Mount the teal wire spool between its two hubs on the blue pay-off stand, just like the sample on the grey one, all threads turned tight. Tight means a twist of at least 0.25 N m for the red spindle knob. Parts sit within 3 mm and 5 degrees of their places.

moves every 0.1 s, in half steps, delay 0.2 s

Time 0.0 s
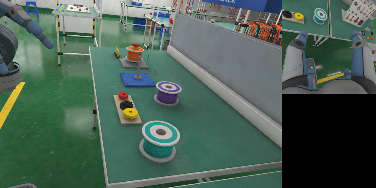C527 R430542368563573473458503409161t500407658i593500658m500593658r407500658e336526384

hold
B504500503
B514500512
B528501523
B541501534
B551502541
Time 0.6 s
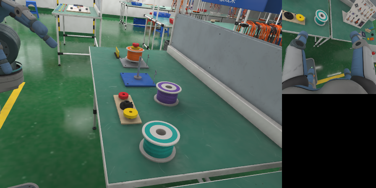C527 R433542371563573475460503408161t500407658i593500658m500593658r407500658e339526385

B558502547
R501500502 B560503549
B559503547
B555502543
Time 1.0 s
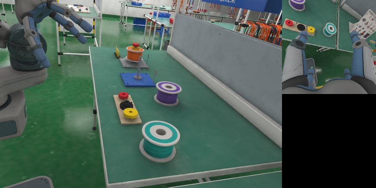C527 R453542393566573483472503404161t500407658i593500658m500593658r407500658e356526393

B547502535
B536501529
B523501518
B510500507
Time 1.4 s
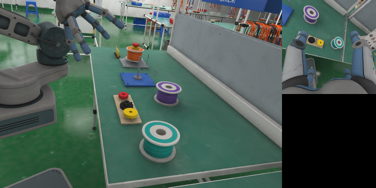C527 R470542416567573491485502401161t500407658i593500658m500593658r407500658e374526404

hold
hold
hold
hold
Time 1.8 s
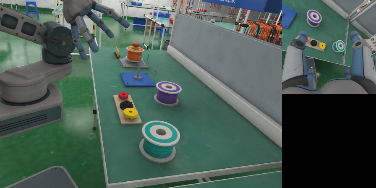C527 R472542420568573493487503401161t500407658i593500658m500593658r407500658e378526408

R511504504498492505500t500512500i488500500m500488500r512500500e512498501
R522508510495484509500e527490497
R538510516491478515500t500511499i489500499m500489499r511500499
R541512519490472518500t500510499i490500499m500490499r510500499
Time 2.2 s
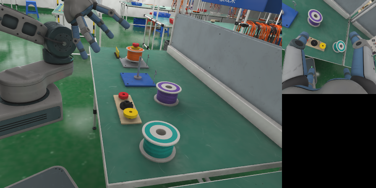C527 R473543421566575494490501400155t500414658i587500658m500587658r413500658e379526408

R544514520491470519500t500511500i489500500m500489500r511500500
R544514520491470519500t500512500i488500500m500488500r512500500
R544514520491470519500t500513500i488500500m500488500r512500500
R544516520490470518500t500512500i488500500m500488500r512500500
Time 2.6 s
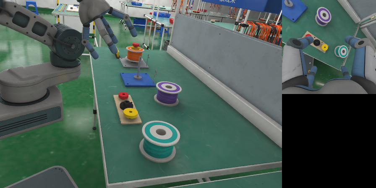C527 R482545425556583501510494401127t500428657i574500658m500574658r426500658e391520403

R543520518492470517500t500512500i488500500m500488500r512500500
R541524519492470517500t500512500i488500500m500488500r512500500
R538528516491470519500t500512500i488500500m500488500r512500500
R535534515490470518500t500512500i488500500m500488500r512500500
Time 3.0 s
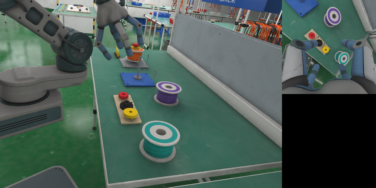C527 R490550429544590506533490406098t500443657i560500658m500560658r440500658e407512394

R533548516492468517500t500512500i488500500m500488500r512500500
R529564516493468519500t500512500i488500500m500488500r512500500
R518578511494470520500t500505500i488500500m500488500r512500500
R511584510493470519500t500505500i494500500m500494500r506500500
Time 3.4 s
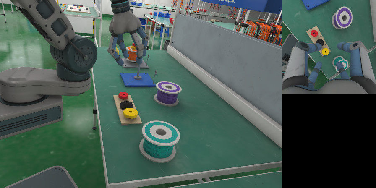C527 R498559432529595506554489417069t500458657i546500658m500546658r454500658e423500383

R504588505495470518500i495500500m500495500r505500500
R500588500493470519500t500508498i489500497m500489497r511500497
R497588499493470519500t500501500i498500500m500498500r502500500
R497584499492472517500e575482539
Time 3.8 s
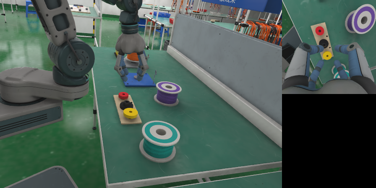C527 R499577434514599505572493431053t500465657i537500658m500537658r463500658e432490391

R497566499495478513500t500497501i503500501m500503501e569488526
R499546498496484511500e553496516
R500524500498490505500
R500508500500496500500
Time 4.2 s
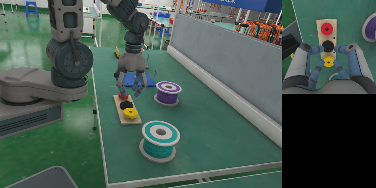C527 R498593433501600500584499446050t500466657i534500657m500534657r465500657e447487399

hold
hold
hold
hold
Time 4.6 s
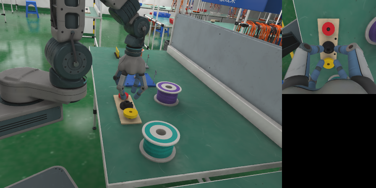C527 R498595433500600500586500449050t500465657i535500657m500535657r465500658e450487400

hold
R497516503
R495534504e526500510
R495546504e535502510
R496546502e535506510
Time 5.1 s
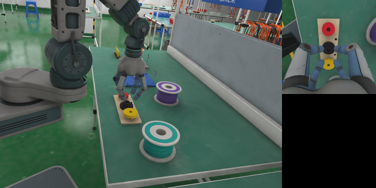C527 R498597434500600500586500448050t500465657i535500657m500535657r465500658e451487401

R498536501e526508510
R501524502e519506507
R500512500
hold
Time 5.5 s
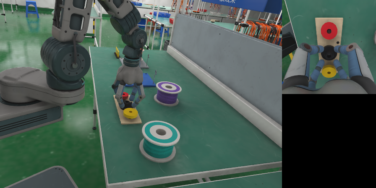C527 R497605434500600500586500448050t500465657i535500657m500535657r465500658e458488403

hold
hold
Rt500512500i488500500m500488500r512500500
hold
Rt500506500i491500500m500491500r513500500
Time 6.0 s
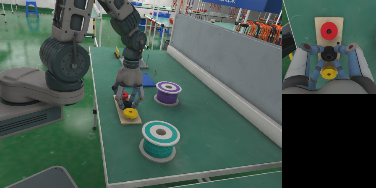C527 R497606434500600500586500448050t500465657i535500657m500535657r465500658e459488404

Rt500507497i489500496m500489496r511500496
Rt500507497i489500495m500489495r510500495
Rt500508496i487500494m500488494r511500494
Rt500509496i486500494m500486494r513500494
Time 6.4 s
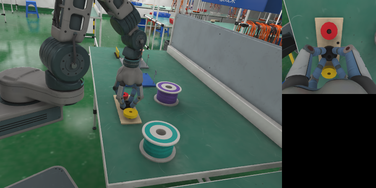C527 R497606434500600500586500448034t500474657i527500658m500527658r474500658e459488403

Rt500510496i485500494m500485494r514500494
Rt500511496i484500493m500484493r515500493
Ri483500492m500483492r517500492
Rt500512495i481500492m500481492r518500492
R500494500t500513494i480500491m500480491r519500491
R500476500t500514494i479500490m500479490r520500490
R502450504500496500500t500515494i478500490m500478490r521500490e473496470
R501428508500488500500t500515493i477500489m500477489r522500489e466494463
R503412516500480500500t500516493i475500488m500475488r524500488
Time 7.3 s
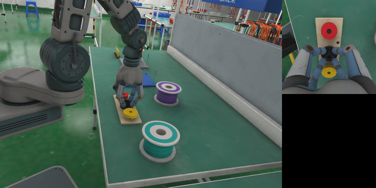C527 R497604434500600500586500448034t500474657i527500658m500527658r474500657e457488402

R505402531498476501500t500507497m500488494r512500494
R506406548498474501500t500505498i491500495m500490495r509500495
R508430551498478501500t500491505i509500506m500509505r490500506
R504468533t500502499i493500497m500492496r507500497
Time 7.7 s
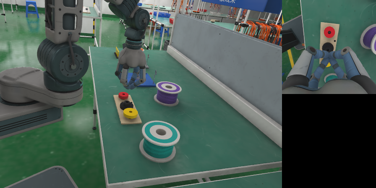C527 R498586438501600500591500459004t500488652i510500651m500511651r490500650e450487395

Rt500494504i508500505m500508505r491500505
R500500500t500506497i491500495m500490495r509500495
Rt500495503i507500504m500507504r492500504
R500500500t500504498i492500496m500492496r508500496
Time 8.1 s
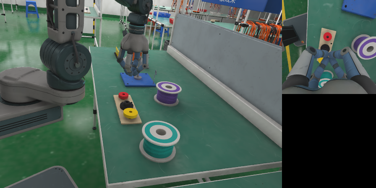C527 R499577444500600499595499468008t500485654i511500653m500512653r489500653e450487398

R497512488500506500500t500499500i498500499m500498499r502500499
R497530473500512500500t500488502i512500502m500511502r489500502
R495552460500520500500t500476504i527500505m500526504r473500505
R494568457500526500500t500477503i528500504m500527504r472500504
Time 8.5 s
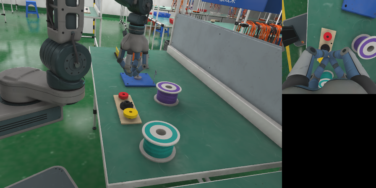C527 R499578443500600499594500467007t500486654i511500653m500512653r489500653e450487397

R493566466502524499500
R497552479502518499500t500494500
R498532490500510500500
hold
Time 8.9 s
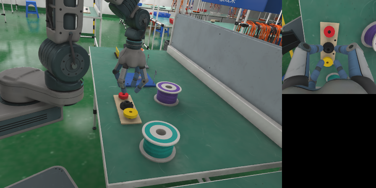C527 R498591436500600500588500452058t500461658i538500658m500538658r462500657e451487396

hold
hold
hold
hold
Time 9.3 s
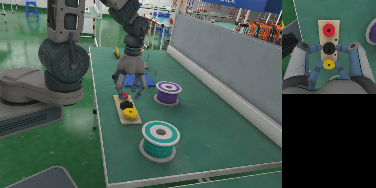C527 R497595434500600500585500448063t500459658i541500658m500541658r459500657e452487397

hold
R500518500
R502536499
R502546499
R500546500
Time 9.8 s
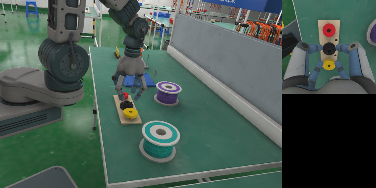C527 R497597434500600500585500448063t500459658i541500658m500541658r459500657e453487398

R498538501502500499500e525508511
R500528500e519508503
R499514498
hold
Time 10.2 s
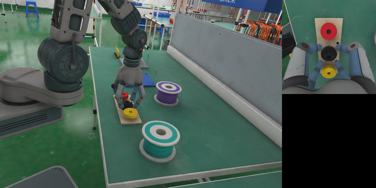C527 R497606434500600500586500448063t500459658i541500658m500541658r459500657e459488402

hold
Rt500506500i494500500m500494500r505500500
Rt500511500i490500500r510500500
Rt500505500i495500500m500494500
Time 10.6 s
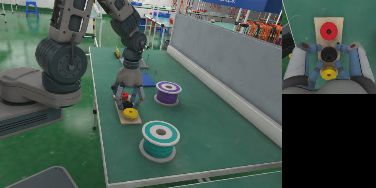C527 R497607434500600500585500448063t500459658i541500658m500541658r459500657e460489402

Rt500505500i495500500m500494500r504500500
Rt500503499i496500499m500496499r502500499
Rt500507498i491500497m500492497r507500498
Rt500506498m500492497
hold
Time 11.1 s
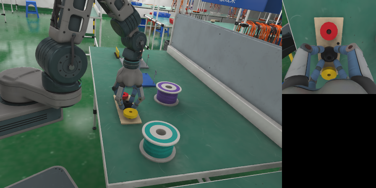C527 R497607434500600500585500448049t500467658i534500658m500535658r466500657e460489402

Rt500503499i495500499r506500498
Rt500504499i495500499m500494498r506500498
Rt500504499i495500499m500493498r506500498
R500500500t500504499i494500498m500494498r506500498
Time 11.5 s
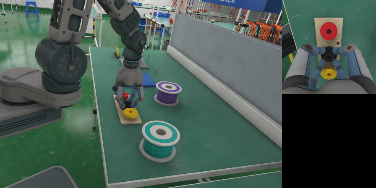C527 R497606434500600500585500448039t500471656i527500655m500529656r471500656e460489402

Rt500504499i493500498m500493498r506500498
Ri492500497m500492497r508500497
Rt500505498i491500496m500491497r509500497
Ri490500496m500490496r510500496
Rt500502499i494500498m500494498r506500498
Rt500494500i504500500m500503500r497500500
Rt500487502i512500502m500511502r489500502
Rt500487502i514500502m500513502r487500502
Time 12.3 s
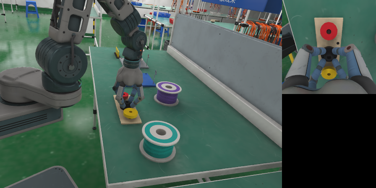C527 R497606434500600500585500448035t500474656i526500656m500527656r473500656e460489402

Ri513500502m500511502r488500502
Ri506500500r494500500
Ri502500500m500502500r498500500
hold
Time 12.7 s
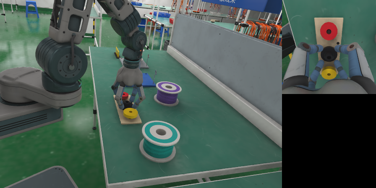C527 R497606434500600500585500448058t500461657i539500658m500538657r462500657e460489402

R500504500i499500500
R500508500t500504500i496500500m500496500r503500500
R500508500t500505500i495500500m500495500r504500500
Rt500505500i495500500m500495500r504500500
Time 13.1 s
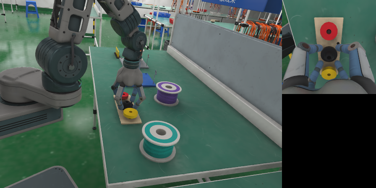C527 R497607434500600500585500448061t500461657i540500657m500540657r460500657e460489402

Rt500505500i495500500m500495500r504500500
Rt500501500i495500500m500499500r504500500
Ri499500500r504500500
Rt500504499i495500499m500494499r504500499
Rt500513495i483500493m500481493r516500494
Rt500521491i470500486m500470486r528500487
Rt500523490i467500483m500466483r532500484
Rr531500485
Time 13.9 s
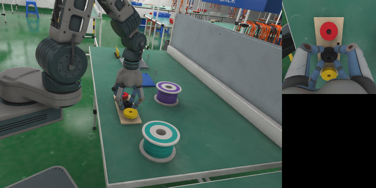C527 R497608434500600500585500448048t500467657i533500657m500534657r466500657e460489403

hold
Rt500519492i471500486m500469485r528500487
Ri479500490m500478489r521500490
hold
Rt500511496i482500492m500481492r518500492
R500506500t500509497i485500494m500484494r515500494
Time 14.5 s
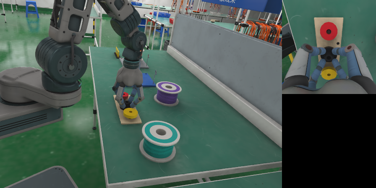C527 R497607434500600500585500448035t500473655i526500654m500527655r472500655e460489402

Rt500507497i488500495m500487494r513500495
R500504500t500506498i490500496m500488495r511500496
R500502500i491500496m500490496r510500496
Rt500505499i492500497r509500497
R500500500m500491497r508500497
R500496500t500504499i493500497m500492497
R500494500r507500497
R500492500
R500492500m500493497
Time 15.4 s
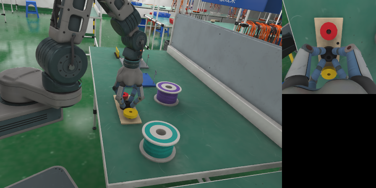C527 R497606434500600500585500448035t500473656i526500655m500527655r472500655e460489402

R500492500
R500492500
Ri494500498
R500498500r506500498
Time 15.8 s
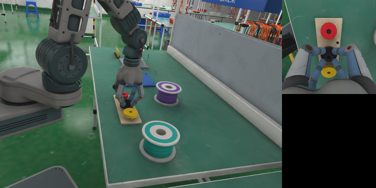C527 R497605434500600500585500448035t500473656i526500655m500527655r472500655e459488401

hold
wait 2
R500480500
R500458500500498500500t500503498
R500438504500492500500
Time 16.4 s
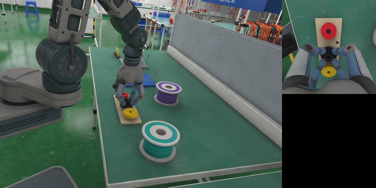C527 R497604434500600500585500448035t500473656i526500655m500527655r472500655e458488401

R502424514498484501500
R504412529498478501500
R506408543500476500500
R511418563500474500500
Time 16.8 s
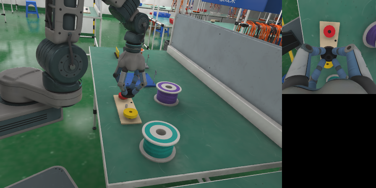C527 R498590436500600500589500455035t500473655i526500655m500526655r472500655e452487396

R515432581498472501500
R515452596499472503500
R516468603501474502500
R517484606500474500500
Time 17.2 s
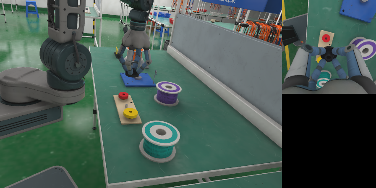C527 R500573450500600500596500473035t500473655i526500655m500526655r472500655e451487399

R516494609500474500500
R516500609500474500500
R515502607500474500500
R516504609501472497500
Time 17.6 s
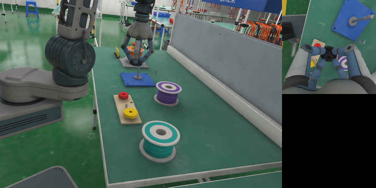C527 R503570473499600500600501492035t500473655i526500655m500526655r472500655e460488415

R516504609501472497500
R515502607502474499500
R515502601502476499500e529540584
R513502582502480499500
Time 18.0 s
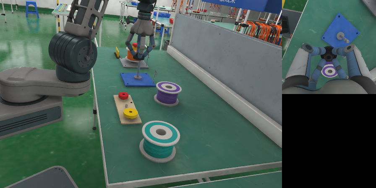C527 R507570496499600499599501512035t500473655i526500655m500526655r472500655e466493435

R508502558502486499500
R505500531502492499500
hold
hold
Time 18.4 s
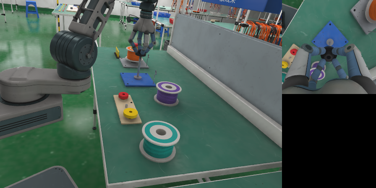C527 R509571511499600499597501525035t500473655i526500655m500526655r472500655e471500450

hold
hold
hold
hold
hold
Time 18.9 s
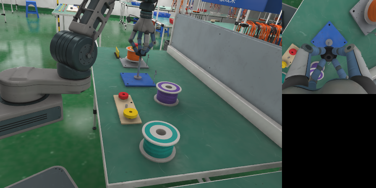C527 R509571512500600500597500525035t500473655i526500655m500526655r472500655e471501451

hold
R500502500
R501506502
R503508501
R502510499
R499510498
R500510500
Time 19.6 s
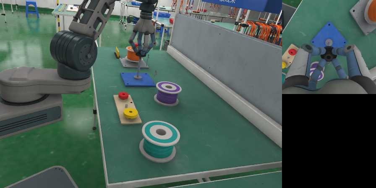C527 R509572512500600500597500525035t500473655i526500655m500526655r472500655e472501451

R500510500
R500512500
R500510500t500504499
hold
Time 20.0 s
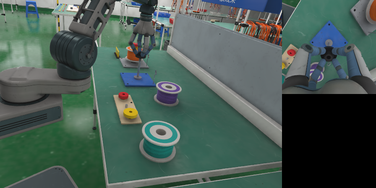C527 R509574512500600500597500525035t500473655i526500655m500526655r472500655e472501451

hold
hold
R500520500
R500542500
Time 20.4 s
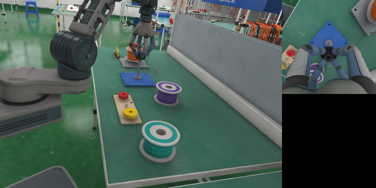C527 R509576512500600500597500525035t500473655i526500655m500526655r472500655e472502451

R500556500
R499560498
R499564498
R500564500
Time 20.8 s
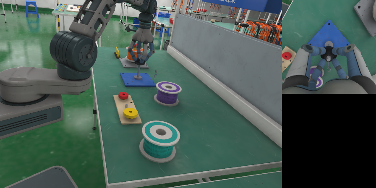C527 R509585512499600500597501525035t500473655i526500655m500526655r472500655e473503452

R500560500
R502554499
R499540498
R500524500
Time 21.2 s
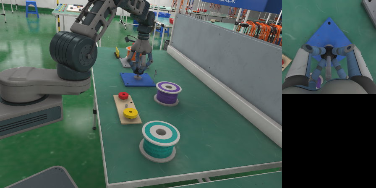C527 R509598512499600500597501525035t500473655i526500655m500526655r472500655e474506454

R500510500
hold
hold
hold
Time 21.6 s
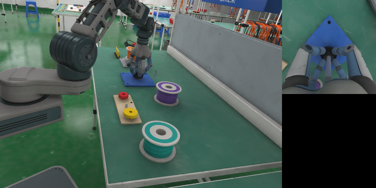C527 R509603512500600500597500525035t500473655i526500655m500526655r472500655e475508456

Rt500503499i495500498m500495498r505500498
Rt500497500i502500500m500501500r499500500
Rt500492502i509500502m500508502r493500502
Rt500490502i511500502m500511502r490500502
Rm500510502
Ri505500501r495500501
hold
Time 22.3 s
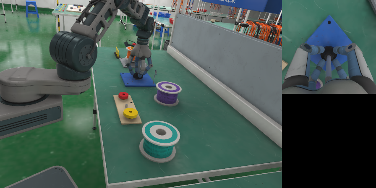C527 R509602512500600500597500525047t500466657i532500656m500532656r467500656e475508456

hold
R500486500
R500458500
R500428500
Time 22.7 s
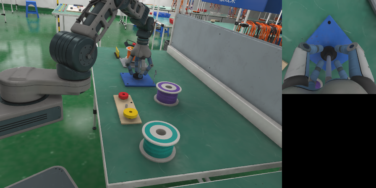C527 R509602512500600500597501525056t500463657i537500657m500537657r463500657e475508456

R500406500
R501394497498498496500t500488500i513500500m500512500r488500500
R499392494497496493500t500476500i524500500m500524500r476500500
R500410471495496494500t500467500i534500500m500534500r466500500
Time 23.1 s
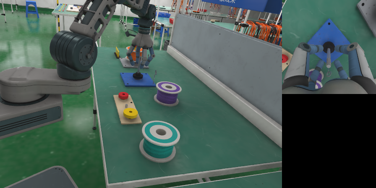C527 R509586512500600500597500526056t500462657i537500657m500538657r462500657e473504453

R504442435494494492500t500465500i536500500m500536500r464500500
R507474403496494491500
R507492389496494491500e478470413
R509502388494494492500e481476414
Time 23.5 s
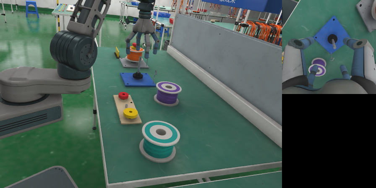C527 R510570503506600498595495529133t500423658i574500658m500575658r426500658e468497447

R509504388494494492500e478478418
R507504389496496491500e475480419
R505504390496496491500e473482420
R508504391494494492500e474486422
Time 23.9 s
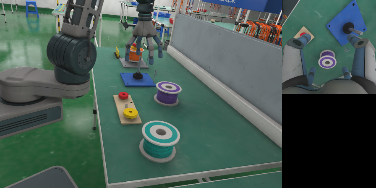C527 R512570479513599496594489534147t500417658i583500658m500583658r417500658e463491428

R508502391494494492500
R508502391494494492500
R508502391496496491500
R508504391497496493500
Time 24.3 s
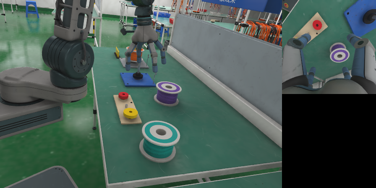C527 R514571455520598494591484538148t500417658i583500658m500583658r417500658e457488410

R507504389497494493500
R508506391494494492500
R506508392494496492500
R506510392496496491500
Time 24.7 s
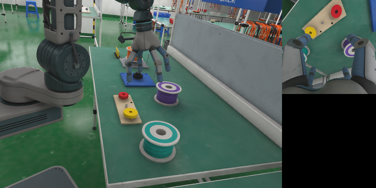C527 R516572432526596493588479542148t500417658i583500658m500583658r417500658e449487395

R508514391496494491500
R506518392496494491500
R507522394496496491500
R507524394496496491500
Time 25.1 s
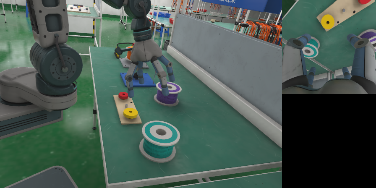C527 R518574409533594491585475547148t500417658i583500658m500583658r417500658e440487383

R508528396496494491500
R505528410497494493500e487496480
R504522430498496495500e495496480
R503514457498498496500e500498485
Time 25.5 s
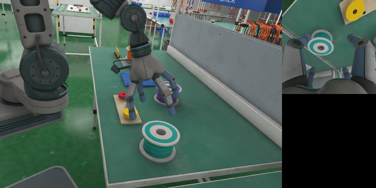C527 R519580387539591490581471551148t500417658i583500658m500583658r417500658e433487377

R501506482
hold
hold
hold
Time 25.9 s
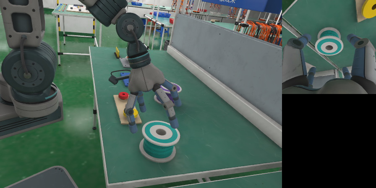C527 R520582379541591490580470552148t500417658i583500658m500583658r417500658e433486374

R508520499m500499500
R516540497t500505501i493500502m500492502r507500502
R520554495t500500499i499500500m500499500r501500500
R520556495t500506501i490500502m500491502r510500502
R518554496t500498500i503500499m500503499r497500499e555510506
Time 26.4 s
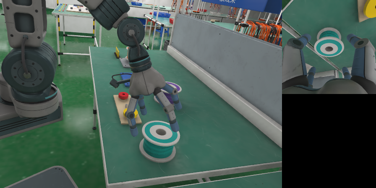C527 R521587379541591490580470552145t500417658i582500658m500581658r418500658e437486375

R518548496
R511536495t500497499
R507524497m500503499
R504512498
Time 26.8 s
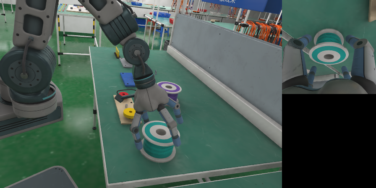C527 R526598378541591489580470552142t500418658i580500658m500580658r420500658e448488377

hold
hold
Rt500506500i495500500m500494500r505500500
Rt500512500i489500500m500488500r511500500
Rt500512500i489500500m500488500r511500500
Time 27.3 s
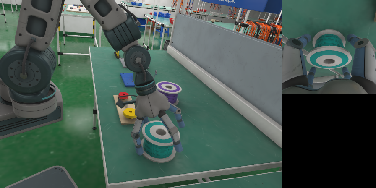C527 R527601377541591489580470552146t500417657i582500658m500582657r418500658e452489378

Rt500512500i489500500m500488500r511500500
Rt500512500i489500500m500488500r511500500
Rt500512500i489500500m500488500r511500500
Rt500510500i489500500m500488500r511500500
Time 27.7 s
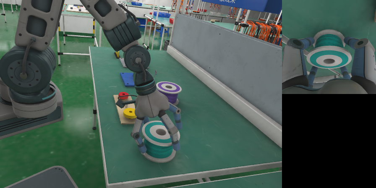C527 R527601377541591489580470552120t500431657i571500658m500570657r429500658e452489378

Rt500501500i501500500m500499500r500500499
Rt500509499i489500499m500484499r513500499
Rt500519497i474500496m500470496r528500496
Rt500526496i463500493m500459492r539500493
Rt500525496
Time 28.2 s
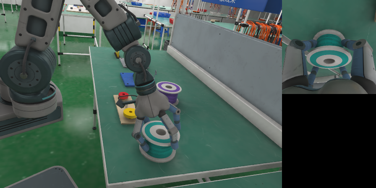C527 R527601377541591489580470552105t500440657i561500658m500564657r437500657e452489378

Rm500460492
hold
hold
R500480500
R501456502
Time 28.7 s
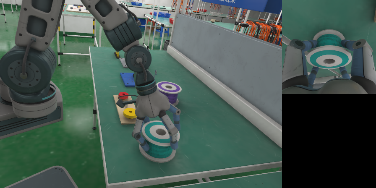C527 R527601377540591490580470552103t500441657i560500658m500563657r438500657e452489378

R501430508498494496500
R498412516499486498500
R495394524500482500500
R496386530500480500500
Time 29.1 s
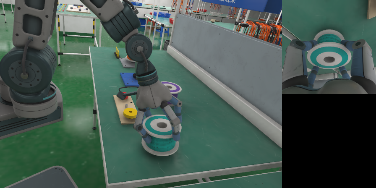C527 R527592378541591490578470555101t500442657i559500658m500562658r439500658e446488377

R495392546500478500500
R493402562500478500500
R490420581499478498500
R488438595499478498500
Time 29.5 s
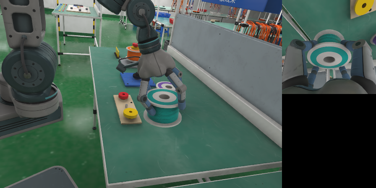C527 R525570386541591496570471566101t500442657i559500658m500562658r439500658e433487375

R486458605500478500500
R488472609502478499500
R487486611502478499500
R485492612500478500500
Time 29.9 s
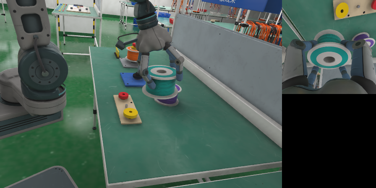C527 R523560406542591503558471576101t500442657i559500658m500562658r439500658e431487375

R485496612501478502500
R487496611501478502500
R486498610500478500500
R485496612500476500500i467501493m499461492r536501493
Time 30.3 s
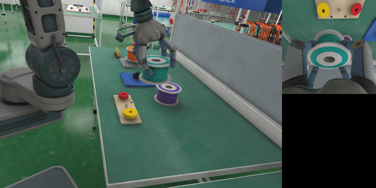C527 R520559430540591509546471584101t500442657i559500658m500562658r439500658e437487379

R484496610500478500500i467501493m499461492r536501493
R484496610502478499500i467501493m499461492r536501493
R484498610502478499500i467501493m499461492r536501493
R486496610500478500500i467501493m499461492r536501493
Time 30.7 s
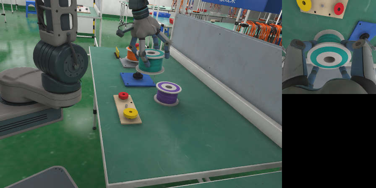C527 R517559454538591515531472591101t500442657i559500658m500562658r439500658e445487389

R486496610500478500500i467502493m499461492r536502493
R484496610502478499500i467502493m499461492r536502493
R483496609502478499500i467502493m499461492r536502493e529512568
R485496608500478500500i467502493m499461492r536502493
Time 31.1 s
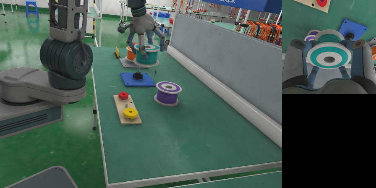C527 R514560478535591521516472594101t500442657i559500658m500562658r439500658e452487403

R484496606501478502500i467502493m499461492r536502493
R485496608502478499500i467502493m499461492r536502493
R488496586502484499500i467502493m499461492r536502493
R491494559502488499500i467502493m499461492r536502493
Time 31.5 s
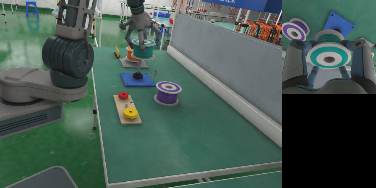C527 R511560501531591526501472596101t500442657i559500658m500562658r439500658e458490419

R496494526i467502493m499461492r536502493
R499494507i467502493m499461492r536502493
Ri467502493m499461492r536502493
Ri467502493m499461492r536502493
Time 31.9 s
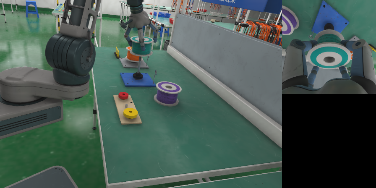C527 R509560512529591529494472596101t500442657i559500658m500562658r439500658e460492429

Ri467502493m499461492r536502493
Ri467502493m499461492r536502493
R498494496i467502493m499461492r536502493
Ri467502493m499461492r536502493
Ri467502493m498461492r536502493
Ri467502493m498461492r536502493
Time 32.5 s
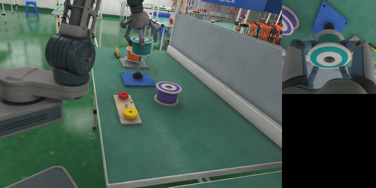C527 R509560512529591529494471596101t500442657i559500658m500562658r439500658e460492429

Ri467502493m498461492r536503493
Ri467503493m498461492r536503493
R499506498499500503500i467503493m498461492r536503493
R500530500495500504500i467503493m498461492r536503493
R502552499493500508500i467503493m498461492r536503493
R501566502493500510500i467503493m498461492r536503493
R502570499494500507500i467503493m498461492r536503493
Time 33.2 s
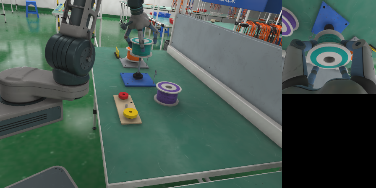C527 R509563512528592528495472596101t500442657i559500658m500562658r439500658e461492430

R501572497i467503493m498461492r536503493
R497566499499500503500i467503493m498461492r536503493
R497554497i467503493m498461492r536503493
R498540496i467503493m498461492r536503493
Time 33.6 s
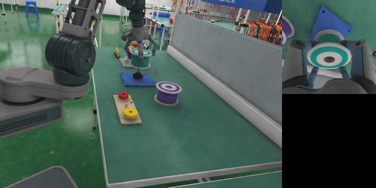C527 R510579512523594524496476597101t500442657i559500658m500562658r439500658e464496435

R499526498i467503493m498461492r536503493
R497516499i467503493m498461492r536503493
R497514499i467503493m498461492r536503493
R499510498i467503493m498461492r536503493
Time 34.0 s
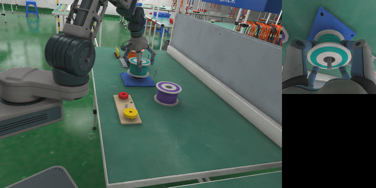C527 R510590512522594524496476597101t500442657i559500658m500562658r439500658e466498438

R499502498i467503493m498461492r536503493
Ri467503493m498461492r536503493
Ri467503493m498461492r536503493
Rt500523496i467503493m498461492r536503493
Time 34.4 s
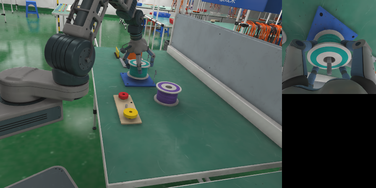C527 R510592512523594524496476597101t500442657i559500658m500562658r439500658e466499439

R500496500i467503493m498461492r536503493
Ri467503493m498461491r536503493
Ri467503493m498461491r536503493
Ri467503493m498461492r536503493
Ri467503493m498461492r536503493
Ri467503493m498461492r536503493
Ri467503493m498461492r536503493
Ri467503493m498461491r536503493
R500500500t500516498i476503497m498472496r526503497
Rt500505500i493501500m500492500r508501500
Rt500499500i501500500m500501500r499500500
Rt500497500i503500500m500503500r497500500
Rt500494500i505500500m500505500r495500500
Rt500480500i518500500m500518500r482500500
R499500498t500479500i520500500m500518500r481500500
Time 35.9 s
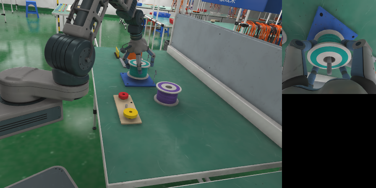C527 R510592512523594524496476597106t500440657i561500658m500564657r437500658e466499439

Rt500486500i514500500m500511500r488500500
Rt500496500i506500499r496500499
hold
R499494498t500501500
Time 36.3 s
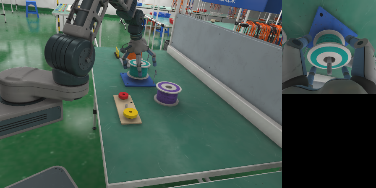C527 R510592512522594524496476597143t500419657i579500658m500581658r420500658e466499439

R495474494
R489450490499498498500
R488422488496490500500
R492406486495482502500
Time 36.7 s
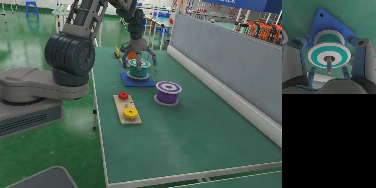C527 R509590512522594524496476597142t500420657i581500658m500581658r419500657e465498438

R496408471493476503500
R495424450490474502500t500507500i493500500m500494500r508500500
R496456423490474502500t500512500i488500500m500489500r513500500
R494486404490472502500t500512500i488500500m500489500r513500500
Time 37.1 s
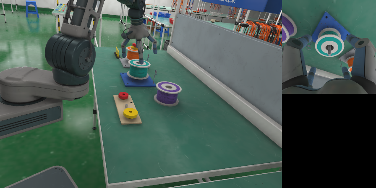C527 R507572508519595523485479597142t500420657i581500657m500581658r419500657e463493430

R496504394490472502500t500512500i488500500m500489500r512500500
R494508395491474504500t500512500i488500500m500489500r512500500
R494512395489474505500t500512500i488500500m500489500r512500500
R494512395488474503500t500512500i488500500m500489500r512500500
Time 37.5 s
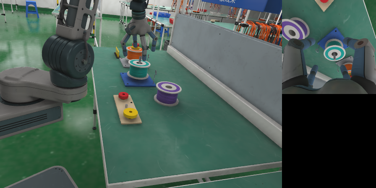C527 R506567489514597520466486593117t500433658i568500657m500569658r433500657e460489416

R495516397490474502500t500512500i488500500m500489500r512500500
R495518397491474504500t500505500i489500500m500489500r505500500
R495524397491474504500t500505500i495500500m500490500r505500500
R494530400490474502500t500502500i496500500m500495500r504500500
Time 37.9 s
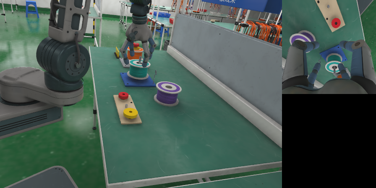C527 R505570467509598515449491586089t500449658i554500658m500556658r447500657e455487402

R493536402490474502500t500503499i496500499m500496499r504500499
R494542404488474503500t500511498i483500497m500485497r516500497
R496548408488474503500t500501500i499500500m500499500r501500500
R497554411490474502500t500497501r498500501
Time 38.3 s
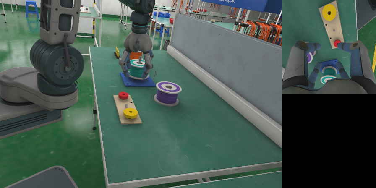C527 R503576445504599510433495574076t500453657i547500657m500548658r452500657e451487392

R496558414490474502500m500506501
R495558421492476501500
R495546441494480501500
R497532460494486501500
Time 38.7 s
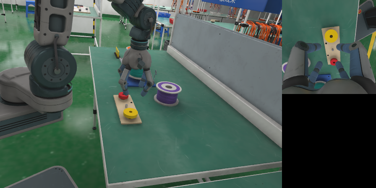C527 R502588425501600504420498560073t500454658i545500657m500546658r455500657e450487388

R500516480
hold
R500500500
hold
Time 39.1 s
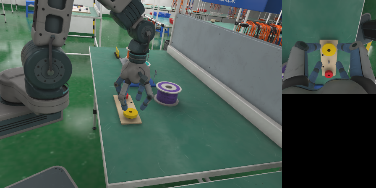C527 R502595416500600500414500551074t500453658i546500657m500546658r454500658e451488387

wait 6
R501500502
hold
hold
R500504500t500502500i499500500m500499500r501500500
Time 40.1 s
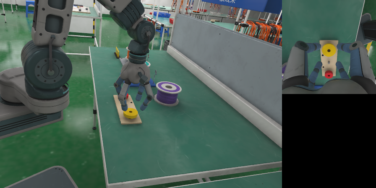C527 R502595416500600500414500552074t500453658i546500657m500546658r454500658e451488387

R500524500t500504499i495500499m500495499r505500499
R502544499t500511497i484500496m500483496r516500496
R503546501t500505499i492500499m500492499r508500499e526512510
R500538500t500498501i503500501m500503501r497500501
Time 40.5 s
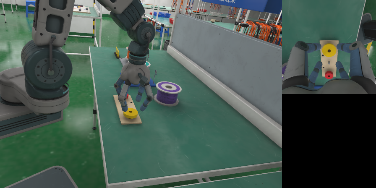C527 R502597416500600500414500552071t500455657i545500657m500545657r455500657e453488388

R497522499
R500508500
hold
Rt500506500i494500500m500494500r506500500
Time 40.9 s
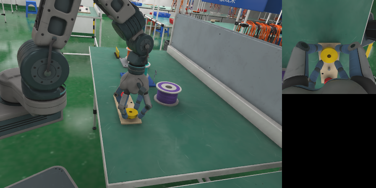C527 R502605416500600500414500552064t500458657i541500657m500541657r459500657e457490390

Rt500502500i497500500m500497500r503500500
Rt500509497i486500496m500485496r515500496
Rt500505500i496500500m500495500r505500500
Ri497500501m500497501r503500501
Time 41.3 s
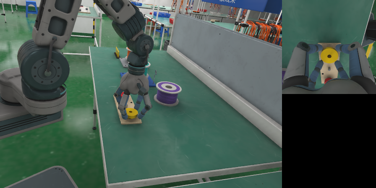C527 R502605416500600500414500552061t500460657i539500657m500540657r460500657e457490390

Rt500500501i497500500m500497500r503500500
Rt500509497i483500494m500482494r517500494
Rt500517492i471500486m500470486r529500486
Rt500520491i468500484m500468484r532500484
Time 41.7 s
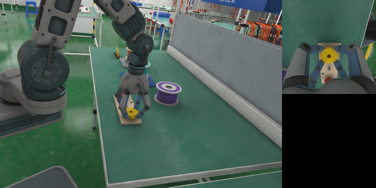C527 R502605416500600500414500552052t500464657i536500657m500535657r465500657e457490390

hold
hold
R500480500t500518493m500469484
R501460502
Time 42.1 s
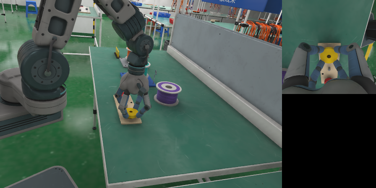C527 R502605416500600500414500552048t500466656i534500656m500533657r467500656e457490390

R501440506500498500500
R501428513500494500500
R502414523500492500500
R502408534500490500500
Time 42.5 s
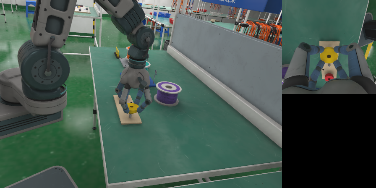C527 R502598417500600500414500551048t500466656i534500656m500533657r467500656e453488387

R504414553500490500500
R504424568499490503500
R507442584499490503500
R508458595500490500500
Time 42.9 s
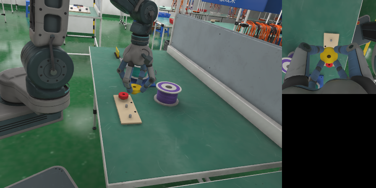C527 R503579424501600500411501545048t500466656i534500656m500533657r467500656e447487386

R507474602500490500500
R506486607500490500500
R509496608500490500500
R508500606500490500500
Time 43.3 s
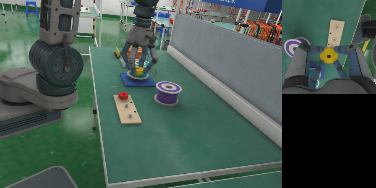C527 R504569443500600500408500539048t500466656i534500656m500533657r467500656e453487395

R507502604502490499500
R507502604502490499500
R507502604502488499500
R508502606500490500500
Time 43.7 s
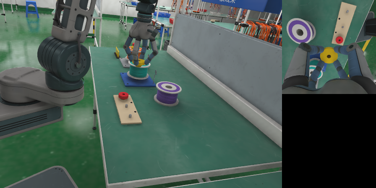C527 R506569465500600500405500532048t500466656i534500656m500533657r467500656e461489411

R508502606500490500500
R508502606502490499500e526532583
R507502604502490499500e524536582
R507502598502490499500
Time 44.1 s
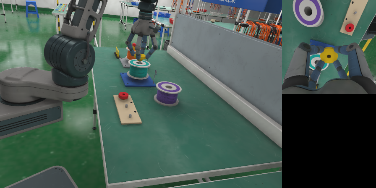C527 R507569488500600499403500524048t500466656i534500656m500533657r467500656e467494429

R506502581502492499500
R503502556
R501498526502498499500t500517493i469501485r531501485
R500498509i469501485r531501485
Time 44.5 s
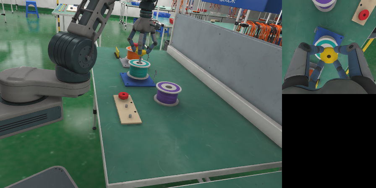C527 R509570508500600500402500517048t500466656i534500656m500533657r467500656e472501446

Ri469501485r531501485
Ri469501485r531501485
Ri469501485r531501485
Ri469502485r531502485
Ri469502485r531502485
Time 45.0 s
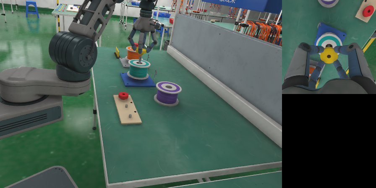C527 R509570512500600500401500517048t500466656i534500656m500533657r467500656e472503449

Ri469502484r531502484
Ri469502484m500468483r531502484
Ri469502484r531502484
Ri469502485r531502485
R500504500i469502485r531502485
R500508500i469502485r531502485
R500510500i469502485r531502485
R500508500i469502485r531502485
R500508500i469502484r531502484
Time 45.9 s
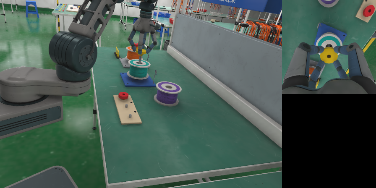C527 R509571512500600500401500517048t500466656i533500656m500533656r467500656e472503449

R500508500i469502484r531502484
R499510498i469502484r531502484
R499510498i469502484r531502484
R500508500i469502484r531502484
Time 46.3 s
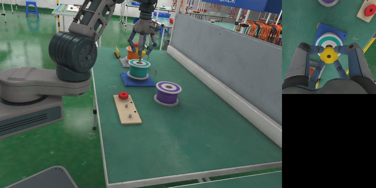C527 R509573512500600500401500517048t500466656i533500656m500533656r467500656e472503449

R500508500i469502484r531502484
Ri469502484r531502484
Ri469502484r531502484
Ri469502484r531502484
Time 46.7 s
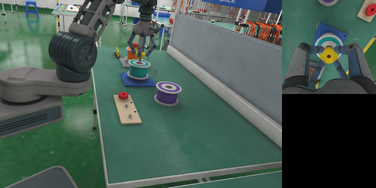C527 R509575512500600500401500517048t500466656i533500656m500533656r467500656e473503449

Ri469502484r531502484
R500502500i469502484r531502484
R500516500i469502484r531502484
R500532500i469502484r531502484
R500540500i469502484r531502484
R500538500i469502484r531502484
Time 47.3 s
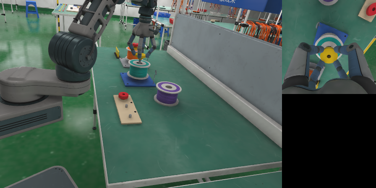C527 R509577512500600500401500517048t500466656i533500656m500533656r467500656e473503449

R500528500i469502484r531502484
R500518500i469502484r531502484
R499508498i469502484r531502484
Ri469502484r531502484
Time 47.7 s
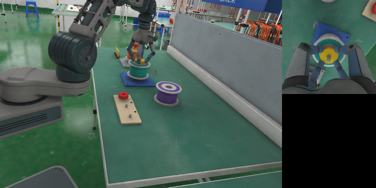C527 R509584512500600500401500517048t500466656i533500656m500533656r467500656e473505450

Ri469502484r531502484
R500500500i469502485r531502484
Rt500513495i476502489m500476488r524502489
Rt500504499i492501497m500491497r508501497
Rt500499500i501500500m500501500r499500500
Rt500497500i503500500m500503500r497500500
Rt500496500i504500500m500505500r496500500
hold
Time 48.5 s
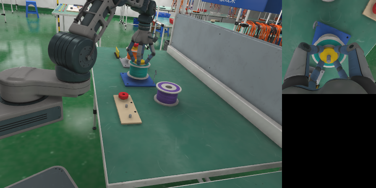C527 R509585512500600500401500517050t500465656i535500656m500534657r466500656e474505450

hold
Rm500501500
R500496500i501500500r499500500
R500474500500498500500
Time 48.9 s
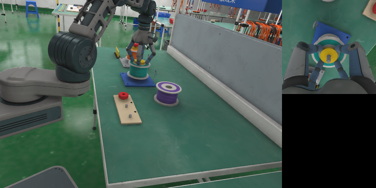C527 R509585512500600500401500517058t500461656i538500656m500538657r462500657e474505450

R500450496500494500500t500499500i502500500m500503500r498500500
R494436476500490500500t500498501i503500501m500503501r497500501
R487440451500488500500i502500501r498500501
R479468424500488500500
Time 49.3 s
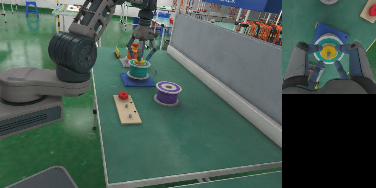C527 R509578511500600501401500514060t500460656i540500656m500540657r461500657e473504449

R476500408498490501500
R475522401498490501500
R474530402498488501500
R474538402500488500500
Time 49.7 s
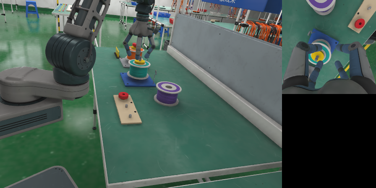C527 R504573495500600500400500506064t500459657i541500657m500541657r459500658e468497436

R475542406500488500500
R476546408498488501500
R476550412498488501500
R475556415498490501500
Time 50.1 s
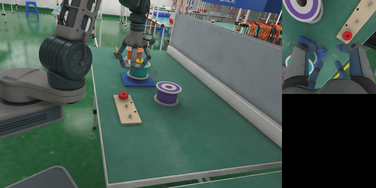C527 R499582474501600500400501497064t500459657i541500657m500541657r459500658e463492419

R477556420501490502500e485500452
R482546436501492502500e490504463
R488530455500494500500
R495516478
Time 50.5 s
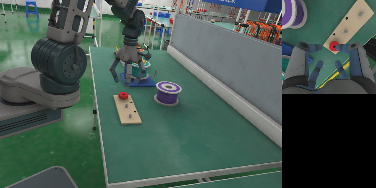C527 R494593457500600500401500489064t500459657i541500657m500541657r459500658e459490407

R499506494
hold
hold
hold
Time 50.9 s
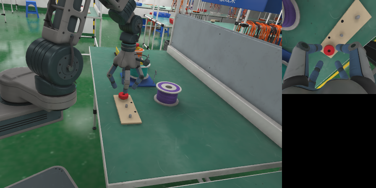C527 R493596452500600500401500487064t500459657i541500657m500541657r459500658e458490404

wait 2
R500516500t500502500i496500499m500496499r504500499
R498532501498498501500t500509498i485500496m500485496r516500496
R499542503t500504499i494500498m500493498r507500498
R500544500t500512497i483500495m500483495r517500495
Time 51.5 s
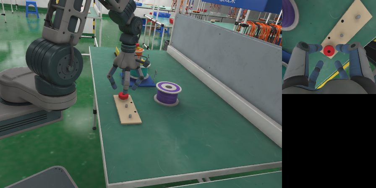C527 R493598452500600500401500487061t500460657i539500657m500539657r461500657e458490405

R500536500t500497501i506500502m500506502r493500502
R500524500t500495502i508500503m500508503
R500514500t500501502i507500503m500508503r493500503
Rt500501501i500500501m500500501r500500501
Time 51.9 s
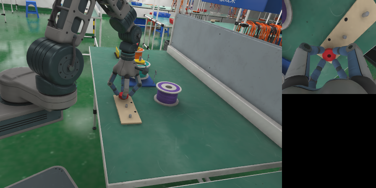C527 R493606453500600499401500486046t500466656i531500655m500531655r469500655e461493409

R500500500t500508497i487500496m500486496r514500496
R500500500t500505500i491500500m500491500r509500500
Rt500503501i493500501m500497501r503500501
Rt500501500i498500500m500498500r502500500
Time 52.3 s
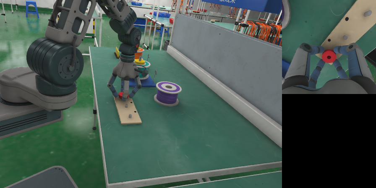C527 R493608453500600499401500486042t500469656i530500656m500530656r470500656e462493410

Rt500509495i485500492m500484492r517500492
Rt500518491i473500485m500472485r529500485
Rt500519491i470500484m500470484r531500483
Ri472500484
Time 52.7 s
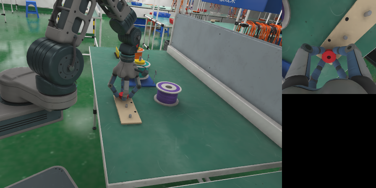C527 R493608453500600499401500486038t500471656i528500656m500528656r472500656e462493410

Rt500517492r529500484
hold
Ri472500485
R500496500
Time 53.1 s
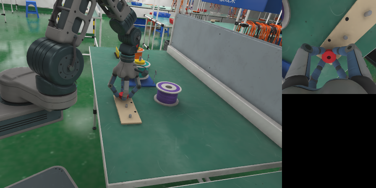C527 R493608453500600499401500486037t500472655i528500655m500527656r472500656e462493410

R500480500500498500500
R500462500500494500500
R502442504500492500500
R501428508500490500500
R504414518500488500500
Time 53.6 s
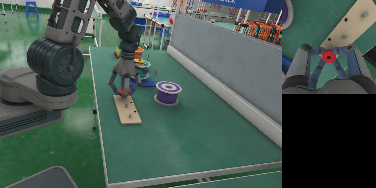C527 R493604453500600499401500484037t500472655i528500655m500527656r472500656e460492408

R509406529501486502500
R513412549501486502500
R519424566500486500500
R522442582498484501500
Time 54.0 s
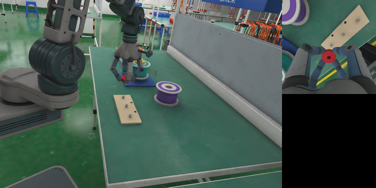C527 R494586456500600500403500476037t500472655i528500655m500527656r472500656e456489403

R524460592498486501500
R527478600500486500500
R526492602502486499500
R526500602502484499500
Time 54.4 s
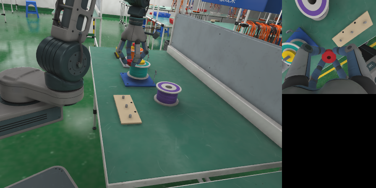C527 R498573472499600500406499466037t500472655i528500655m500527656r472500656e460490414

R526502602500484500500e534536590
R528504601499486498500r530500483e530542592
R526504596501488497500
R520502579502490499500
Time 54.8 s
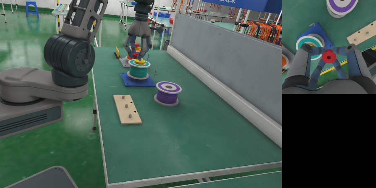C527 R504572494499600500411499455037t500472655i528500655m500527656r472500656e468496433

R514502555502492499500
R508500527
hold
hold
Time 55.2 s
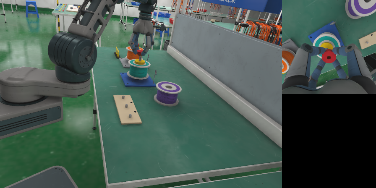C527 R508573510499600499414499449037t500472655i528500656m500527656r472500656e473503448

hold
R500500500
hold
hold
R500502500
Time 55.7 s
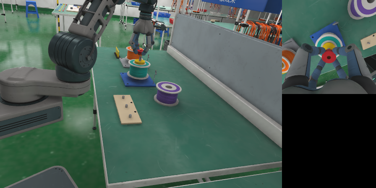C527 R509572512500600500414500448037t500472655i528500656m500527656r472500656e473504449

R501506502
R503508501
R502510499
R500510500
R498510501
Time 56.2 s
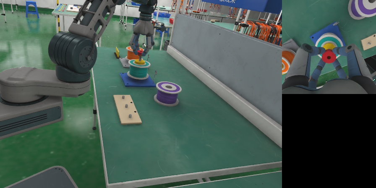C527 R509574512500600500414500448037t500472655i528500656m500527656r472500656e473504449

R500508500
R500508500
R500510500
R500510500t500516493i472501485m499471484r530501483
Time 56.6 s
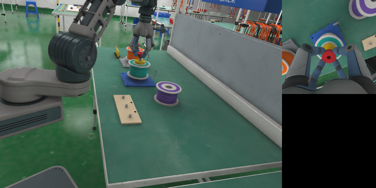C527 R509576512500600500414500448037t500472655i528500656m500527656r472500656e473504449

R499510498
R499510498
R500508500
R500508500
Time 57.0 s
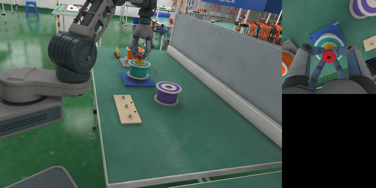C527 R509578512500600500414500448037t500472655i528500656m500527656r472500656e473505449

R500508500
hold
R500500500
hold
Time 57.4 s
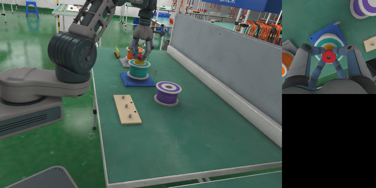C527 R509579512500600500414500448037t500472655i528500656m500527656r473500656e473505450

hold
hold
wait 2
R500500500500544500500
R500500500500588500500
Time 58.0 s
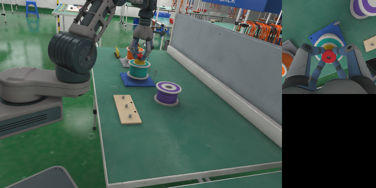C527 R509579512500600500414500448037t500472656i528500656m500527656r473500656e473505450

R500502500500608500500
R500502500500608500500
R500502500500610500500
R500502500500610500500
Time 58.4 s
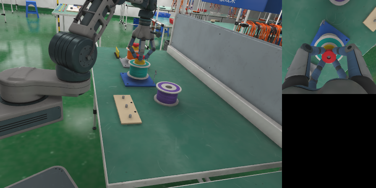C527 R509579512500600500400500506037t500472655i528500656m500527656r472500656e473504450

R500502500500610500500e498498501
R500502500500608500500i472501485m499472484r530501482
R499502498500608500500
R499502498498610501500i472501485m499472484r530501482
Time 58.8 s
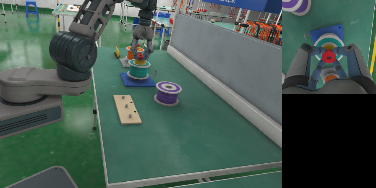C527 R509579512500600501435500576037t500472655i528500655m500527656r472500656e472503450

R499502498498610501500i472501485m499472484r530501482
R497502499500610500500t500515493i472501485m499471484r530501482
R497502499500608500500m499472484r530501482
R497500499500608500500m499472484r530501482e501500502
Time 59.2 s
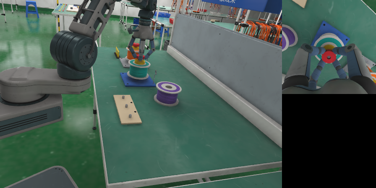C527 R509579512500600500509500600037t500472655i528500655m500527656r472500656e472502451

R497500499500608500500i472501484m499472484r530501482
R497502499500608500500m499472484r530501482
R497502499501610502500i472501484m499471484r530501482
R497500499501610502500m499471484r530501482
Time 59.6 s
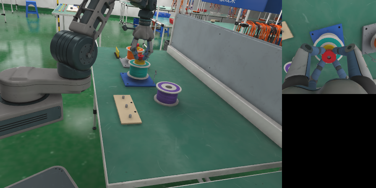C527 R509579512501600500578499563037t500472655i528500655m500527656r473500656e471501452

R497500499498608501500i472501485m499471484r530501483
R498500501498608501500i472501485m499472484r530501483
R498500501500610500500t500515494i472501485m499471484r530501483
R498500501500610500500i472501485m499471484r530501483
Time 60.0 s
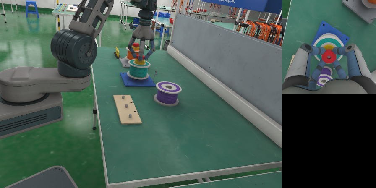C527 R509579512500600499599500488037t500472655i528500655m500527656r473500656e470499453

R498500501500608500500i472501485m499472484r530501483
R498500501500608500500i472501484m499472484r530501482e498500501
R498500501500608500500i472501484m499472484r530501482
R498500501500610500500i472501484m499472484r530501482
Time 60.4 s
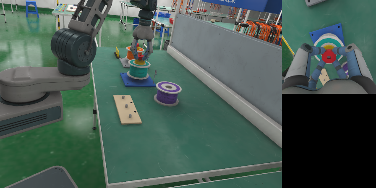C527 R509579512500600500561500421037t500472655i528500655m500527656r473500656e469498454

R498500501500610500500i472501484m499472484r530501482
R498502501500600500500t500512495i478501489m499478489r523501488
R501500502500560500500t500504499i492500497m500492497r508500497
R501500502500512500500t500499500i501500500m500501500r499500500
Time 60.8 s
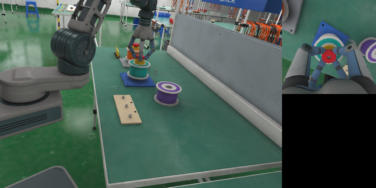C527 R509579512500600500486500401037t500471656i528500655m500527655r473500655e468498455

R501500502500458500500t500497500i503500500m500503500r497500500
R501500502500416500500t500497500
R500500500500398500500
R502500499500394500500r499500500
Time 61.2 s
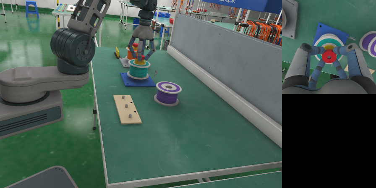C527 R509579512500600500490500401043t500469656i531500656m500530656r470500656e468497455

R502500499500394500500
R500500500500394500500e511508491
R500500500501396502500
R500500500501396502500
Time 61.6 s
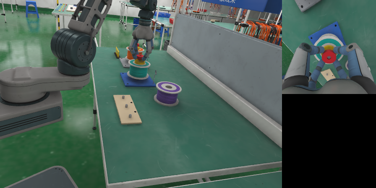C527 R509579512500600500562500422044t500468656i531500656m500531656r469500656e469498455

R501500502500394500500
R500500500500394500500t500499500i501500500m500502500r498500500
R501500497500396500500
R500500500500394500500i502500501m500503501
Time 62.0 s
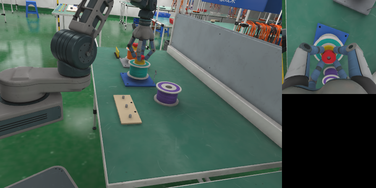C527 R509579512500600500599500487044t500468656i531500656m500531656r468500656e470500453

R500500500500394500500t500498501i503500501m500503501r498500501
R498500501500394500500t500498501i503500501m500503501r497500501
R500500500500396500500t500498501i503500501
R500500500500396500500t500498501m500502501r498500501e506510495
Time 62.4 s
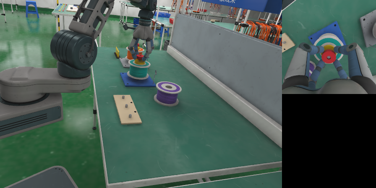C527 R509579512500600500580500560049t500466656i534500656m500534657r466500656e471500452

R500500500500396500500
R500500500500394500500
R500500500500394500500
R500500500500396500500
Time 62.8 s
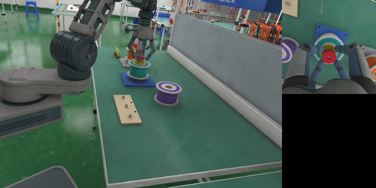C527 R509579512500600500516500599053t500464658i536500657m500536657r464500657e472502451

R500500500500396500500
R500500500500394500500
R500500500500394500500
R500500500500396500500
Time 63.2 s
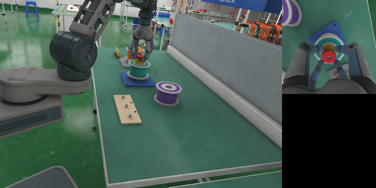C527 R509580512500600500442500582054t500464658i536500657m500536658r464500657e472503451

R500500500500396500500
R500500500500394500500e502508495
R500498500502394499500
R500500500502402499500t500506500i495500500m500494500r506500500
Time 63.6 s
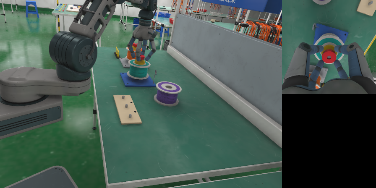C527 R509580512499600500402499518054t500464658i536500657m500536658r464500657e473503451

R500500500500438500500t500503499i497500499m500496499r504500499
R500500500500476500500t500510497i486500496m500485495r515500495
Rt500505500i496500500m500495500r505500500
Rt500503501i503500501m500502501r502500501
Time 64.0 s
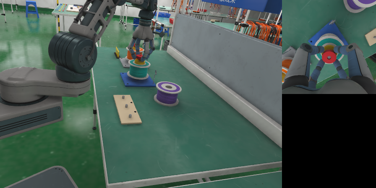C527 R509580512499600500407500462046t500468657i533500657m500532657r468500657e473505450

Rt500503499i493500498m500492498r507500498
Rt500512494i478500490m500478490r520500490
R499500498500508500500t500519489i468500483m500467481r531500482
R500500500500544500500i470500484m500469482
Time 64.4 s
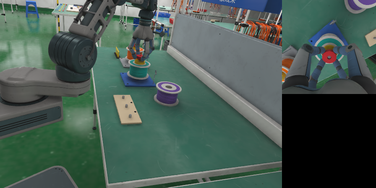C527 R509579512500600501407500462040t500471657i530500657m500530657r471500657e473505450

R500498500500582500500t500518491
R500498500499602498500m500470483r529500484e496498502
R500498500499606498500
R500498500500606500500i471500485
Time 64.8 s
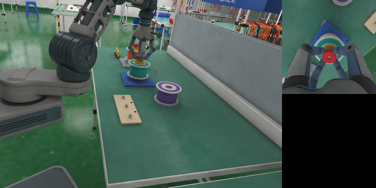C527 R509580512500600500400500501037t500472655i528500656m500528656r473500656e473504450

R500498500500606500500
R500498500500606500500
R500498500500606500500
R500498500500606500500
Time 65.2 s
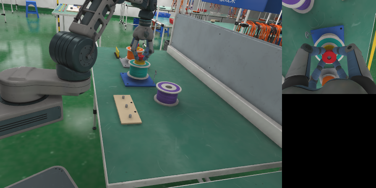C527 R509580512500600500430500571037t500472655i529500656m500528656r473500656e473503450

R498498501500606500500
R498498501500606500500e499500503
R498498501500606500500
R500498500500606500500
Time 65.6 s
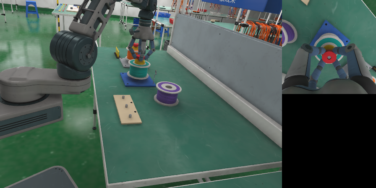C527 R509580512500600500500500600037t500472655i528500656m500528656r473500656e472502451

R500498500498606501500
R500498500498606501500
R501498502500606500500
R501498502500606500500
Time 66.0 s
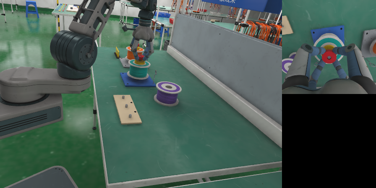C527 R509580512500600500570500572037t500472655i528500656m500528656r473500656e471501452

R501498502500606500500
R501498502500606500500e498498501
R501498502500606500500
R501498502500606500500
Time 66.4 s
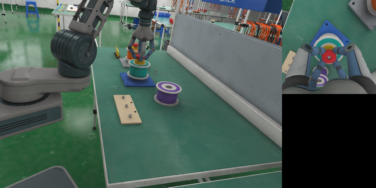C527 R509580512500600499600500502037t500472655i528500656m500528656r473500656e470500453

R501498502500606500500
R501498502502606499500t500517492i472501486m499469483r530501483
R501498502502606499500
R501498502500606500500e498498501
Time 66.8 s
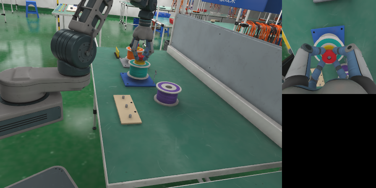C527 R509580512500600499573500432037t500472655i528500656m500528656r473500656e470499454

R501498502500606500500
R502498499500606500500i472501486m499469483r530501483
R502498499500598500500t500513494i478501490m499476488r523501488
R502498499502560499500t500504499i492500498m500492497r508500497
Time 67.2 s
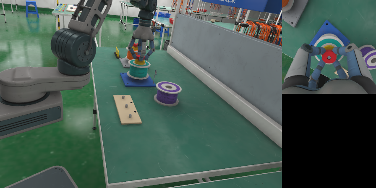C527 R509580512500600500504500400037t500472655i528500656m500528656r473500656e469498455

R500498500502510499500t500499500i501500500m500501500r499500500
R500498500500456500500t500497500i503500500m500503500r497500500
R500500500500416500500t500497500i503500500m500503500r497500500
R500500500500398500500
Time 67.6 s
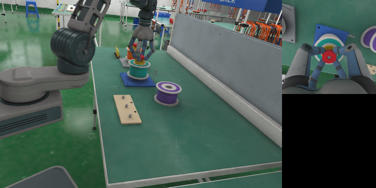C527 R509580512500600500475500403041t500470656i530500657m500530657r471500656e468497455

R502500499500394500500
R500500500500394500500t500498500i502500500m500502500r497500500
R500500500500394500500t500497501i503500501m500503501r497500501e509508491
R499500498500396500500r497500501
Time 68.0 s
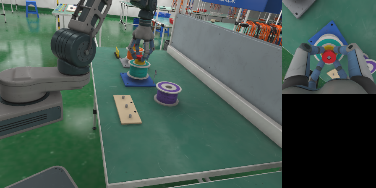C527 R509580512500600500546500411045t500468656i532500657m500532657r468500656e469498455

R501500497500396500500t500498501m500502501r497500501
R500500500500394500500i502500500m500502500
R498500501500394500500t500498500
R500500500500396500500t500499500
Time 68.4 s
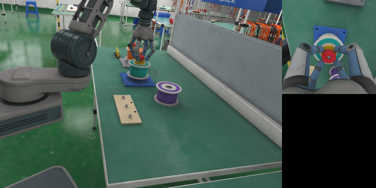C527 R509580512500600500595500468051t500465657i535500657m500535657r465500657e470499453

R500500500500396500500
R500500500498394501500
R500500500498394501500
R500500500500396500500e506510493
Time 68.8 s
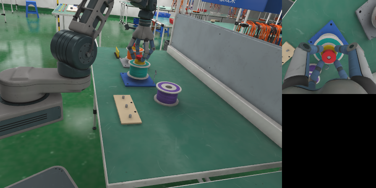C527 R509580512500600500590500543053t500464657i536500657m500536657r464500657e471500452

R500500500500396500500
R500500500500394500500
R499500503500394500500
R500500500500396500500
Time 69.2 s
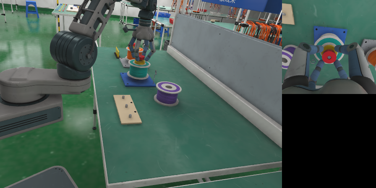C527 R509580512500600500534500594053t500464657i536500657m500536657r464500657e472502452

R501498497500396500500
R500498500500394500500
R500500500500394500500
R500502500500396500500
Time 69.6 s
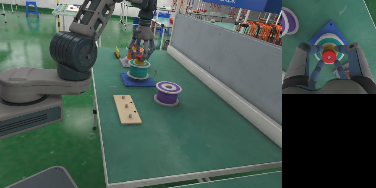C527 R509580512500600500459500591053t500464657i536500657m500536657r464500657e472502451

R500500500500396500500e504510494
R500500500500394500500
R501500497500394500500
R500500500500396500500
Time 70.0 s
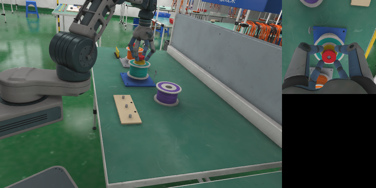C527 R509580512500600500407500537053t500464657i536500657m500536657r464500657e473504451

R498500501500402500500t500505500i495500500m500495500r506500500
R500500500500438500500t500501500i497500499m500497499r503500499
R500500500502476499500t500508497i486500495m500486495r514500495
Rt500504500i496500500m500496500r504500500
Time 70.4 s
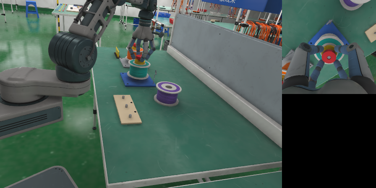C527 R509580512500600500406500466049t500466657i534500657m500534657r467500657e473505450

R500498500500500500500t500502501r499500501
Rt500501500i496500499m500496499r504500499
Rt500509495i482500492m500482492r519500491
R500500500500508500500t500517491i471500484m500471484r530500484
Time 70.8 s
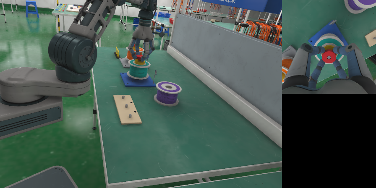C527 R509580512500600500407500462042t500469657i531500657m500530657r469500657e473505450

R500500500500544500500t500518492i470500484m500470484r530500484
R500498500500582500500
R500498500500602500500t500516493
R500498500500606500500e499498498
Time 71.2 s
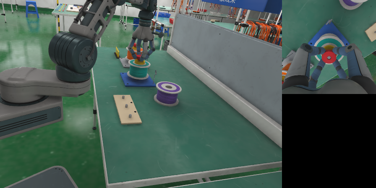C527 R509580512500600500402500482037t500472655i528500656m500528656r472500656e473505450

R500498500500606500500
R500498500500606500500
R500498500500606500500
R500498500500606500500
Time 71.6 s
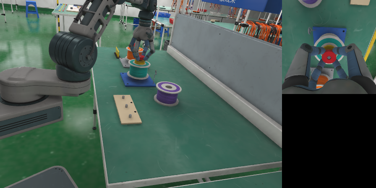C527 R509580512500600500417500556037t500472655i528500656m500528656r472500656e473504450

R500498500500606500500
R500498500500606500500
R500498500500606500500e499500503
R500498500500606500500
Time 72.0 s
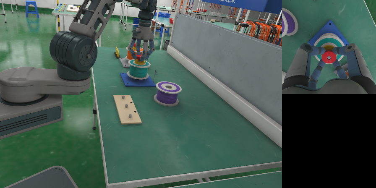C527 R509580512500600500480500598037t500472655i528500656m500528656r472500656e472502451

R500498500500606500500
R500498500500608500500
R500498500500606500500
R500498500500606500500
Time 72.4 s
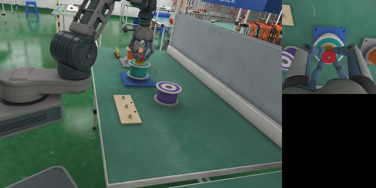C527 R509580512501600500554500584037t500472655i528500655m500528656r472500656e471501452

R500498500500606500500
R500498500500606500500e501498502
R500498500500606500500
R500498500500606500500
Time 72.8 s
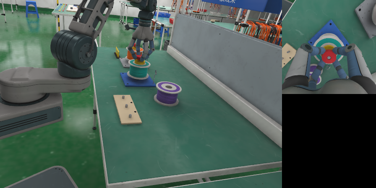C527 R509580512500600499598500521037t500472655i528500655m500528656r472500656e470500453

R500498500500606500500
R500498500502606499500
R500498500502606499500
R500498500500606500500
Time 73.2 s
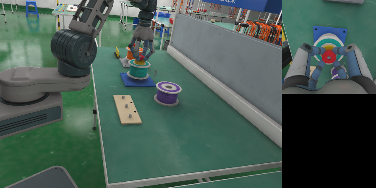C527 R509580512500600499585500447037t500472655i528500655m500528656r472500656e470499454

R501498502500608500500
R500498500500608500500e496498502
R500498500500606500500
R500498500500598500500t500512495i478501489m500478489r523501489
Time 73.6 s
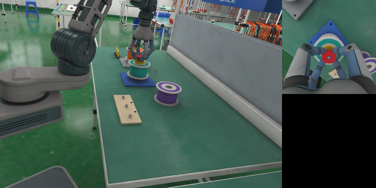C527 R509580512500600500523500403037t500472655i528500655m500528656r472500656e469498455

R500498500500560500500t500504499i492500497m500492497r508500497
R500498500500510500500t500499500i501500500m500501500r499500500
R500498500500452500500t500497500i503500500m500503500r497500500
R500498500500410500500
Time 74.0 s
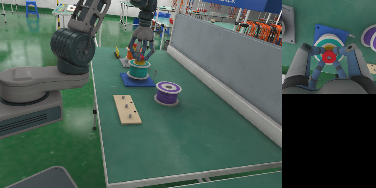C527 R509580512499600500469500405039t500471656i529500656m500529656r471500656e468498455

R500500500500390500500
R500500500500388500500
R500500500500386500500t500498501i502500501m500503501r497500501
R500500500500386500500i503500501m500503501r497500501e510510489
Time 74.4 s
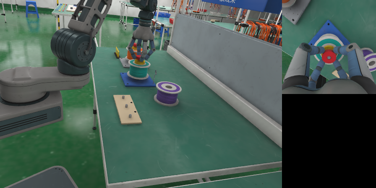C527 R509580512500600500532500405044t500468655i531500656m500531656r469500656e469498455

R500500500500386500500t500498501m500503501r497500501
R501500497500388500500t500498501i503500501m500503501r497500501
R500500500500388500500t500497501
R498500501500386500500i502500501
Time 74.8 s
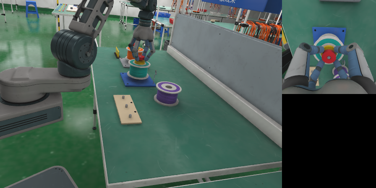C527 R509580512500600500591500459049t500466656i534500657m500534657r466500657e470500453

R502500499501386502500
R500500500500386500500m500501500r499500500
R500500500500388500500
R500500500500388500500
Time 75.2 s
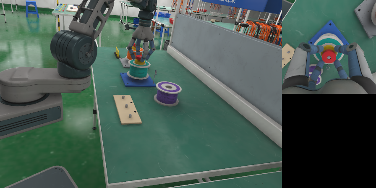C527 R509580512500600500592500540053t500464657i536500658m500536657r465500657e471500452

R500500500500386500500
R500500500500386500500
R500500500500388500500e506510495
R500500500499388498500
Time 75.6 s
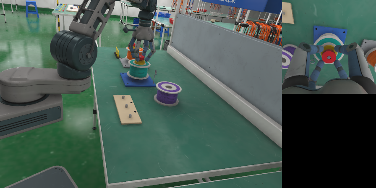C527 R509580512500600500532500595054t500464657i536500658m500536657r464500657e471501452

R500500500499386498500
R500498500500386500500
R500500500500388500500
R500500500500388500500
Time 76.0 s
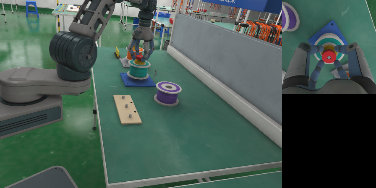C527 R509580512500600500452500588054t500464657i536500658m500536657r464500657e472503451

R498500501500386500500
R500500500500386500500e505510496
R501500497500388500500
R500500500500394500500t500505500i495500500m500494500r506500500
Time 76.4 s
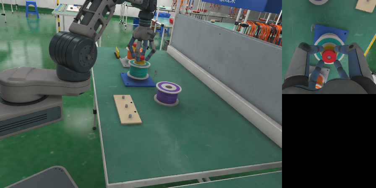C527 R509580512500600500403500524054t500464657i536500658m500536657r464500657e473504450

R499500503500432500500t500510500m500490500r510500500
R500500500500474500500t500504500i495500500m500494500r505500500
Rt500505500i495500500m500495500r505500500
Rt500499500i494500500m500501500r501500500
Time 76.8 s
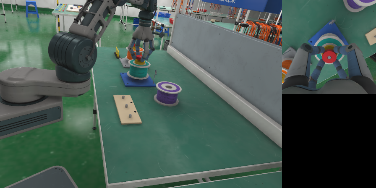C527 R509580512499600500407499464042t500470657i532500658m500530658r470500658e474505450

Rt500505498i493500497m500493497r508500497
Rt500513494i481500491m500480491r520500491
R500500500500508500500t500517493i476500488m500474488r526500488
R500498500500544500500t500518492i474500487m500472486r528500486
R500498500499582498500t500519491i471500485m500470484r530500484
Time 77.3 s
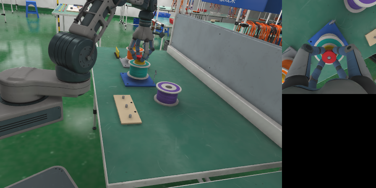C527 R509580512499600500407499464038t500472657i529500657m500529657r472500657e474505450

R500498500499600498500t500521490i468500482m500467482r533500481
R500498500502604499500
R500498500500606500500e499500498
R500498500500606500500
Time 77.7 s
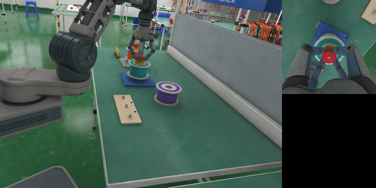C527 R509580512500600500402500521037t500472656i528500657m500528657r473500657e473504450

R500498500500606500500
R500498500500606500500
R500498500500606500500
R500498500500606500500
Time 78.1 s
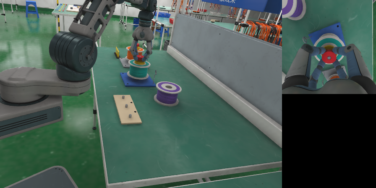C527 R509581512500600500445500584037t500472656i528500657m500528657r473500657e473503450

R500498500500606500500
R500498500500606500500
R500498500500606500500e501500502
R500498500500606500500
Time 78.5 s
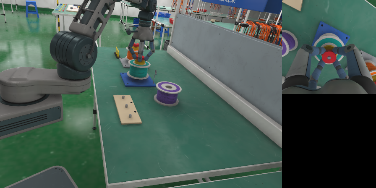C527 R509581512500600500519500598037t500472656i528500657m500528657r473500657e472502451

R500498500500606500500
R500498500500606500500
R500498500501606502500
R501498502501606502500
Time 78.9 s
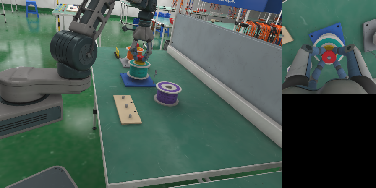C527 R509581512501600500583500556037t500472656i528500657m500528657r472500657e471501452

R501498502500604500500
R500498500500606500500
R500498500500606500500
R501498502500606500500e498498501
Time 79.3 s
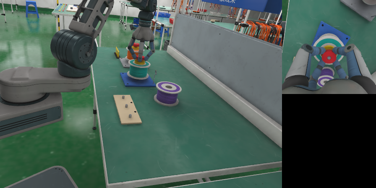C527 R509581512500600500599500483037t500472656i528500657m500528657r472500657e471500453

R501498502500606500500
R500498500500606500500
R500498500500606500500m499468482r533500481
R500498500502606499500m499467482
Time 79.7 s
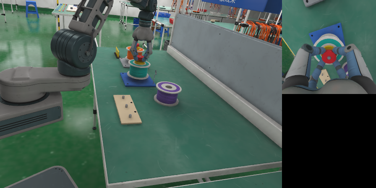C527 R509581512499600500558500419037t500472656i528500657m500528657r472500657e470499454

R500498500502606499500m499467482
R500498500500598500500t500516493i476500488m499475488r526500487
R500498500500558500500t500505498i491500497m500491497r509500497
R500498500500510500500t500499500i501500500m500501500r499500500
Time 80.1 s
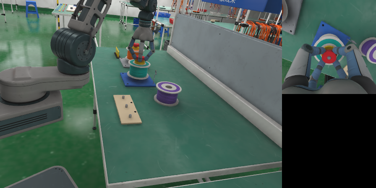C527 R509581512500600500485500401037t500472656i528500657m500528657r472500657e468498455

R500498500500456500500t500497500i503500500m500503500r497500500
R500498500500416500500t500495500i505500500m500505500r495500500e509508491
R500500500500398500500t500494500i506500499m500506499r493500499
R502500499500396500500i505500500m500505500r494500500
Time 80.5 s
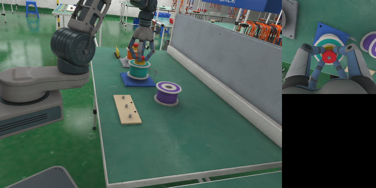C527 R509581512500600500490500400043t500469657i531500657m500531657r469500658e468497455

R500500500500394500500m500503500r497500500
R499500498500394500500
R499500498500396500500
R500500500500396500500
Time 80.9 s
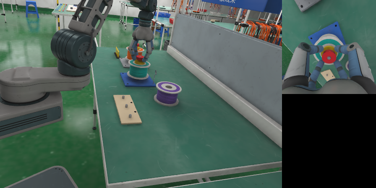C527 R509580512500600500562500422053t500464657i536500657m500536657r464500657e469499454

R501500502500394500500
R500500500500394500500
R500500500500394500500e507510492
R500500500500396500500
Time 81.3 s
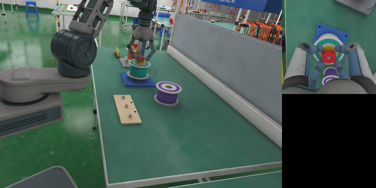C527 R509580512500600500599500487054t500464657i537500657m500536657r464500657e470500453

R502500499500396500500
R500500500500394500500
R498500501500394500500
R500500500500396500500
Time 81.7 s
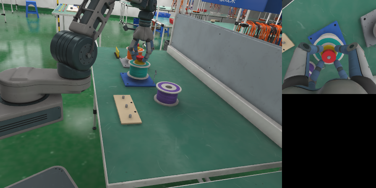C527 R509580512500600500580500560054t500464657i537500657m500536657r464500657e471501452

R500500500498396501500
R500500500498394501500
R500500500500394500500
R502500499502396499500
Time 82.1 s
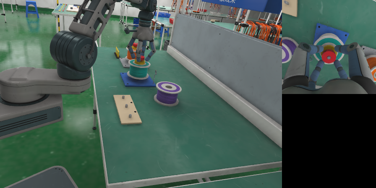C527 R509581512500600500515500599054t500464657i537500657m500536657r464500657e472502452

R500498500500396500500
R498500501500394500500e505510496
R500500500500394500500
R501500497500396500500
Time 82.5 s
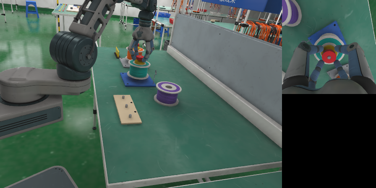C527 R509580512500600500442500582054t500464657i537500657m500536657r464500657e472503451

R498500501500396500500
R498500501500394500500
R502500499502394499500
R502500499502402499500t500504500i495500500m500495500r505500500
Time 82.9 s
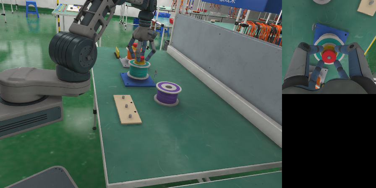C527 R509581512500600500402500518054t500464657i537500657m500536657r464500657e473504450

R500500500500438500500t500501500i498500499m500498499r503500499
R498500501500476500500t500508498i486500496m500487496r514500496
Rt500503500i496500500m500496500r504500500
Rt500502501
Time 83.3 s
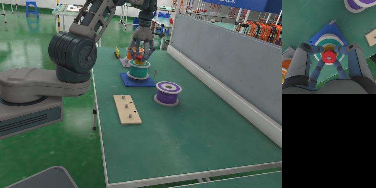C527 R509581512499600500407500462048t500466657i534500657m500533657r467500657e473505450

Rt500500501i498500500m500499500r502500500
Rt500509496i484500493m500485493r516500493
R500500500500508500500t500517492i472500486m500473486r528500486
R500500500500546500500t500519490i469500483m500470484r531500483
R500498500500586500500t500517492i470500484e500500500
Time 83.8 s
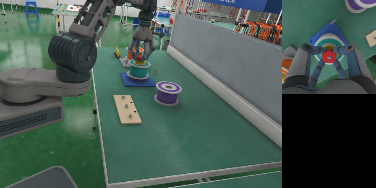C527 R509581512500600501408500462040t500470657i530500656m500529656r471500656e473505450

R500498500500606500500r529500484
R500498500500608500500
R500498500500610500500
R500498500500610500500
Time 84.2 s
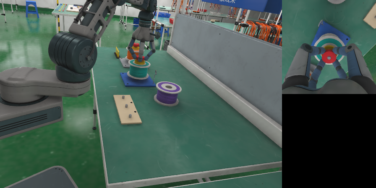C527 R509581512500600501401500513037t500472655i529500656m500528655r472500656e473505450

R500498500500610500500
R500498500498610501500
R500498500498610501500e499500503
R500498500500610500500
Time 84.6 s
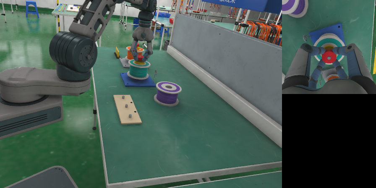C527 R509581512500600501440500580037t500472655i529500656m500528655r472500656e472503451

R500498500500610500500
R500498500500610500500
R500498500500610500500
R500498500500610500500
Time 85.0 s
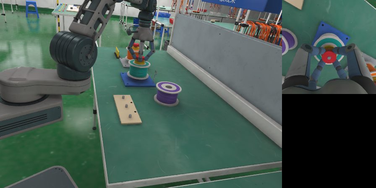C527 R509581512500600500516500599037t500472655i529500656m500528655r472500656e472502451

R500498500500610500500e499500503
R500498500500610500500
R500498500500610500500
R500498500500612500500
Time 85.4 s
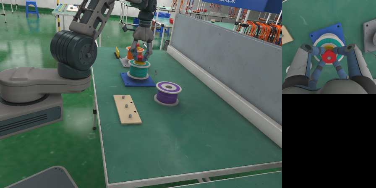C527 R509581512500600500582500557037t500472655i528500656m500528655r472500656e471501452

R500498500500612500500
R501498502500606500500
R501498502502580499500
R500498500502554499500
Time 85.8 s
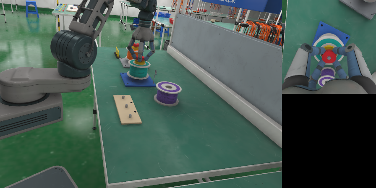C527 R509581512500600499598500479037t500472655i528500656m500528655r472500656e470500453

R500498500500540500500
R501498502500538500500
R501498502500538500500
R500498500500538500500
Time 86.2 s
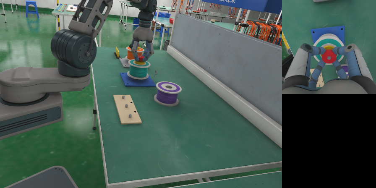C527 R509581512500600499578500437037t500472655i528500656m500528655r472500656e470499454

R500498500500538500500e503500497
R500498500502538499500
R500498500502538499500
R501498502500538500500
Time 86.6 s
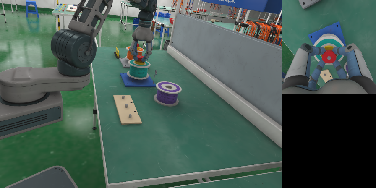C527 R509581512500600499557499418037t500472655i528500656m500528655r472500656e470499454

R501498502500538500500
R500498500500538500500
R500496500500530500500
R500496500500520500500
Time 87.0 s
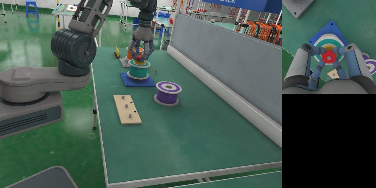C527 R509581512500600499533500406037t500472655i528500656m500528655r472500656e469499454

R500498500502514499500
R500500500500498500500
Rt500516493r530500483
hold
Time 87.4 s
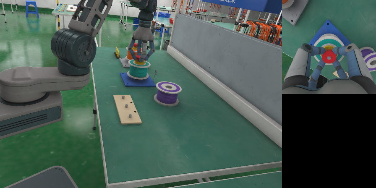C527 R509581512500600500518500402037t500472655i528500656m500528655r472500656e469498455

hold
hold
R500498500500514500500
R500498500500526500500
R500500500500522500500
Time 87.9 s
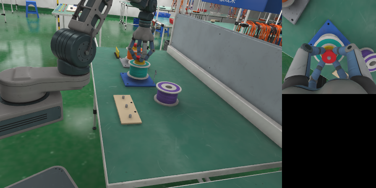C527 R509581512499600499521499402037t500472655i528500656m500528655r472500656e469499455

hold
hold
Rt500512496i477500489m500478490r523500489
Rt500504499i492500497m500492497r508500497
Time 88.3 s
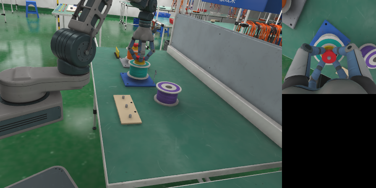C527 R509581512499600499510499400037t500472656i528500656m500528655r472500656e469498455

Rt500499500i501500500m500501500r499500500
Rt500497500i503500500m500503500r497500500
R500500500t500495500i505500500m500505500r495500500
Rt500492501i508500501m500508501r491500501
Rm500508501
Ri505500501m500506501
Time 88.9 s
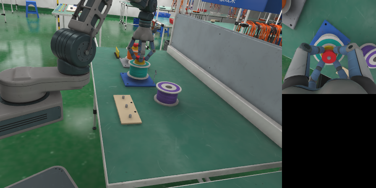C527 R509581512499600499509499400046t500467656i533500656m500532656r468500656e469498455

R500496500t500498501m500503501
R500474500502500499500
R499452498503500497500t500493500i507500500m500507500r493500500
R497446497512500488500t500489500i511500500m500511500r489500500
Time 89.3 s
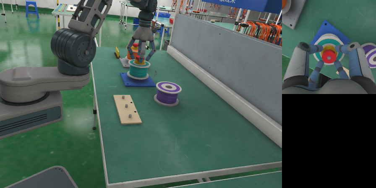C527 R509580512499600499508499400059t500461657i538500657m500539657r462500657e469498455

R497456497521500479500t500491500
R498460495528500474500
R498460495527500472500
R496460495527500472500
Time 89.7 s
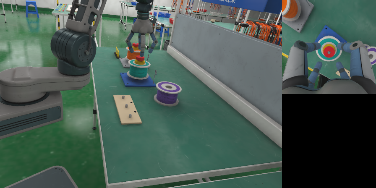C527 R509570512510599511509510401078t500451657i548500657m500548657r452500657e464493448

R494460496528500474500
R495462494528500474500
R495462494528500474500
R494462496525500473500
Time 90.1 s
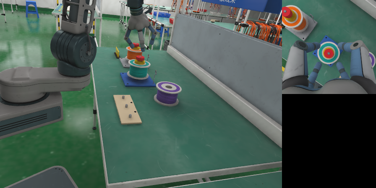C527 R509561511529591531512528405080t500451657i549500657m500549657r451500657e454488433

R495462494525500473500
R495464494528500474500
R495466494526500475500e488504444
R494472496521500479500
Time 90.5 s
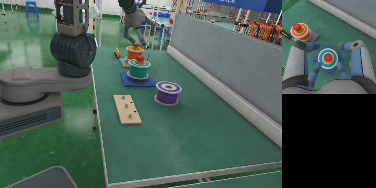C527 R508553511545576547520543412080t500451657i549500657m500549657r451500657e447486419

R497480497516500486500
R497490499507500492500
hold
hold
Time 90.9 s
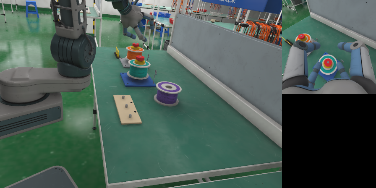C527 R507547510554561557526553419080t500451657i549500657m500550657r451500657e445487410

hold
hold
hold
hold
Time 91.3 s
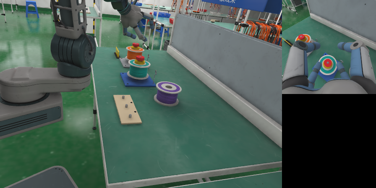C527 R507547510555561557526552419080t500451657i549500657m500550657r451500657e445487410

hold
hold
hold
hold
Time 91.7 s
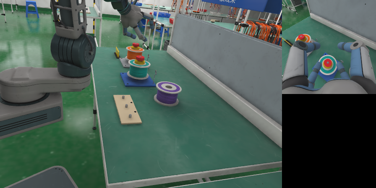C527 R507547510555561557526552419080t500451657i549500657m500550657r451500657e445487410

done
